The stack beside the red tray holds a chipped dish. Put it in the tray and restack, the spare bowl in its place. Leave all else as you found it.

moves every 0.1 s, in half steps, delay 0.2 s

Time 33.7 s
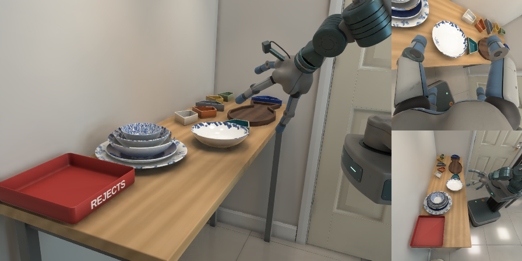C518 R551548476469567567592502540160t500407658i593500658m500593658r407500658e628469422

hold
B505500500
B518500500
B534500500
B544500500
B545500500
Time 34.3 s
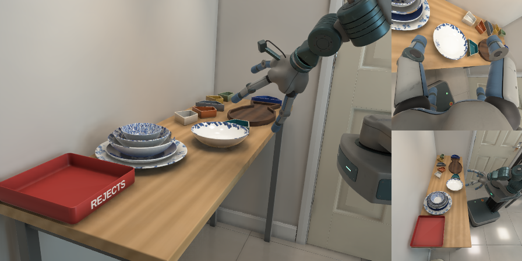C518 R546547477469567567592502540160t500407658i593500658m500593658r407500658e625469423

B539500500
B526500500
hold
hold
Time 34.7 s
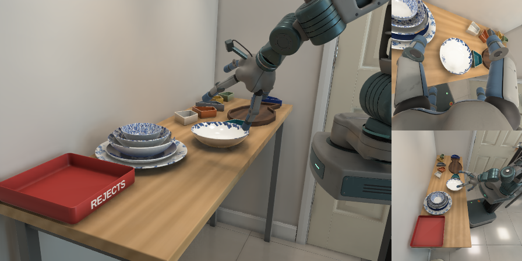C518 R527548480470567567592502540160t500407658i593500658m500593658r407500658e606469426

hold
hold
hold
hold
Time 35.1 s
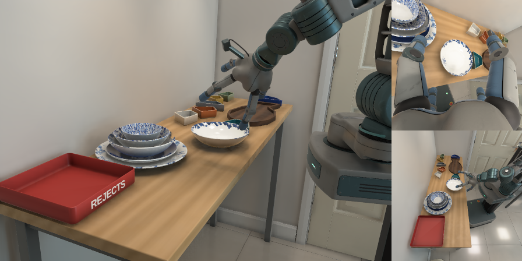C518 R527548480469567567592502540160t500407658i593500658m500593658r407500658e604469426

R493500499501494496500
R486502498502488488500
R475504495504478480500
R467506493508470472500
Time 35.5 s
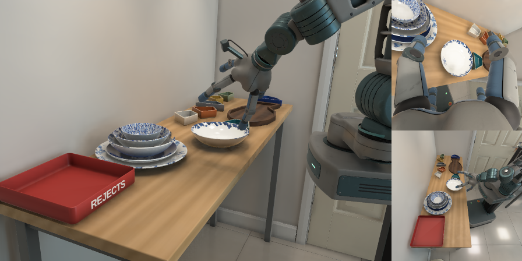C518 R525548480469568567590498543160t500407658i593500658m500593658r407500658e603469426

R458506491508462465500
R452508491508456462500
R452508491508454462500
R452508491508452462500
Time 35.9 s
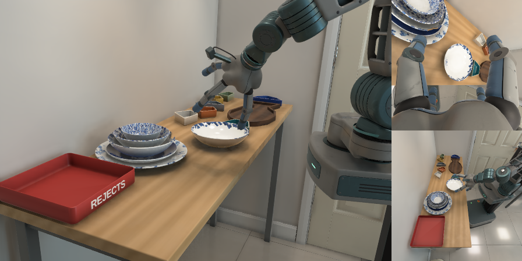C518 R518549479469571563576478562160t500407658i593500658m500593658r407500658e598469427

R452506491507452464500
R455508491507452464500
R457508492508450465500
R457508492507448467500
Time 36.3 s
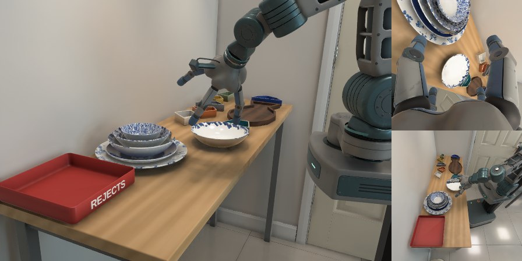C518 R508551477469577556541457581160t500407658i593500658m500593658r407500658e590470428

R457508492506448468500
R460508492507448470500
R460508492507448470500
R461506493506446471500
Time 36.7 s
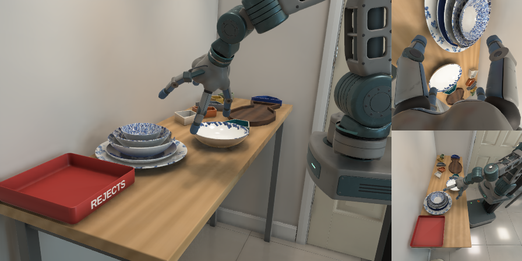C518 R498553474469582548491447584160t500407658i593500658m500593658r407500658e581470430

R463506495508446472500
R464508493506444474500
R464508493506444474500
R465508495506444477500
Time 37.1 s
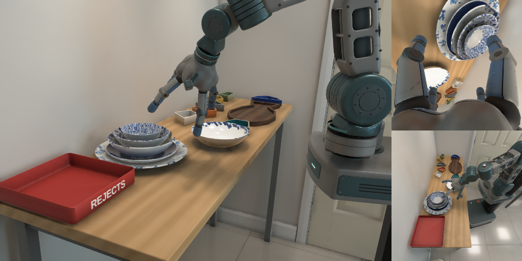C518 R490555472469586540448449569160t500407658i593500658m500593658r407500658e574471433

R468508494505444478500
R470508496505444478500
R471508497505442481500e474506512
R474508497505442481500
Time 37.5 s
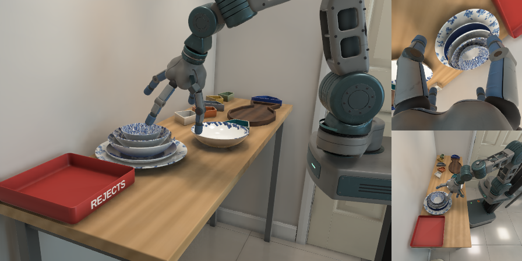C518 R484556471469590532420457543160t500407658i593500658m500593658r407500658e569471436

R478508495506442484500
R478508498504442485500
R483506499503446487500
R487504497503454490500
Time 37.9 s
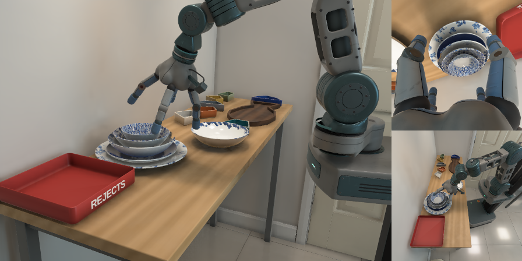C518 R478558470470593523405469502160t500407658i593500658m500593658r407500658e564472439

R490504499504468493500
R494504500501482496500
R498502499500490497500
R500500500
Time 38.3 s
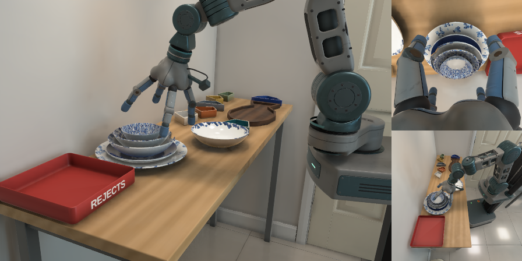C518 R476559469471594516407476472160t500407658i593500658m500593658r407500658e560473443

hold
R499500502500500500500
hold
hold
hold
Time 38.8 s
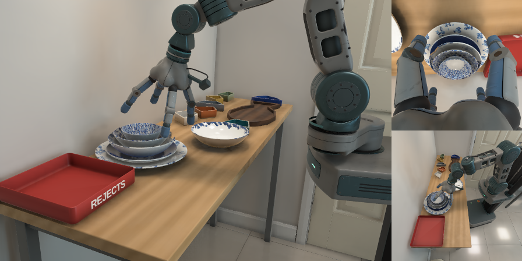C518 R475559469471595516407477470160t500407658i593500658m500593658r407500658e560473443

R496502505500500497500
R488506508496500492500
R476512516493500486500
R468516523490500481500
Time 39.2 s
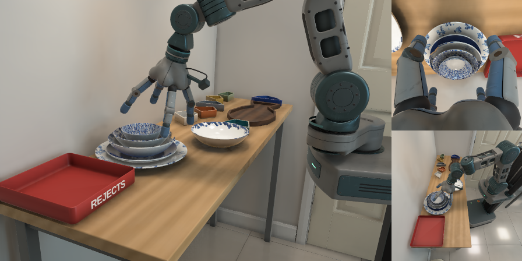C518 R474560470474595515407479470160t500407658i593500658m500593658r407500658e557473444

R458520528487500476500
R453526531483500473500
R457532529485500474500
R467534524487500481500
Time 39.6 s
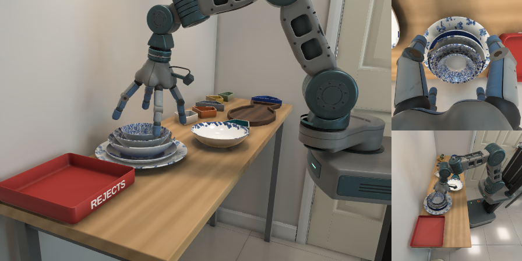C518 R467564475491599506404493472160t500407658i593500658m500593658r407500658e540480454

R481538513492500491500
R493538505
R500532500
R501524498
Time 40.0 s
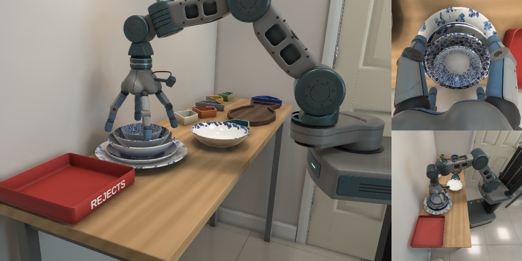C518 R462571479500600500404500472160t500407658i593500658m500593658r407500658e530487460

R500514500
R500504500
hold
Rt500506500i494500500m500494500r506500500
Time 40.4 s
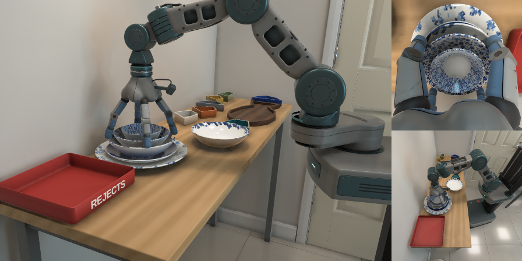C518 R462575478499600500404499472160t500407658i594500657m500593658r406500657e529488461

Rt500512500i488500500m500488500r512500500
Rt500512500i488500500m500488500r512500500
R502502501501500498500t500504500i488500500m500498500r512500500
Rt500506503i489500504m500488504r510500504
Rt500521504i467500506m500465506r532500506
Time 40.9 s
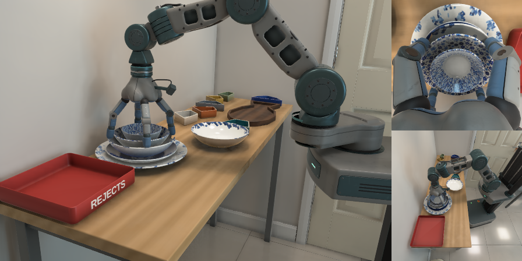C518 R462576478499600500404499472156t500414657i588500657m500588657r413500657e529488461

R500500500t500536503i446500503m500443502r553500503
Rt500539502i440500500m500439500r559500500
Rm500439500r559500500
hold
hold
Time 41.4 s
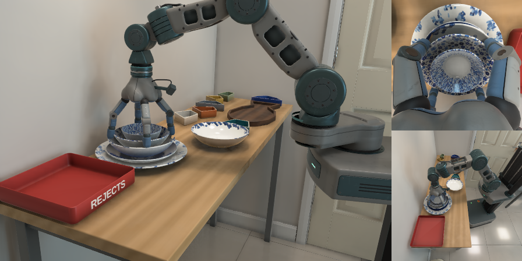C518 R462575478499600500404500472152t500416658i586500657m500587657r414500658e529488461

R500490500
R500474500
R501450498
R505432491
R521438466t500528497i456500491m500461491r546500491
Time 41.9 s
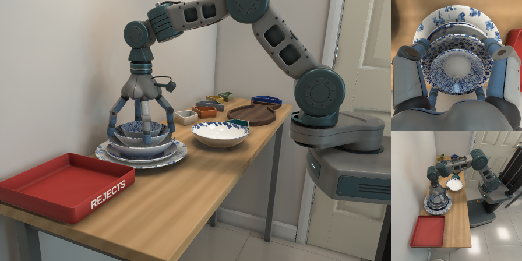C518 R462572478500600500404500472143t500419658i583500658m500581659r416500658e529487461

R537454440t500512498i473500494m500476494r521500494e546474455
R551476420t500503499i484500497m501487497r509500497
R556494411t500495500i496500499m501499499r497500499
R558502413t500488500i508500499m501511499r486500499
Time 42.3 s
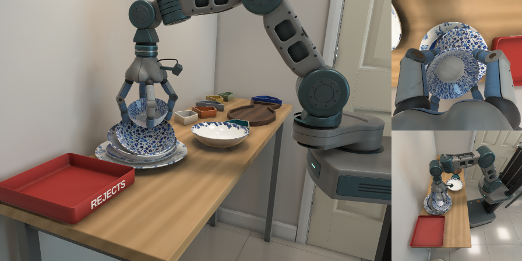C518 R469560468499600500404500472093t500442659i557500661m500554661r446500660e539481453

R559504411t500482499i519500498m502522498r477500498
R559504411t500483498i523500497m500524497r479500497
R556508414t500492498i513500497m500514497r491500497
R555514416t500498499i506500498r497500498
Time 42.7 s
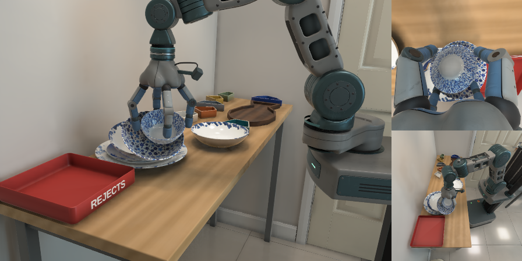C518 R482561449499600501404500472128t500425658i571500659m500572659r425500659e551476442

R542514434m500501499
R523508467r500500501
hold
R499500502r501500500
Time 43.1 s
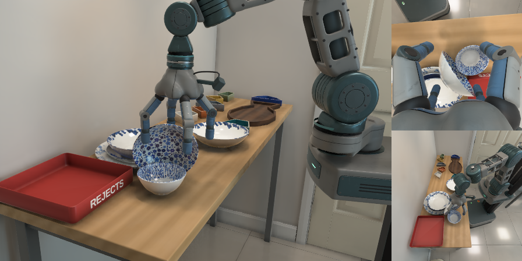C518 R490564436500600501404500472135t500423657i577500658m500577657r422500657e558474436

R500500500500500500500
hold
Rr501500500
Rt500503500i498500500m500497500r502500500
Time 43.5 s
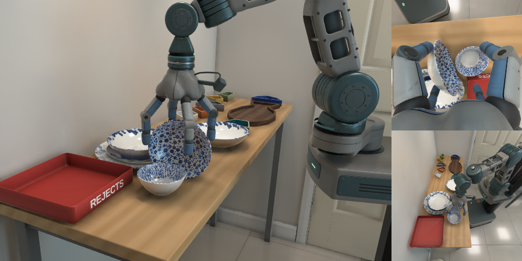C518 R490564436500600501404500472135t500423657i577500658m500577657r422500657e558474436

R502500501500504500500t500506500i495500500m500494500
R507500504500512500500t500501500
R513500506500520500500t500502501i498500501m500497501r504500501
R516498509500528500500t500516501i478500501m500478501r525500501
R518498510500532500500t500528499i462500497m500462497r542500498
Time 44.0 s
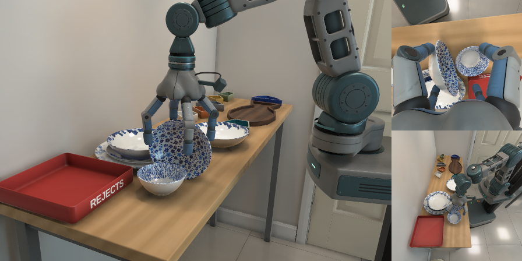C518 R491564436500600501402500478128t500426657i573500658m500572657r423500657e560474436

R519502511500534500500t500528498i461500495m500461495r542500496
R521504512500534500500t500520497i472500493m500471493r533500493
R521508510498534499500t500516497i486500496m500486496r519500496
R519510508498530499500t500501500i502500501m500501501r502500500
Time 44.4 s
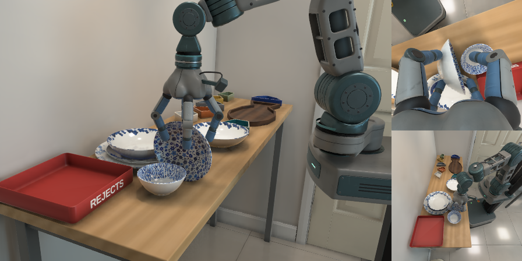C518 R495563438499600501400499499074t500449657i543500657m500542656r452500657e563473436

R518510510497522500500t500489502i513500504m500512504r488500503
R518510513499514502500t500484502i516500504m500515504r483500503
R520512514500508500500t500487501i514500502m500514502r485500502
R518512513500506500500t500485500i521500501m500522501r482500500
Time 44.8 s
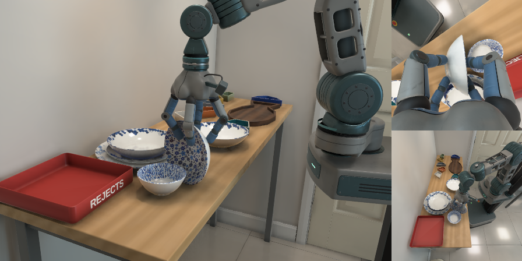C518 R499565440500600501402500520059t500457656i535500655m500534655r461500655e566472436

R518514513500506500500t500476500i529500500m500530500r473500499
R515516513500506500500t500474500i532500500m500533500r465500497
R515514513t500483500i523500500r473500498
R515514513500504500500m500513500r490500500
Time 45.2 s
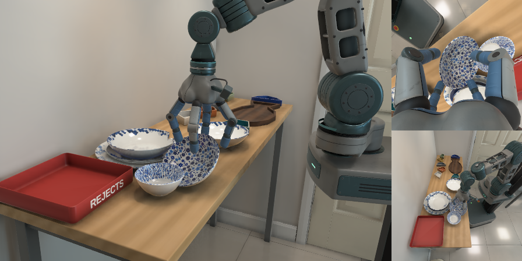C518 R503568443500600501403499526114t500430658i564500658m500563658r432500657e568471436

R518514513500506500500r502500501
R518516513500506500500
R517516511500506500500
R512512510
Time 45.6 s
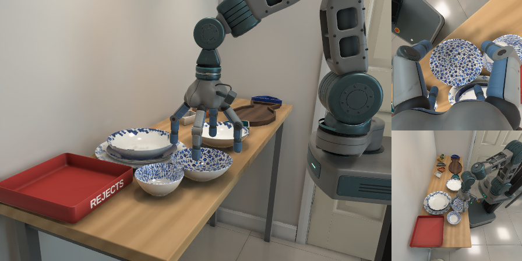C518 R507571446500600501404499530143t500419657i581500658m500581658r416500657e570471437

R509508508501502498500
R506504505501502498500
hold
hold
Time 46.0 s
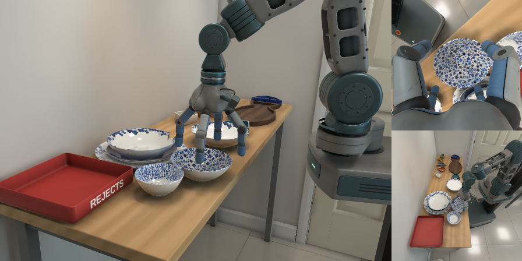C518 R509574448500600501405500532144t500419657i581500658m500581658r418500657e570471437

R497498503502496501500t500503500i498500500m500498500r504500501
R495494506502490504500t500512500i488500500m500488500r513500501
R493488512503482505500t500512500r513500500
R487484518505476507500t500512500i489500500m500489500r511500500
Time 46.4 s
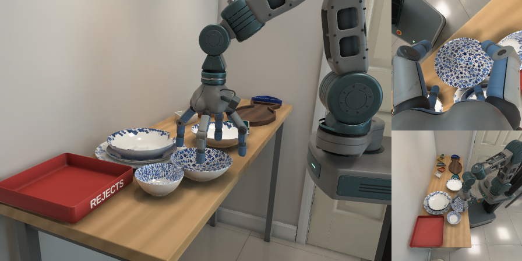C518 R509573449499600502405499530141t500420657i580500658m500581658r420500657e571471437

R484482523505470509500t500512500i489500500m500489500r511500500
R482482524507468511500t500512500i489500500m500489500r512500500
R482484527507466511500t500512500i489500500m500489500r512500500
R481486529507464511500t500512500i489500500m500489500r511500500
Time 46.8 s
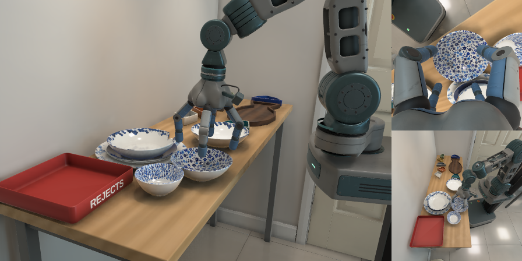C518 R507571452494600504401494515115t500434657i568500658m500568658r432500658e573470437

R481490529508466512500t500512500i488500500m500488500r512500500
R481492529508466512500t500512500i488500500m500488500r512500500
R481494529508466512500t500512500i488500500m500488500r512500500
R480496530507466511500t500512500i488500500m500488500r512500500
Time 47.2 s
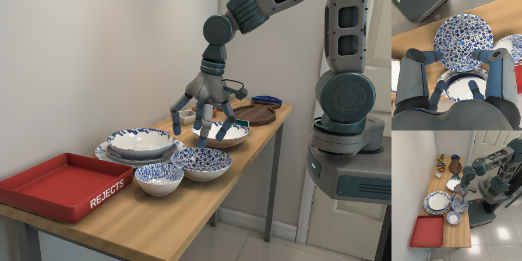C518 R502567458483598506402484485083t500451658i553500658m500553658r448500658e575470439

R480500530507464511500t500512500i487500500m500487500r513500500
R479502532507464511500t500512500i487500500m500487500r513500500
R480504533507466511500t500512500i487500500m500487500r513500500
R481506531507466511500t500505500i487500500m500487500r513500500
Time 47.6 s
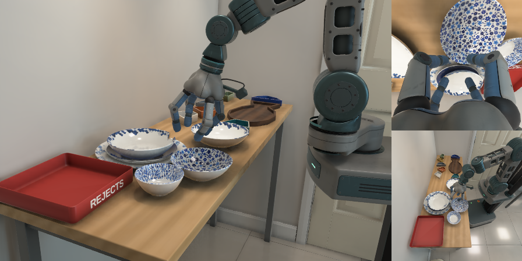C518 R497567465474596506411478459054t500466658i539500658m500539658r462500658e574469441

R481506529507468511500t500505500i494500500m500494500r506500500
R484504526505474509500i494500500m500494500r505500500
R489502519504482508500t500504499i496500498m500496498r504500498
R494502510502488504500t500507497i489500495m500489495r511500495
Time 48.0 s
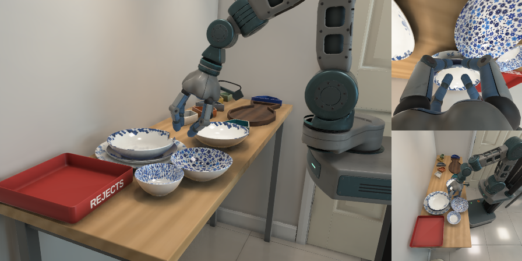C518 R493568471466594503426475438033t500475658i527500658m500527658r474500658e572470445

R496500505500494503500t500499500i499500500m500498500r501500500
R497500503502498501500t500498501
hold
R500500500500500500500
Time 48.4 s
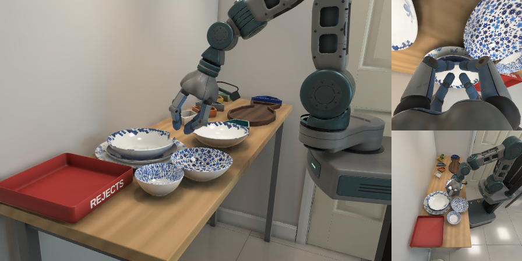C518 R492568473462593501432473432023t500479656i520500656m500521656r480500656e571470446

hold
hold
R496510502499498502500
R492520504500496503500
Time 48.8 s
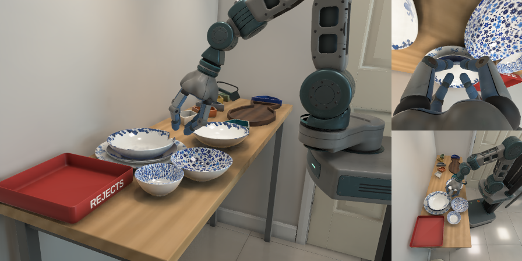C518 R492568473462593501432473432028t500476658i523500658m500523658r477500657e571470446

R485534506500496503500e471508510
R481540505500496503500t500505500i495500500m500495500r505500500
R480538502500496503500
R481530505t500505500i495500500m500495500r505500500
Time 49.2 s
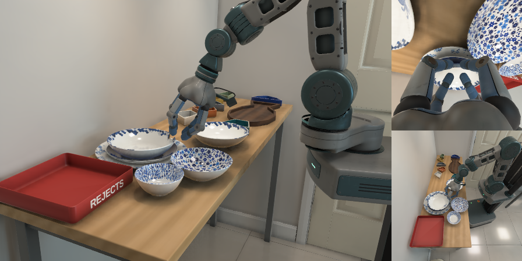C518 R489575474461592500434472430026t500477658i523500658m500523658r477500658e565471449

R486522501t500505500i494500500m500494500r505500500
R488518498t500505500i495500500m500495500r505500500
R493510499t500505500i494500500m500494500r505500500
Rt500506500i494500500m500494500r506500500
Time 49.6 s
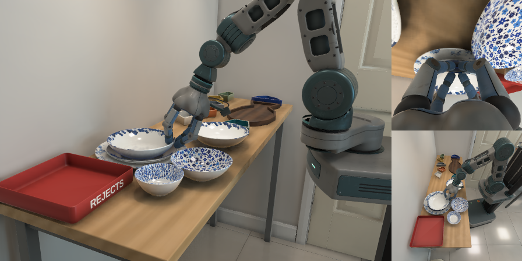C518 R486580474460592500435472430015t500483658i517500658m500517658r483500658e561472451

Rt500501499i498500499m500498499r502500499
Rt500511493i482500489m500482489r518500489
Rt500522485i467500475m500467475r533500476
Rt500529479i458500464m500458464r541500465
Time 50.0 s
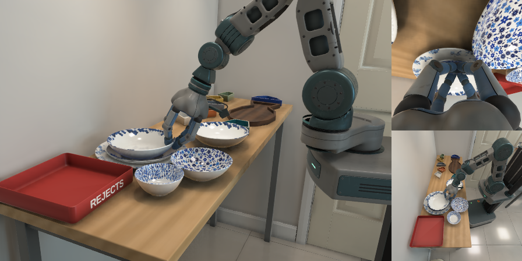C518 R485580475460592500435472430007t500487657i513500658m500513658r486500658e559473452

Rt500527480i460500465
Rt500526481i460500466m500460466
Rr539500467
R503500500500502503500
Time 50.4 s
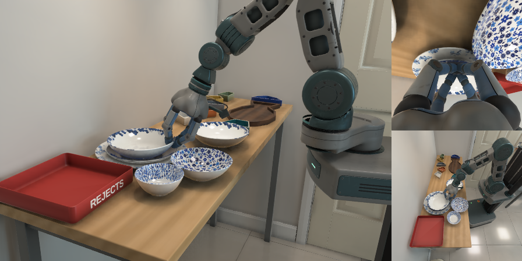C518 R485580474459591500435471429004t500489656i512500657m500512657r488500656e560473452

R503496500499502507500
R504488501500500513500
R503484503500500521500
R504480501500500528500
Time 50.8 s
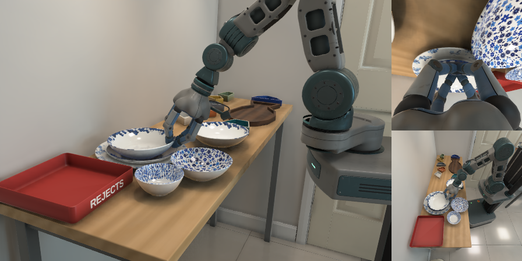C518 R485579474453588500437467430003t500489655i511500656m500511656r489500656e562472451

R504472498500500531500
R497450495501498533500e539496478
R487432484501496530500t500524484i462500468e542500465
R466448456499490520500e520504473
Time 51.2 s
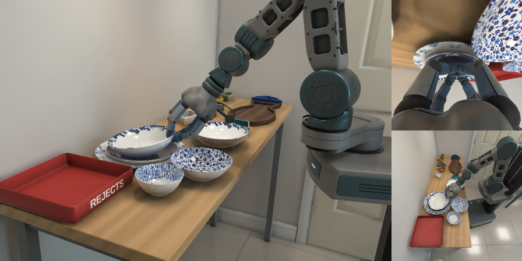C518 R485573474436577500446454430003t500490655i511500656m500512657r488500656e568471449

R446478434499484507500
R432496422500480503500
R429498420500480503500
R430498418500480503500
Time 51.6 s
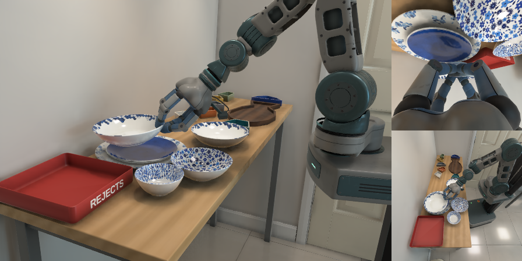C518 R476566464431572494455451425003t500490655i511500656m500511657r488500656e570472446

R432500419500480503500
R432498419499480504500
R434500423497480503500m500460465r539500466
R442508433499482502500
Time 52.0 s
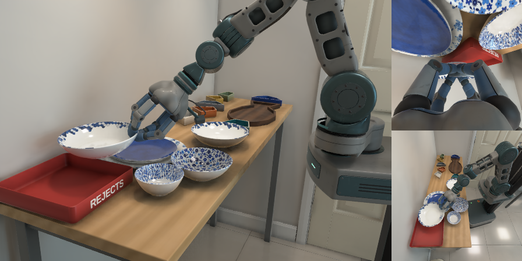C518 R460567444432572483468451419003t500490655i511500656m500511657r488500656e558475444

R454518446500486503500
R473520467499492504500
R488520490
R499514502
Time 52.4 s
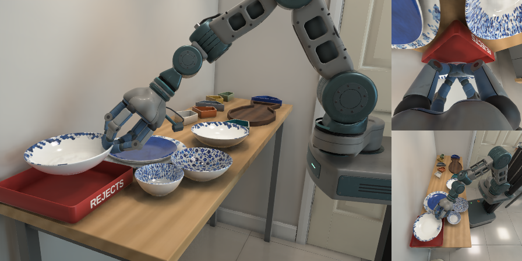C518 R450570432435572475477450416003t500490655i511500656m500511657r488500656e549480443

R500506503
R502500501
Rt500523485m500460464r540500466
hold
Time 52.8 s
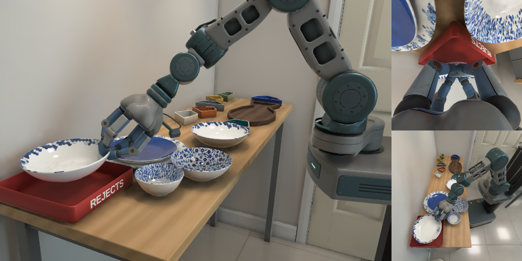C518 R449572432434571475477450416003t500490655i511500656m500511657r488500656e547481444

R500498500499500504500
hold
hold
R499504502501500498500
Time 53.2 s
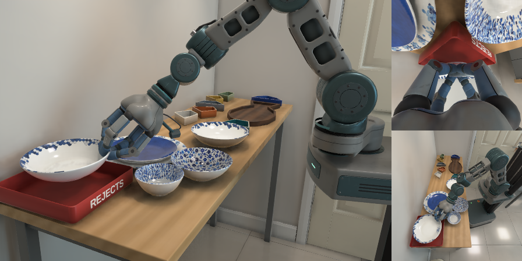C518 R449573432434571475478450416003t500490655i511500656m500511657r488500656e547481444

R495512503504500493500
R490524502504498485500
R489530501507498480500m499459463r540501465
R492528501510498472500
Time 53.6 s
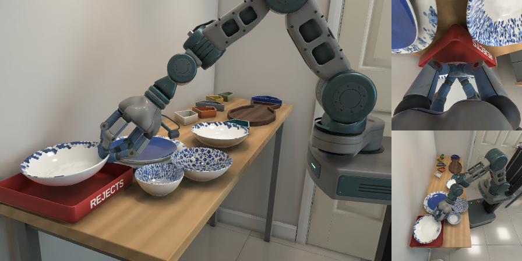C518 R448576432439576477475453415003t500490655i511500656m500511657r488500656e544482444

R493520499512500471500
R496518499510500472500
R497516497511500475500
R498514499508500481500
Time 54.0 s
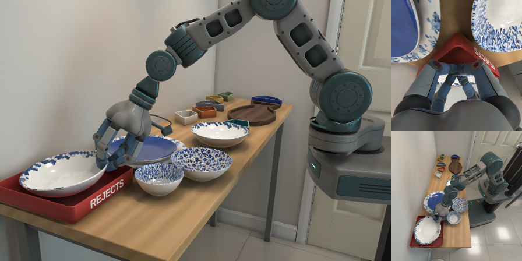C518 R447581432454587482468465412003t500489655i511500656m500511656r489500656e539485443

R498512499506500484500t500518489i469501478m499468475r531501476
Rt500507496i488500493m500488493r512500493
R498508499502500494500t500500499i500500499m500501500r499500500
Rt500498499i502500499m500503500r497500500
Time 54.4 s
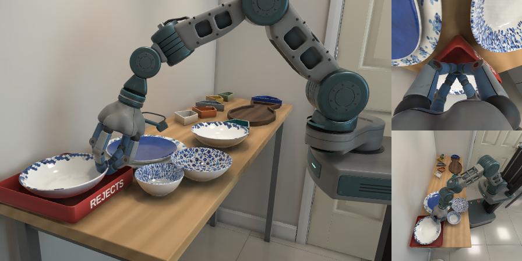C518 R447583432465593486464473411004t500488656i512500657m500511656r489500656e533489442

Rt500496499i504500499m500505500r495500500
Rt500491500i509500499m500510500r490500500
Rt500490501i510500500m500512500r489500501
Rt500490502i509500501m500508501r493500501
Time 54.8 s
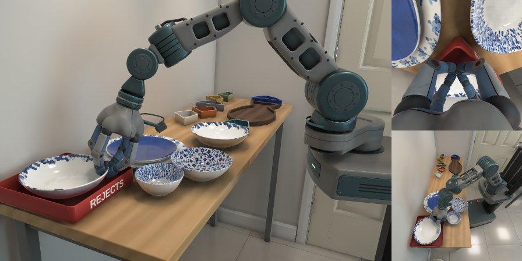C518 R447584432466593487464474410012t500484656i516500657m500515657r485500656e532489442

R502498501t500497502i504500501m500503501
R509488505t500501501i500500501
R518472507500504500500t500501499i497500499m500497499r503500499
R520454507500512500500t500501500i499500500m500499500r500500501
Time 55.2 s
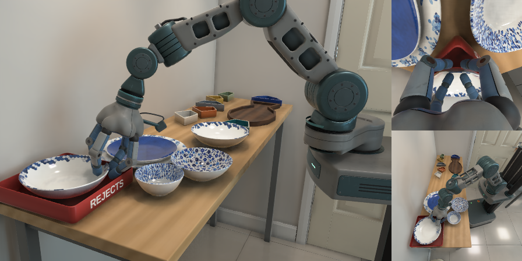C518 R447583432467593487464474410030t500475658i525500657m500524657r477500657e532489442

R523446506500520500500
R524442509498530499500m500501501r499500501
R530448517500536497500m500501500
R540466523501536498500
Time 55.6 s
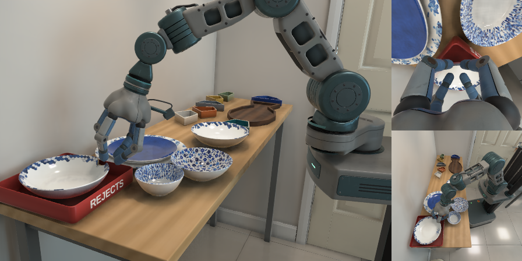C518 R452572434465593491451474417028t500476658i524500657m500523657r477500658e541482440

R550486531501536498500e548482483
R557498538500538497500e548486486
R560504540500538497500
R562506541501538498500
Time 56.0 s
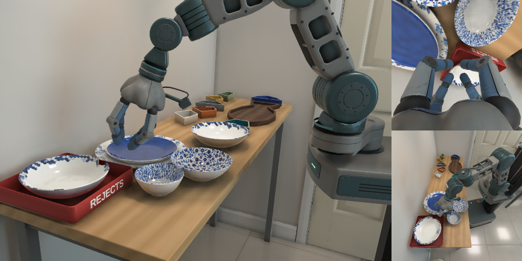C518 R462567441465594501430474433028t500476658i524500657m500524657r477500658e551478437

R562504541501538498500
R560504540501536498500
R559504542501536498500
R561506543500538497500
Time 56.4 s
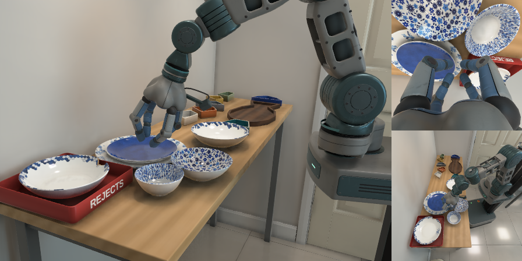C518 R474568449466594509416474452028t500476658i524500657m500524657r477500658e559475436

R562506541498538499500
R560506540500536500500
R560504540501536498500
R559504542500538497500
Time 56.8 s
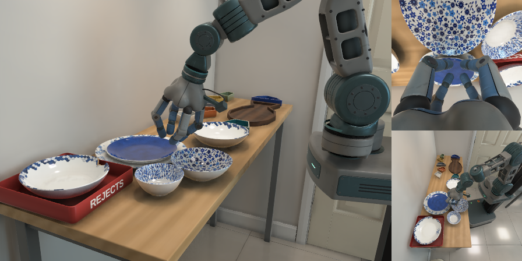C518 R488569459470594518406474479028t500476658i524500657m500524657r477500658e569472435

R561506543500538497500
R562506541500536497500
R561504543501536498500
R559504542501538498500
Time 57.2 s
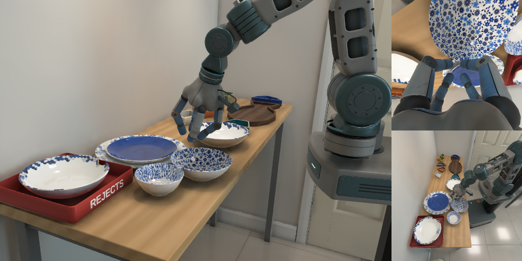C518 R500570467477594525403475503028t500476658i524500657m500524657r477500658e573471435

R559506542500538497500
R561506543500538497500
R559504542500536500500
R553504537500532500500
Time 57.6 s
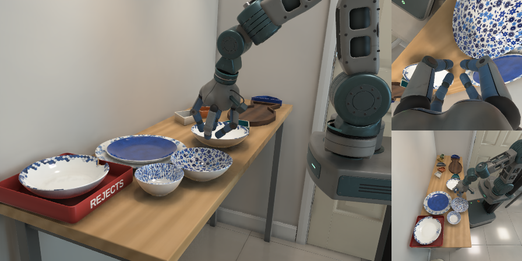C518 R515572477486594530408476532028t500476658i524500657m500524657r477500658e579470435

R545504530501528498500
R532504521500520497500
R518500513498512499500
R509500508500506500500
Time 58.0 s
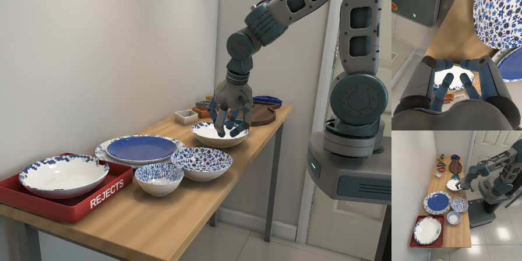C518 R524573483492594532416476549028t500476658i524500657m500524657r477500658e581470435

R505500504
hold
hold
R499510504503500500500
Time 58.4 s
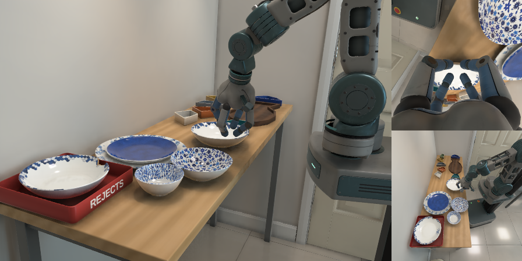C518 R526572484493594532418476552028t500476658i524500657m500524657r477500658e581470435

R498520512506500500500
R497532519506500500500
R496540523507500501500t500506499i496500500m500496500r506500499
R498538522
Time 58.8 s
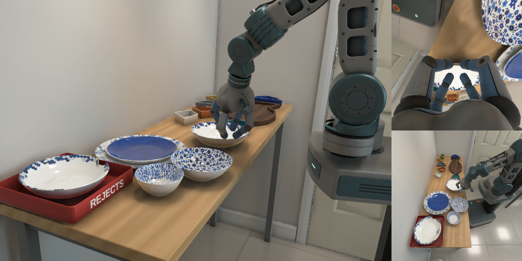C518 R526575486494594535418475552028t500476658i524500657m500524657r477500658e579470436

R497530519t500505500i496500500m500496500r506500500
R498524514t500504500i496500500m500495500r505500500
R498518512t500504500i496500500r504500500
R499510507t500505500i496500500m500495500r505500500
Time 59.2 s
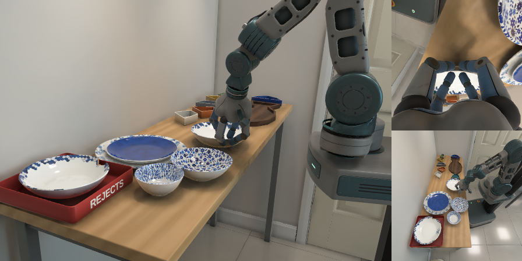C518 R525583491494593537418474551019t500482657i520500657m500520657r482500657e572471440

Rt500499500i496500500m500495500r505500500
Rt500499500i496500500m500495500r505500500
Ri495500500m500495500r499500500
Rt500507497i492500496m500493496r508500495
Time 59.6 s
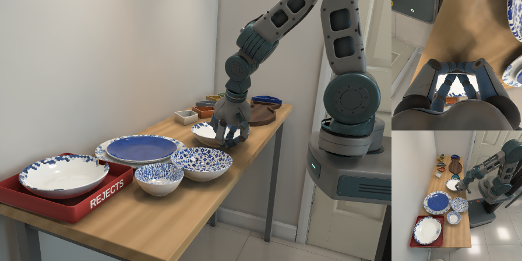C518 R525585492493593537418474551012t500484658i516500657m500515658r487500658e570472441

Rt500518490i476500484m500477484r525500483
Rt500528482i462500470m500463470r538500470
Rt500529480i459500465m500461466r540500466
Rm500462468r539500467
R500498497502500501500m500463469
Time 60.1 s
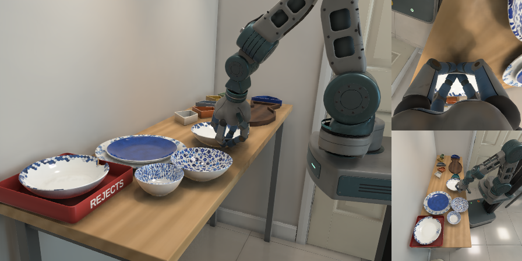C518 R525585492493592538418473551006t500486656i514500657m500511656r490500656e570472441

R500496497507500501500
R500492497514500502500
R501488496520500504500
R502482494527500505500
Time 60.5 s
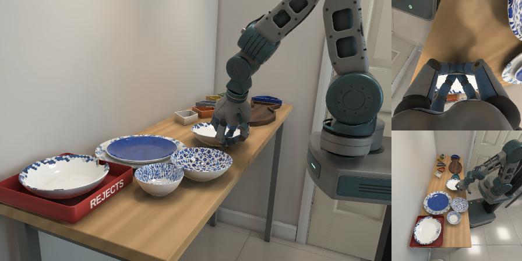C518 R525584492492591542419470550004t500487656i513500657m500510655r490500656e570472440

R501472496532500506500
R497448495532500506500
R494426495529498506500t500526483r538499468
R487432494522488505500
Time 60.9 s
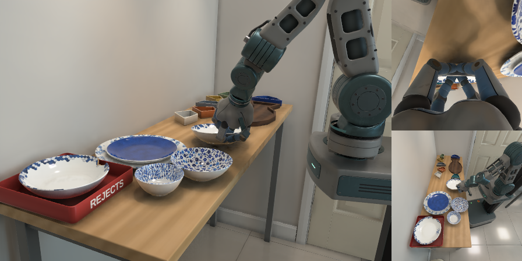C518 R525580491490581558420459544003t500488655i513500656m500510655r490500656e571473435

R478454489513476503500
R471476488506468502500t500525483i461499467r539499467e536498491
R468488486504464501500e531504492
R468496486503464500500e524502496
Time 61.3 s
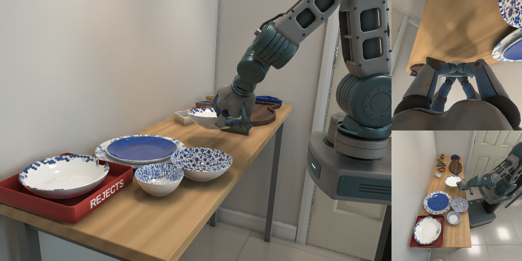C518 R522567490482572567418451530003t500488655i512500656m500510656r490500656e579471430

R463498488502464501500e519500503
R463498488502464501500e517498504
R463498488502462501500
R465498486502462501500i461499467r539499466
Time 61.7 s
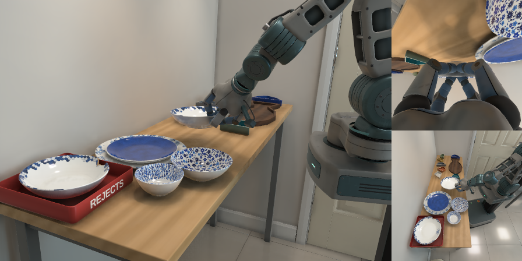C518 R514566487465571561413451507003t500488655i512500656m500510656r490500656e584471430

R465498489502464501500
R465498489500464503500
R463498488500464503500
R463498488500464503500
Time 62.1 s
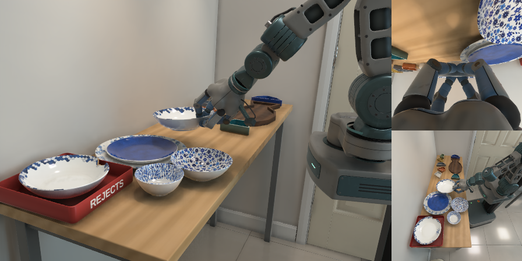C518 R505566484448571547415451481003t500488655i512500656m500510656r490500656e586471432

R463496488502462501500t500525484i461499467r539499466e496506517
R463496488502462501500i461499467r539499466
R463496488500464503500i461499467r539499466
R462498489500464503500i461499467r539499466
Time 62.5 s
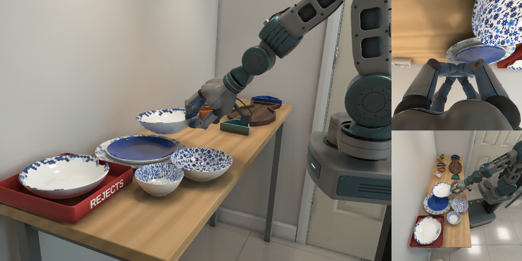C518 R496566481438571532423451459003t500488655i512500656m500510656r490500656e584471436

R462498489500464503500i461499467r539499466
R469498490500466503500i461499467r539499466
R475502492500472503500i461499467r539499466
R484510494499482502500i461498467r539498466
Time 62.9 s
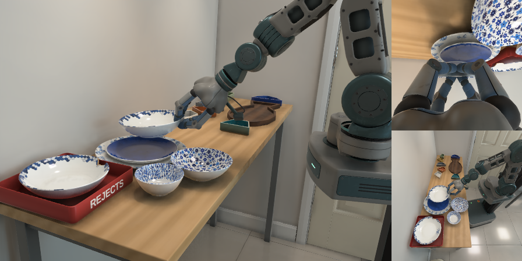C518 R488566478431571514437451440003t500488655i512500656m500510656r490500656e579473442

R490514497499492502500i461498467r539498465
R497510497500496503500i461498467r539498465
R498504499t500524484i461498467r539498465
R500500500499500504500i461498467r539498465
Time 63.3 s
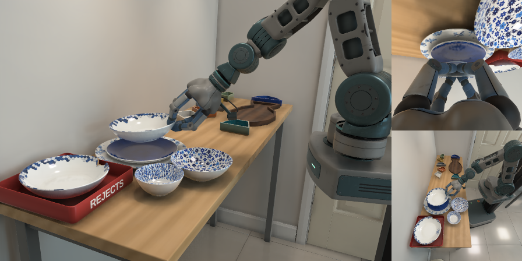C518 R485568477431572506443451434003t500488655i512500656m500510656r490500656e575474445

Ri461498467r539498465
Ri461498467r539498465
Ri461498467r539498465
Ri461498467r539498465
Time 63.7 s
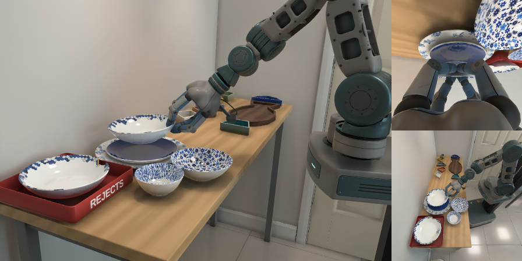C518 R485569476430571506444450433004t500488655i512500656m500510656r490500656e575474446

R498504499500500500500i461498467r539498465
R497512497501500496500i461498467r539498465
R494522498500500487500i461498467r539498465
R491528498499500483500i461498467r539498465
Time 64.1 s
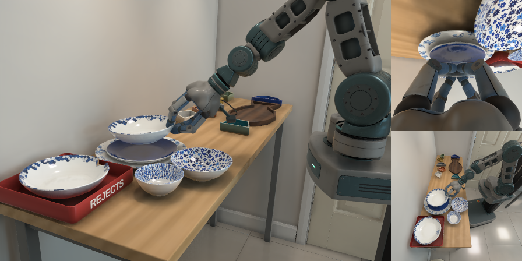C518 R485571476431573506443451433004t500488655i512500656m500510656r490500656e573474446

R493526499498500480500i461498467r539498465
R494522500498500477500t500524485i461498467r540498465
R497518500499500476500i461498467r539498465
R497518500498500477500i461498466r539498465
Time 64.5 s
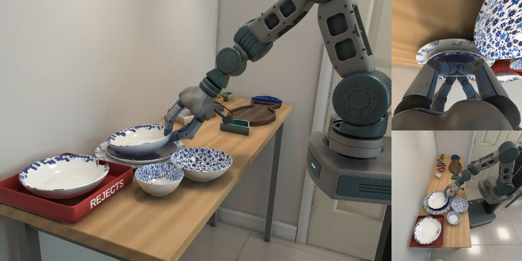C518 R483576476442581505437459434003t500488655i512500656m500510656r490500656e569476447

R498514499499500483500t500524484i461498466r539498465
R497512500499500486500t500519489i468498477m500472479r531498476
Rt500507496i488499493m500490494r512499493
R497504500t500499500i501500500m500501500r499500500
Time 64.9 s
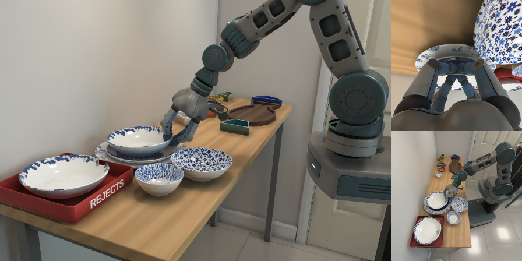C518 R483580476455589504432468434004t500487656i513500656m500510655r491500656e563477448

Rt500498499i502500499m500503500r497500500
Rt500496499i504500499m500505500r495500500
Rt500492500i507500499m500510500r488500500
Rt500491501i508500500m500512501r487500500
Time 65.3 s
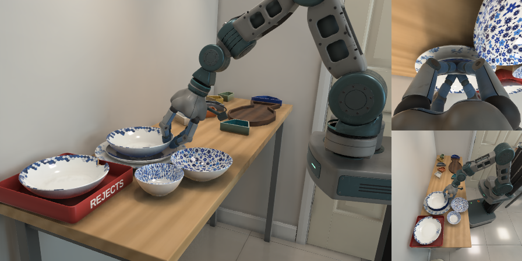C518 R483580476456590503431469434011t500483656i516500656m500513656r487500656e562477448

Rt500492502i507500501m500509502r491500501
R503498500t500499501i503500501m500504501r497500501
R510488501i500500501
R517472499500502500500t500492500i510500500m500511500r490500500
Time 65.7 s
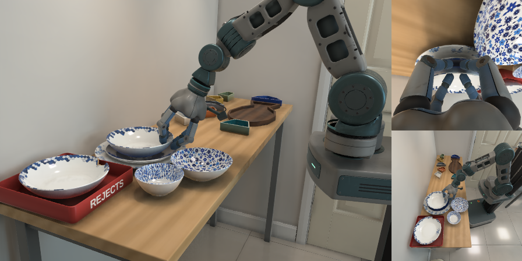C518 R483580476456590504431469434030t500474657i524500657m500523657r476500657e562477448

R523452498500510497500t500478500i522500500m500523500r477500500
R526438493498520496500t500469500i533500500m500533500r467500500
R528438482497528495500t500463500i538500500m500538500r462500500
R534448469496532492500t500462500i540500500m500540500r460500500
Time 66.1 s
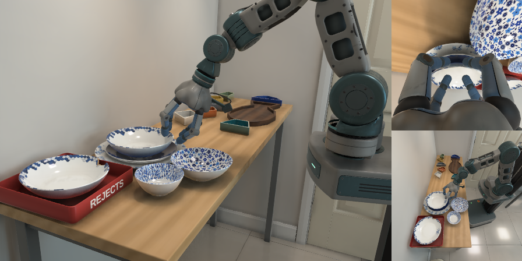C518 R487571475457590506426470440066t500457658i542500658m500542658r458500658e569474443

R541474448495534491500t500463500i541500500m500541500r459500500
R548496431496536492500t500477500m500529499r471500499
R551506423496536492500t500486499
R553506422496536492500i505500499m500505499
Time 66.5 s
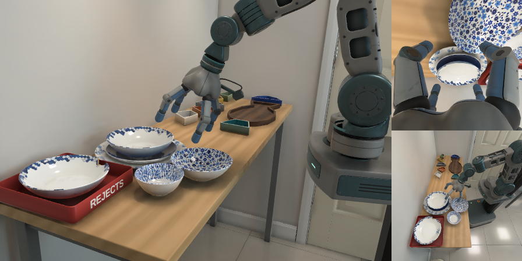C518 R495564468464592512414472458150t500415658i584500659m500584659r416500659e577471437

R553508422498534490500
R550508425498532490500
R545508431496530492500
R538508443497526495500
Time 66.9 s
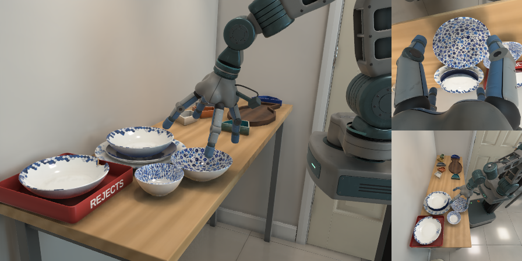C518 R506566451473595518405476482160t500407657i593500658m500594657r407500657e586471430

R527506462498518496500
R515504479498510496500
R507502488
R502500494
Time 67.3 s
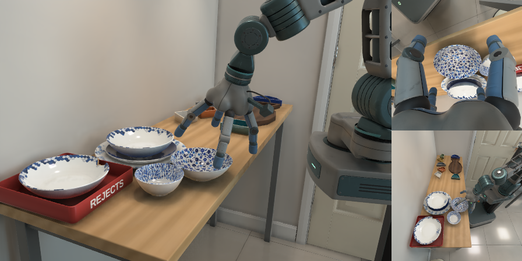C518 R513567441480596521402479499160t500407657i593500658m500594657r407500657e590471426

R501500498500500500500
R500500500
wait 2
R496502505497500497500
R491506511494500495500
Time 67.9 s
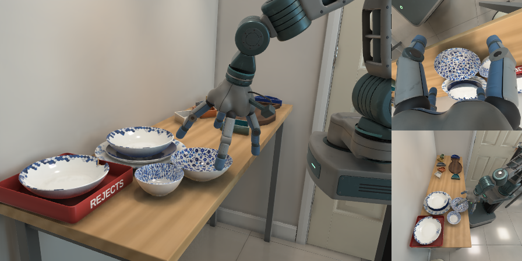C518 R514567439480596521402480500160t500407657i593500658m500594657r407500657e590471426

R482510519491500489500
R475514526486500486500
R467520533481500482500
R466524537479500482500
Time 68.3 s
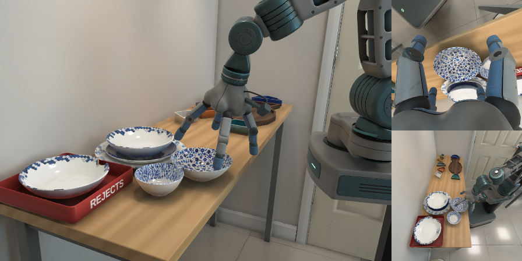C518 R512569442486598516401485501160t500407657i593500658m500594657r407500657e582471428

R472530534480500483500
R479536525486500488500
R488538514492500494500
R496534505
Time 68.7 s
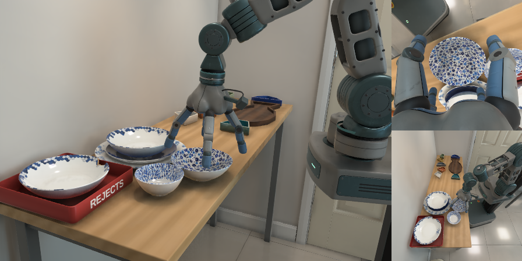C518 R506574448497600503400497502160t500407657i593500658m500594657r407500657e570474434

R500528500
R501522498
R501514498
R500504500
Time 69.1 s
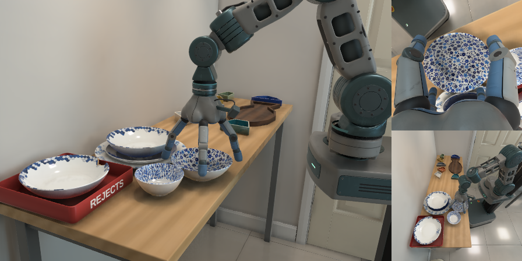C518 R505581449501600500400501502160t500407657i593500658m500594657r407500657e563476437

hold
Rt500506500i494500500m500494500r506500500
Rt500512500i488500500m500488500r512500500
Rt500512500m500488500r512500500
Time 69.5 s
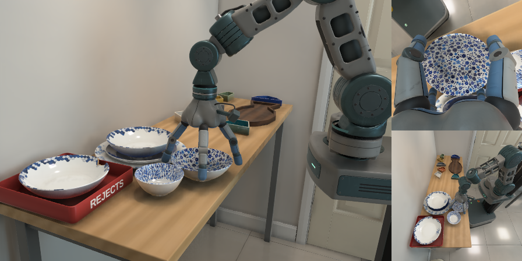C518 R505583449500600500400500502160t500408658i592500658m500593658r408500658e563476437

Rt500506500i503500500m500502500
Rt500512504i480500506m500480506r519500505
Rt500526505i457500506m500456506r540500505
Rt500538504i437500501m500437501r558500501
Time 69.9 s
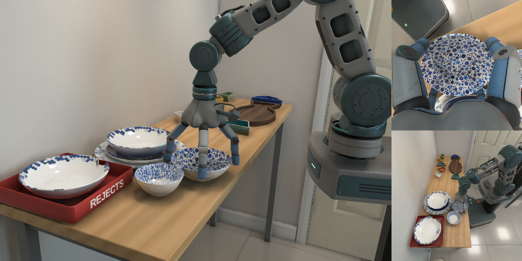C518 R505583449500600500400500502156t500415657i590500658m500590657r415500657e563476437

hold
hold
R500490500
R500476500500498500500
R500452500500496500500
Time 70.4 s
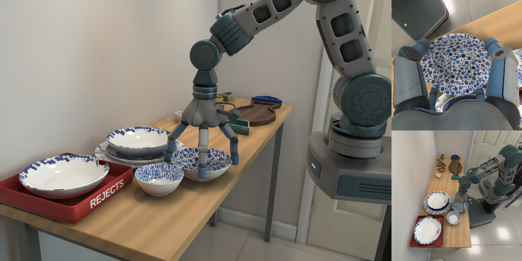C518 R505582449500600500400500502152t500416658i587500658m500587658r416500658e563476437

R499430502500492500500
R492414506500490500500
R480412515500490500500e511496499
R453436531501488498500
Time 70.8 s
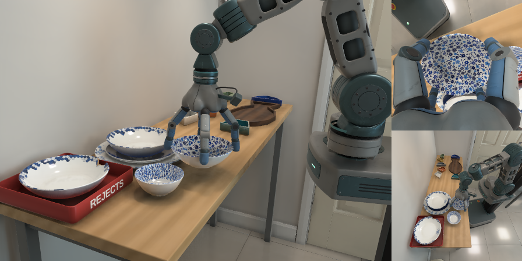C518 R504569450500600500400500497152t500416658i587500658m500587658r416500658e568473436

R430468546501488498500
R414490556500490500500
R413496557499490502500i440501500m501440500r557501500
R416498557499490502500i440501500m501440500r557501500
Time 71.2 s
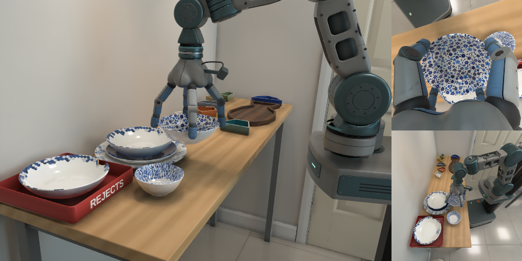C518 R493560457501600500401501490152t500416658i587500658m500587658r416500658e563475438

R414500556500490500500i440501500m501440500r557501500
R414500556502490501500i440501500m502440500r557501500
R418502554500490503500i440501500m502440500r557501500
R432516547500492503500i440501500m502440500r557501499
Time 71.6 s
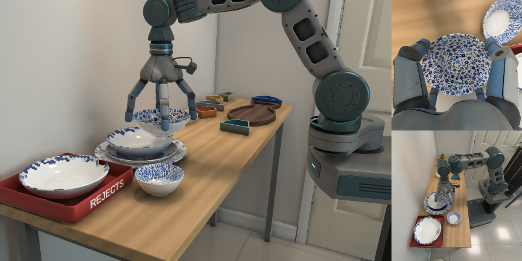C518 R475560469501600500402501482152t500416658i587500658m500587658r416500658e545481448

R449528536500494503500i440501500m502440500r557501499
R472530518i440502500m502440500r558502499e473528514
R489522507i440502500m502440500r557502499
R500514500i440502500m502440500r557502499
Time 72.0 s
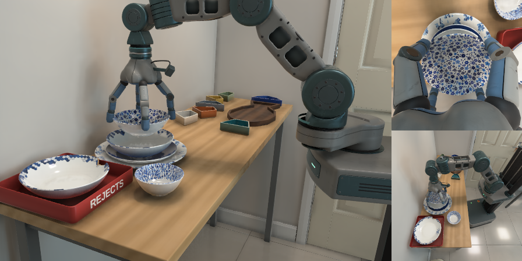C518 R462564478501600500403501477152t500416658i587500658m500587658r416500658e531489457

R501506498i440502500m502440500r557502499
R500502500i440502500m502440500r557502499
Ri440502500m502440500r557502499
Ri440502500m502440500r557502499
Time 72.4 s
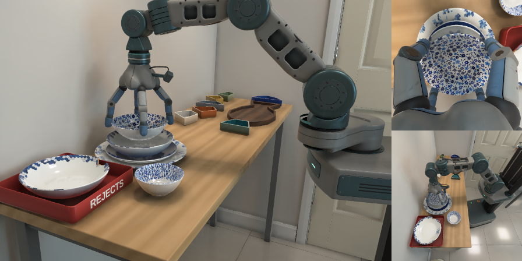C518 R461567478500600500403500477152t500416658i587500658m500587658r416500658e530491457

Ri440502500m502440500r557502499
R500500500i440502500m503440500r557502499
R502508501i440502500m503440500r557502499
R502518501i440502500m503440500r558502499
R503526503i441502500m503440500r558502499
R502528501i441502500m503440500r557502499
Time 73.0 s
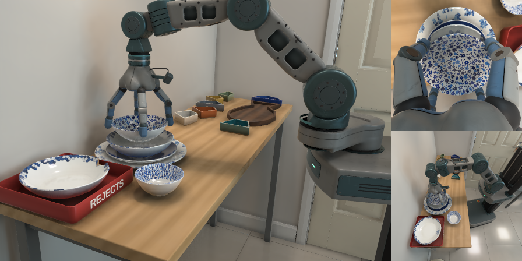C518 R461569478500600500403500477152t500416658i587500658m500587658r416500658e529491457

R503524500i441502500m503440500r557502499
R501518498t500528503i455502503m502454503r544502502
Rt500509502i485501503m501485503r515501503
Rt500499500i501500500m500501500r499500500
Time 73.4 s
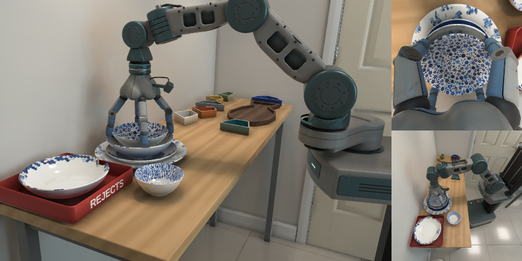C518 R462575478500600500403500477153t500416658i587500658m500587658r416500658e529493457

Rt500497500i503500500m500503500r497500500
R500498500t500495501i503500501m500503501r495500501
Rt500493500i503500500m500503500r494500500
Rr495500500
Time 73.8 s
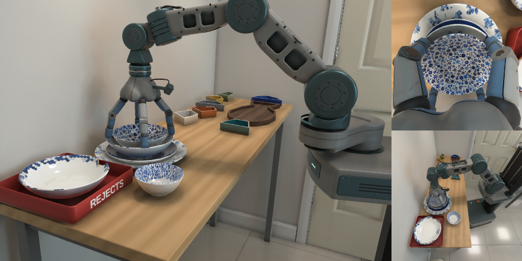C518 R462575478500600500403500477160t500412658i591500658m500591658r412500658e529493457

R500498500r497500499
R500488500m500501500
R500474500t500506500i495500500m500494500r505500500
R502454501500496503500t500512500i489500500m500488500r512500500
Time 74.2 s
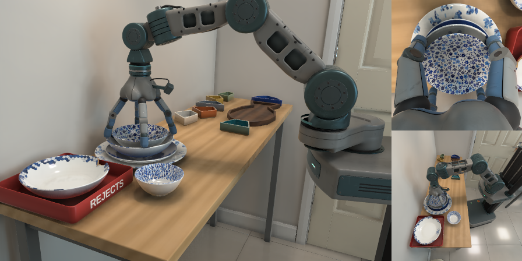C518 R462574478500600500403500477160t500406658i593500658m500593658r407500658e529492457

R504438495502494504500t500511500i489500500
R519444471504492508500t500511499i490500499m500490499r510500499
R532462440505490512500t500502501i497500501m500497501r503500501
R544484419505490512500t500514502i479500503m500478503r521500503
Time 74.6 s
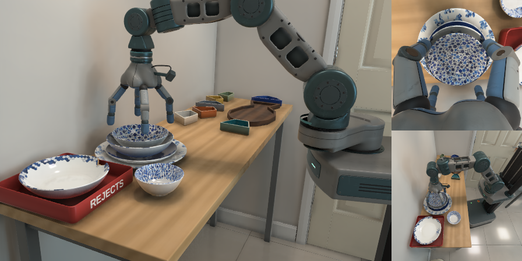C518 R463563476496600502404497473143t500419658i581500658m500581658r419500658e534487455

R549502413507490511500t500503501i497500501m500496501r503500501
R550512412507490511500t500516501i477500501m500477501r523500501
R550512409507490511500t500497498i505500497m500506497r495500497
R550512409505490509500t500506499i491500499m500490499r510500499e572486443
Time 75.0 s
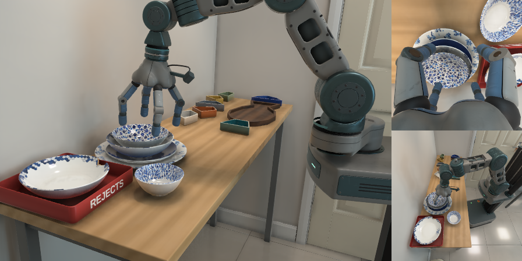C518 R472562458487599505407489465122t500428659i570500660m500569660r430500660e550480441

R550512412505490509500t500492499i511500498m500512498r489500498
R552512410504490511500t500495499
R548512412504490511500
R543512421505492509500
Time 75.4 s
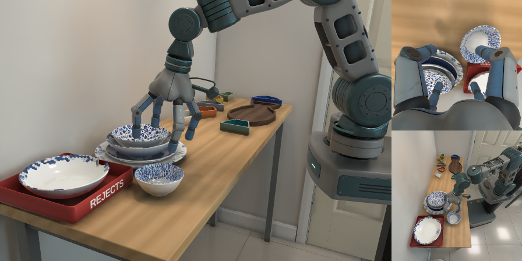C518 R483565439478597507411483458125t500427658i571500658m500571658r429500658e565476430

R538510433505492507500
R529506453503496505500
R516504472500498503500
R507502485
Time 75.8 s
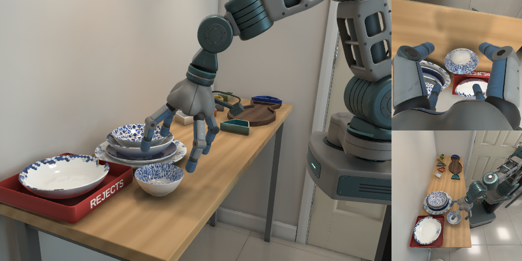C518 R490567426472596509414479453132t500425657i575500658m500575658r425500658e573475425

R504502493500498500500
hold
hold
hold
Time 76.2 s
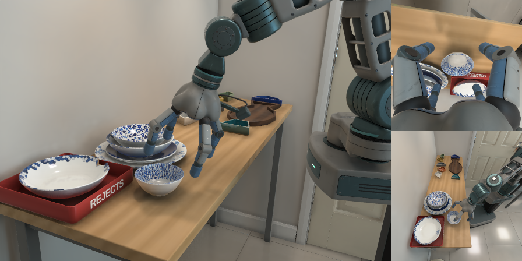C518 R492567423471595509415478452132t500424657i575500658m500575658r425500658e575474423

R494502500498500496500
R487506503498500493500
R478512508496500486500
R471516510494500479500
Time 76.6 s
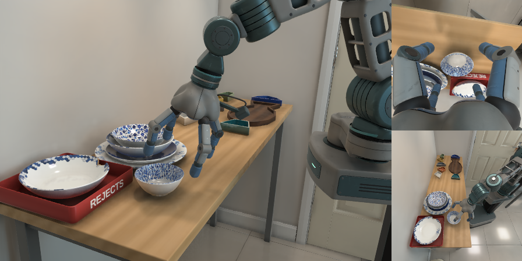C518 R491568423473596508414480452132t500424657i575500658m500575658r425500658e573475424

R460520511491500474500
R456524512490500471500
R461530512492500475500
R471536510494500482500
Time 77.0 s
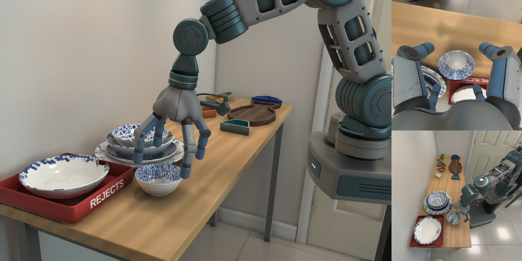C518 R484572425491600503412494453132t500424657i575500658m500575658r425500658e556480427

R485538506495500491500
R495538503
R500530500
R501524498
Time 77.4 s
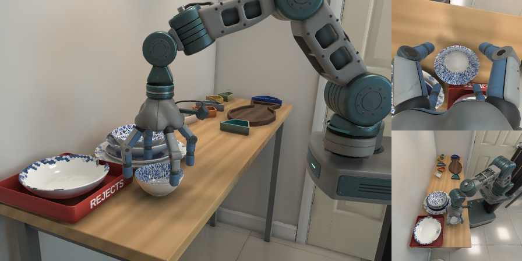C518 R480580426500600500412500453132t500424657i575500658m500575658r425500658e546486430

R500512500
hold
R502500501
Rt500506500i495500499m500495499r505500499
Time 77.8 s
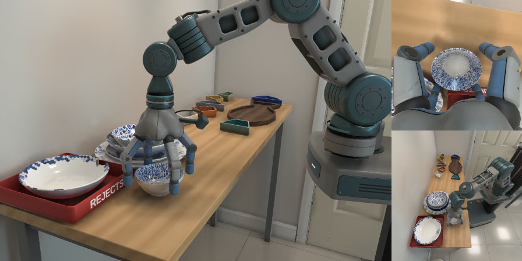C518 R480583426500600500412500453132t500424657i575500658m500575658r425500658e545487429

Rt500512500i489500499m500489499r511500499
Rt500512500i489500500m500489500r511500500
Rt500512500i488500500m500488500r512500500
Rt500501500i498500500m500498500r502500500
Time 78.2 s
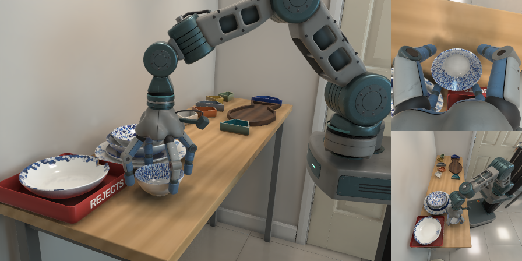C518 R480583426500600500412500453114t500434657i567500657m500567657r433500657e545486429

Rt500509500i485500500m500484500r516500500
Rt500522497i467500495m500464495r536500495
Rt500535493i449500486m500446486r553500486
Rm500447485r553500485
hold
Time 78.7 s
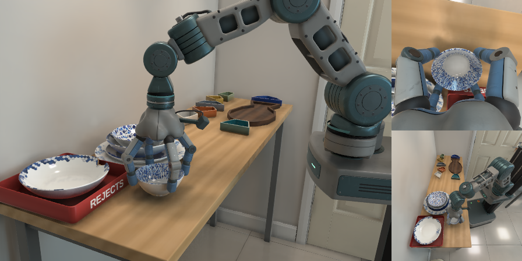C518 R480583426500600500412500453105t500439657i561500658m500564658r437500658e545486429

hold
R500486500
R500470500501502498500
R499446502
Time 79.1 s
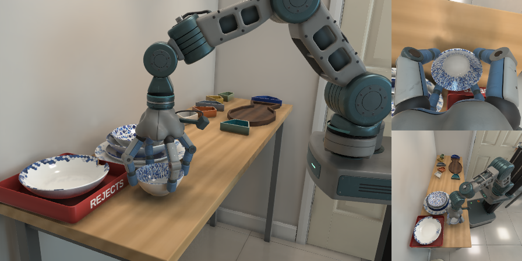C518 R480583426500600500412500453104t500441657i560500657m500563658r438500658e545486429

R497426503500502500500e521488500
R497410510500504500500e522482505
R494408523500504500500e513482513
R481432554500506500500
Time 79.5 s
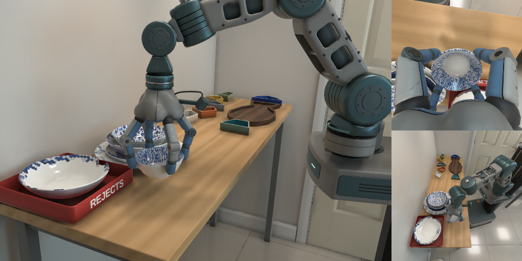C518 R480568427500600500411500455103t500441657i560500657m500563658r438500657e549483430

R469462584
R465484598498504499500
R464494603500504500500
R464498603500504500500
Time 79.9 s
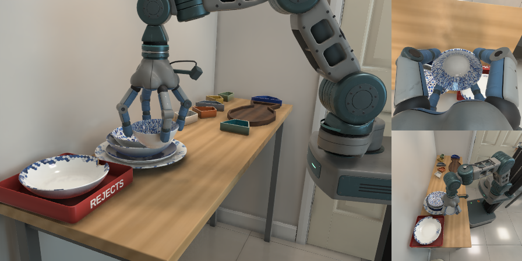C518 R474558442500600500409500458103t500441657i560500657m500563658r438500657e545482438

R465498601500504500500t500530494i452501486m499448485r551501485
R464496603500504500500i452501486m499449486r550501486
R465498598502504501500t500529494i452501486m499449486r550501486
R471512585502504501500i453501486m499449486r549501486e463526544
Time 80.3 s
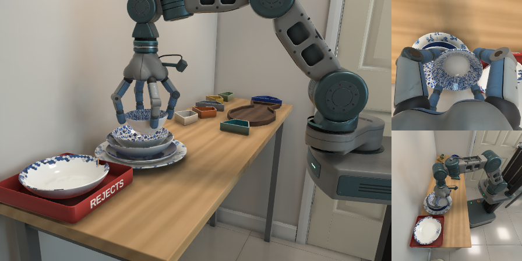C518 R467558461501600500408500460103t500441657i560500657m500563658r438500657e539484446

R476526566500504500500t500528495i453502487m499450487r548502487
R488528537t500527495i454502488m499451487r548502488
R496524515i455502488m499452487r547502488
R502516501t500526496i456502489m499452488r546502489
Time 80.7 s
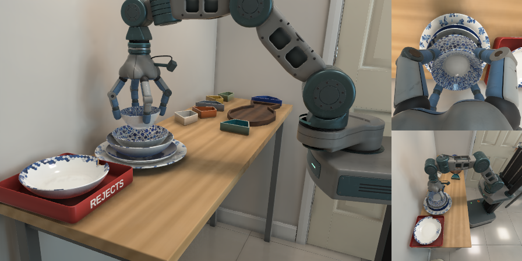C518 R462561477501600500407501463102t500442656i560500657m500563658r438500657e531489457

R500508500t500525496i456502489m499453488r545502489
Ri456502489m499453489r545502489
Ri457502489m499454489r544502489
Rt500524496i458503489m499454489r544503489
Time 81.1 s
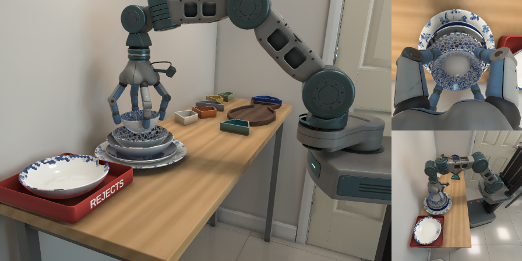C518 R461564478501600500407501463102t500443657i560500657m500563658r439500657e530491458

Rt500523496i458503490m499455489r543503490
R501500498i459503491m499456490r542503491
R503512500t500522497i459503491m499456490r541503491
R503524500i459503491m499456490r541503491
R504532501i459503490m499455489r541503490
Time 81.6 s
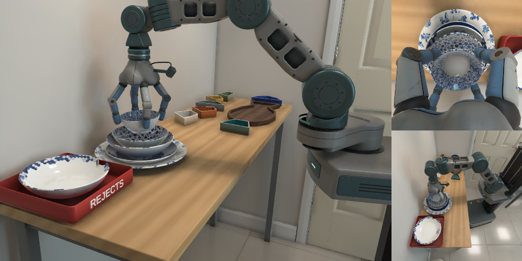C518 R461565478500600500407500463102t500442657i560500657m500563658r439500657e530491458

R503534500t500523496i458504490m499455489r541504490
R502530501i458504490m499455489r542504490
R502524501t500518498i468503495m499465494r532503495
R502512501t500506500i489501500m500488500r511501500
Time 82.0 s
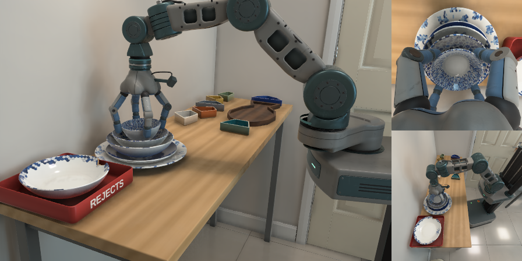C518 R462572478501600500407501463102t500442657i560500657m500563658r439500657e529492458

Rt500499500i501500500m500501500r499500500
Rt500496500i503500500m500503500r497500500
Rt500496500i503500500m500504500r496500500
hold
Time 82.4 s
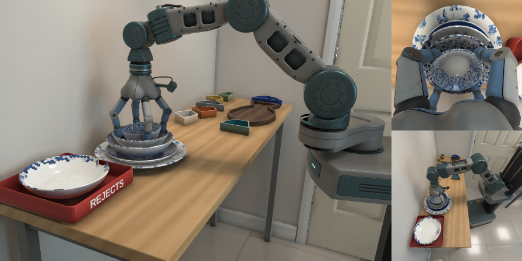C518 R462574478500600500407500463105t500441657i562500657m500565658r438500657e529492458

hold
Ri502500500m500501500r497500500
Rt500492500i507500500m500506500r492500500
R500496500t500490500i508500500m500507500r491500500
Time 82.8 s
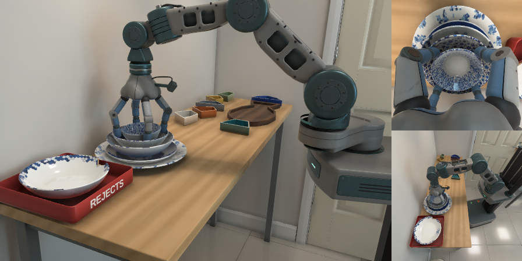C518 R462574478500600500407500463109t500438657i564500658m500567658r437500657e529492457

R500492500t500489500i509500499m500508499r490500499
Rt500490500i509500499m500509499r490500499
R502500501t500491500i508500499m500509499
Rr492500500
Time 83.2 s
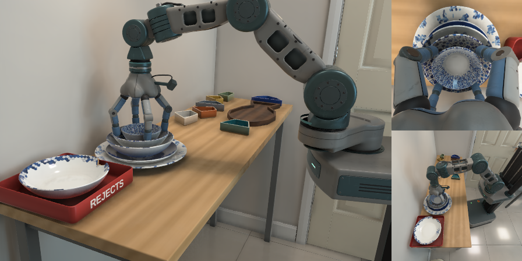C518 R462572478500600500407500463117t500433657i568500657m500569658r432500657e529492457

Ri507500500m500509499
R500502503t500491499i509500499m500511498r491500499
R500496503t500491499m500512498r491500499
R502486501t500485498i515500498m500518497r485500498
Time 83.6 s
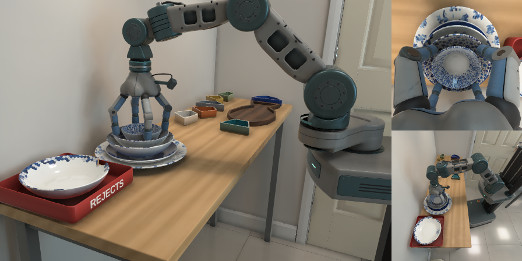C518 R462572478500600500407500463120t500431658i569500658m500570658r430500658e529492457

R502470501502500504500t500476498i524500498m500529496r474500497
R503452500504500511500t500484501i519500500m500516500r481500500
R516438493506500515500i511500501m500507502r490500501
R534430484507500516500i502500501m500498502
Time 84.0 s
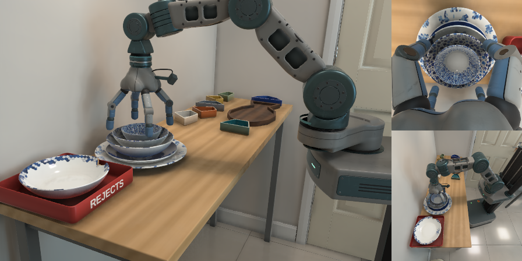C518 R462566478497600501407498463160t500408656i592500656m500596655r407500656e532489456

R557438475509500518500
R577454468509500521500
R588462464507500519500
R586464463509500518500
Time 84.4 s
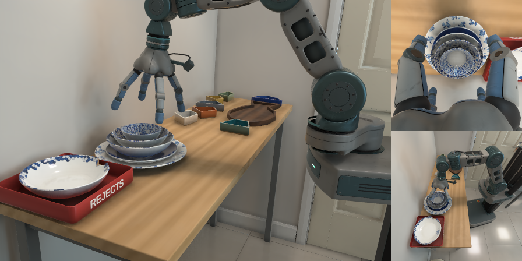C518 R470554475485599506408488463160t500407658i594500657m500594657r406500657e545481450

R574468468508500515500
R562474473507500511500
R544482482505500507500
R527490489502500504500
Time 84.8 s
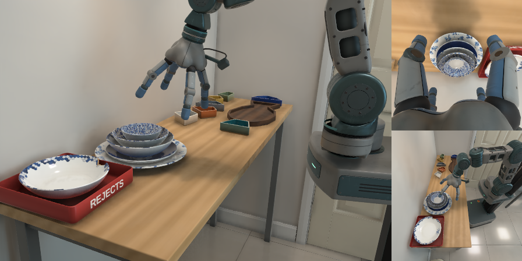C518 R487547467471595512411478461160t500407658i594500657m500594657r406500657e571472438

R512494495
R507496498500502500500
hold
hold
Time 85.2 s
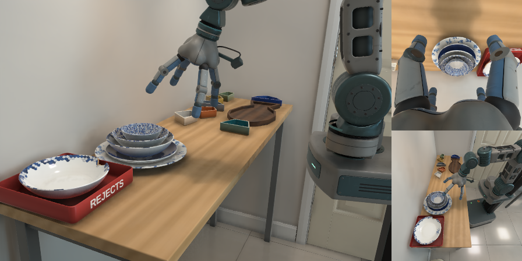C518 R492545465468594513411475461160t500407658i594500657m500594657r406500657e580470435

hold
hold
hold
hold
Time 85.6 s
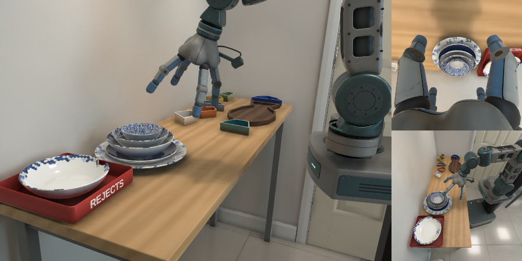C518 R493545465468594513411475462160t500407658i594500657m500594657r406500657e581470434

hold
hold
hold
hold
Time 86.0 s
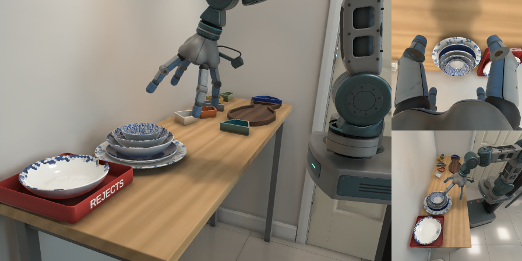C518 R493545465468594513411475462160t500407658i594500657m500594657r406500657e581470434

hold
hold
hold
hold
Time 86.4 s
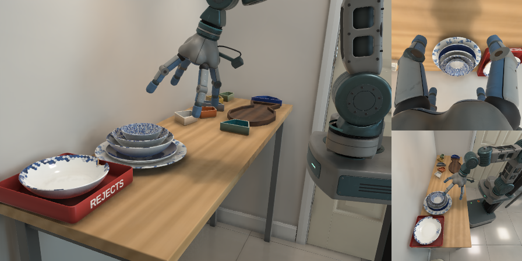C518 R493545465468594513411475462160t500407658i594500657m500594657r406500657e581470434

done
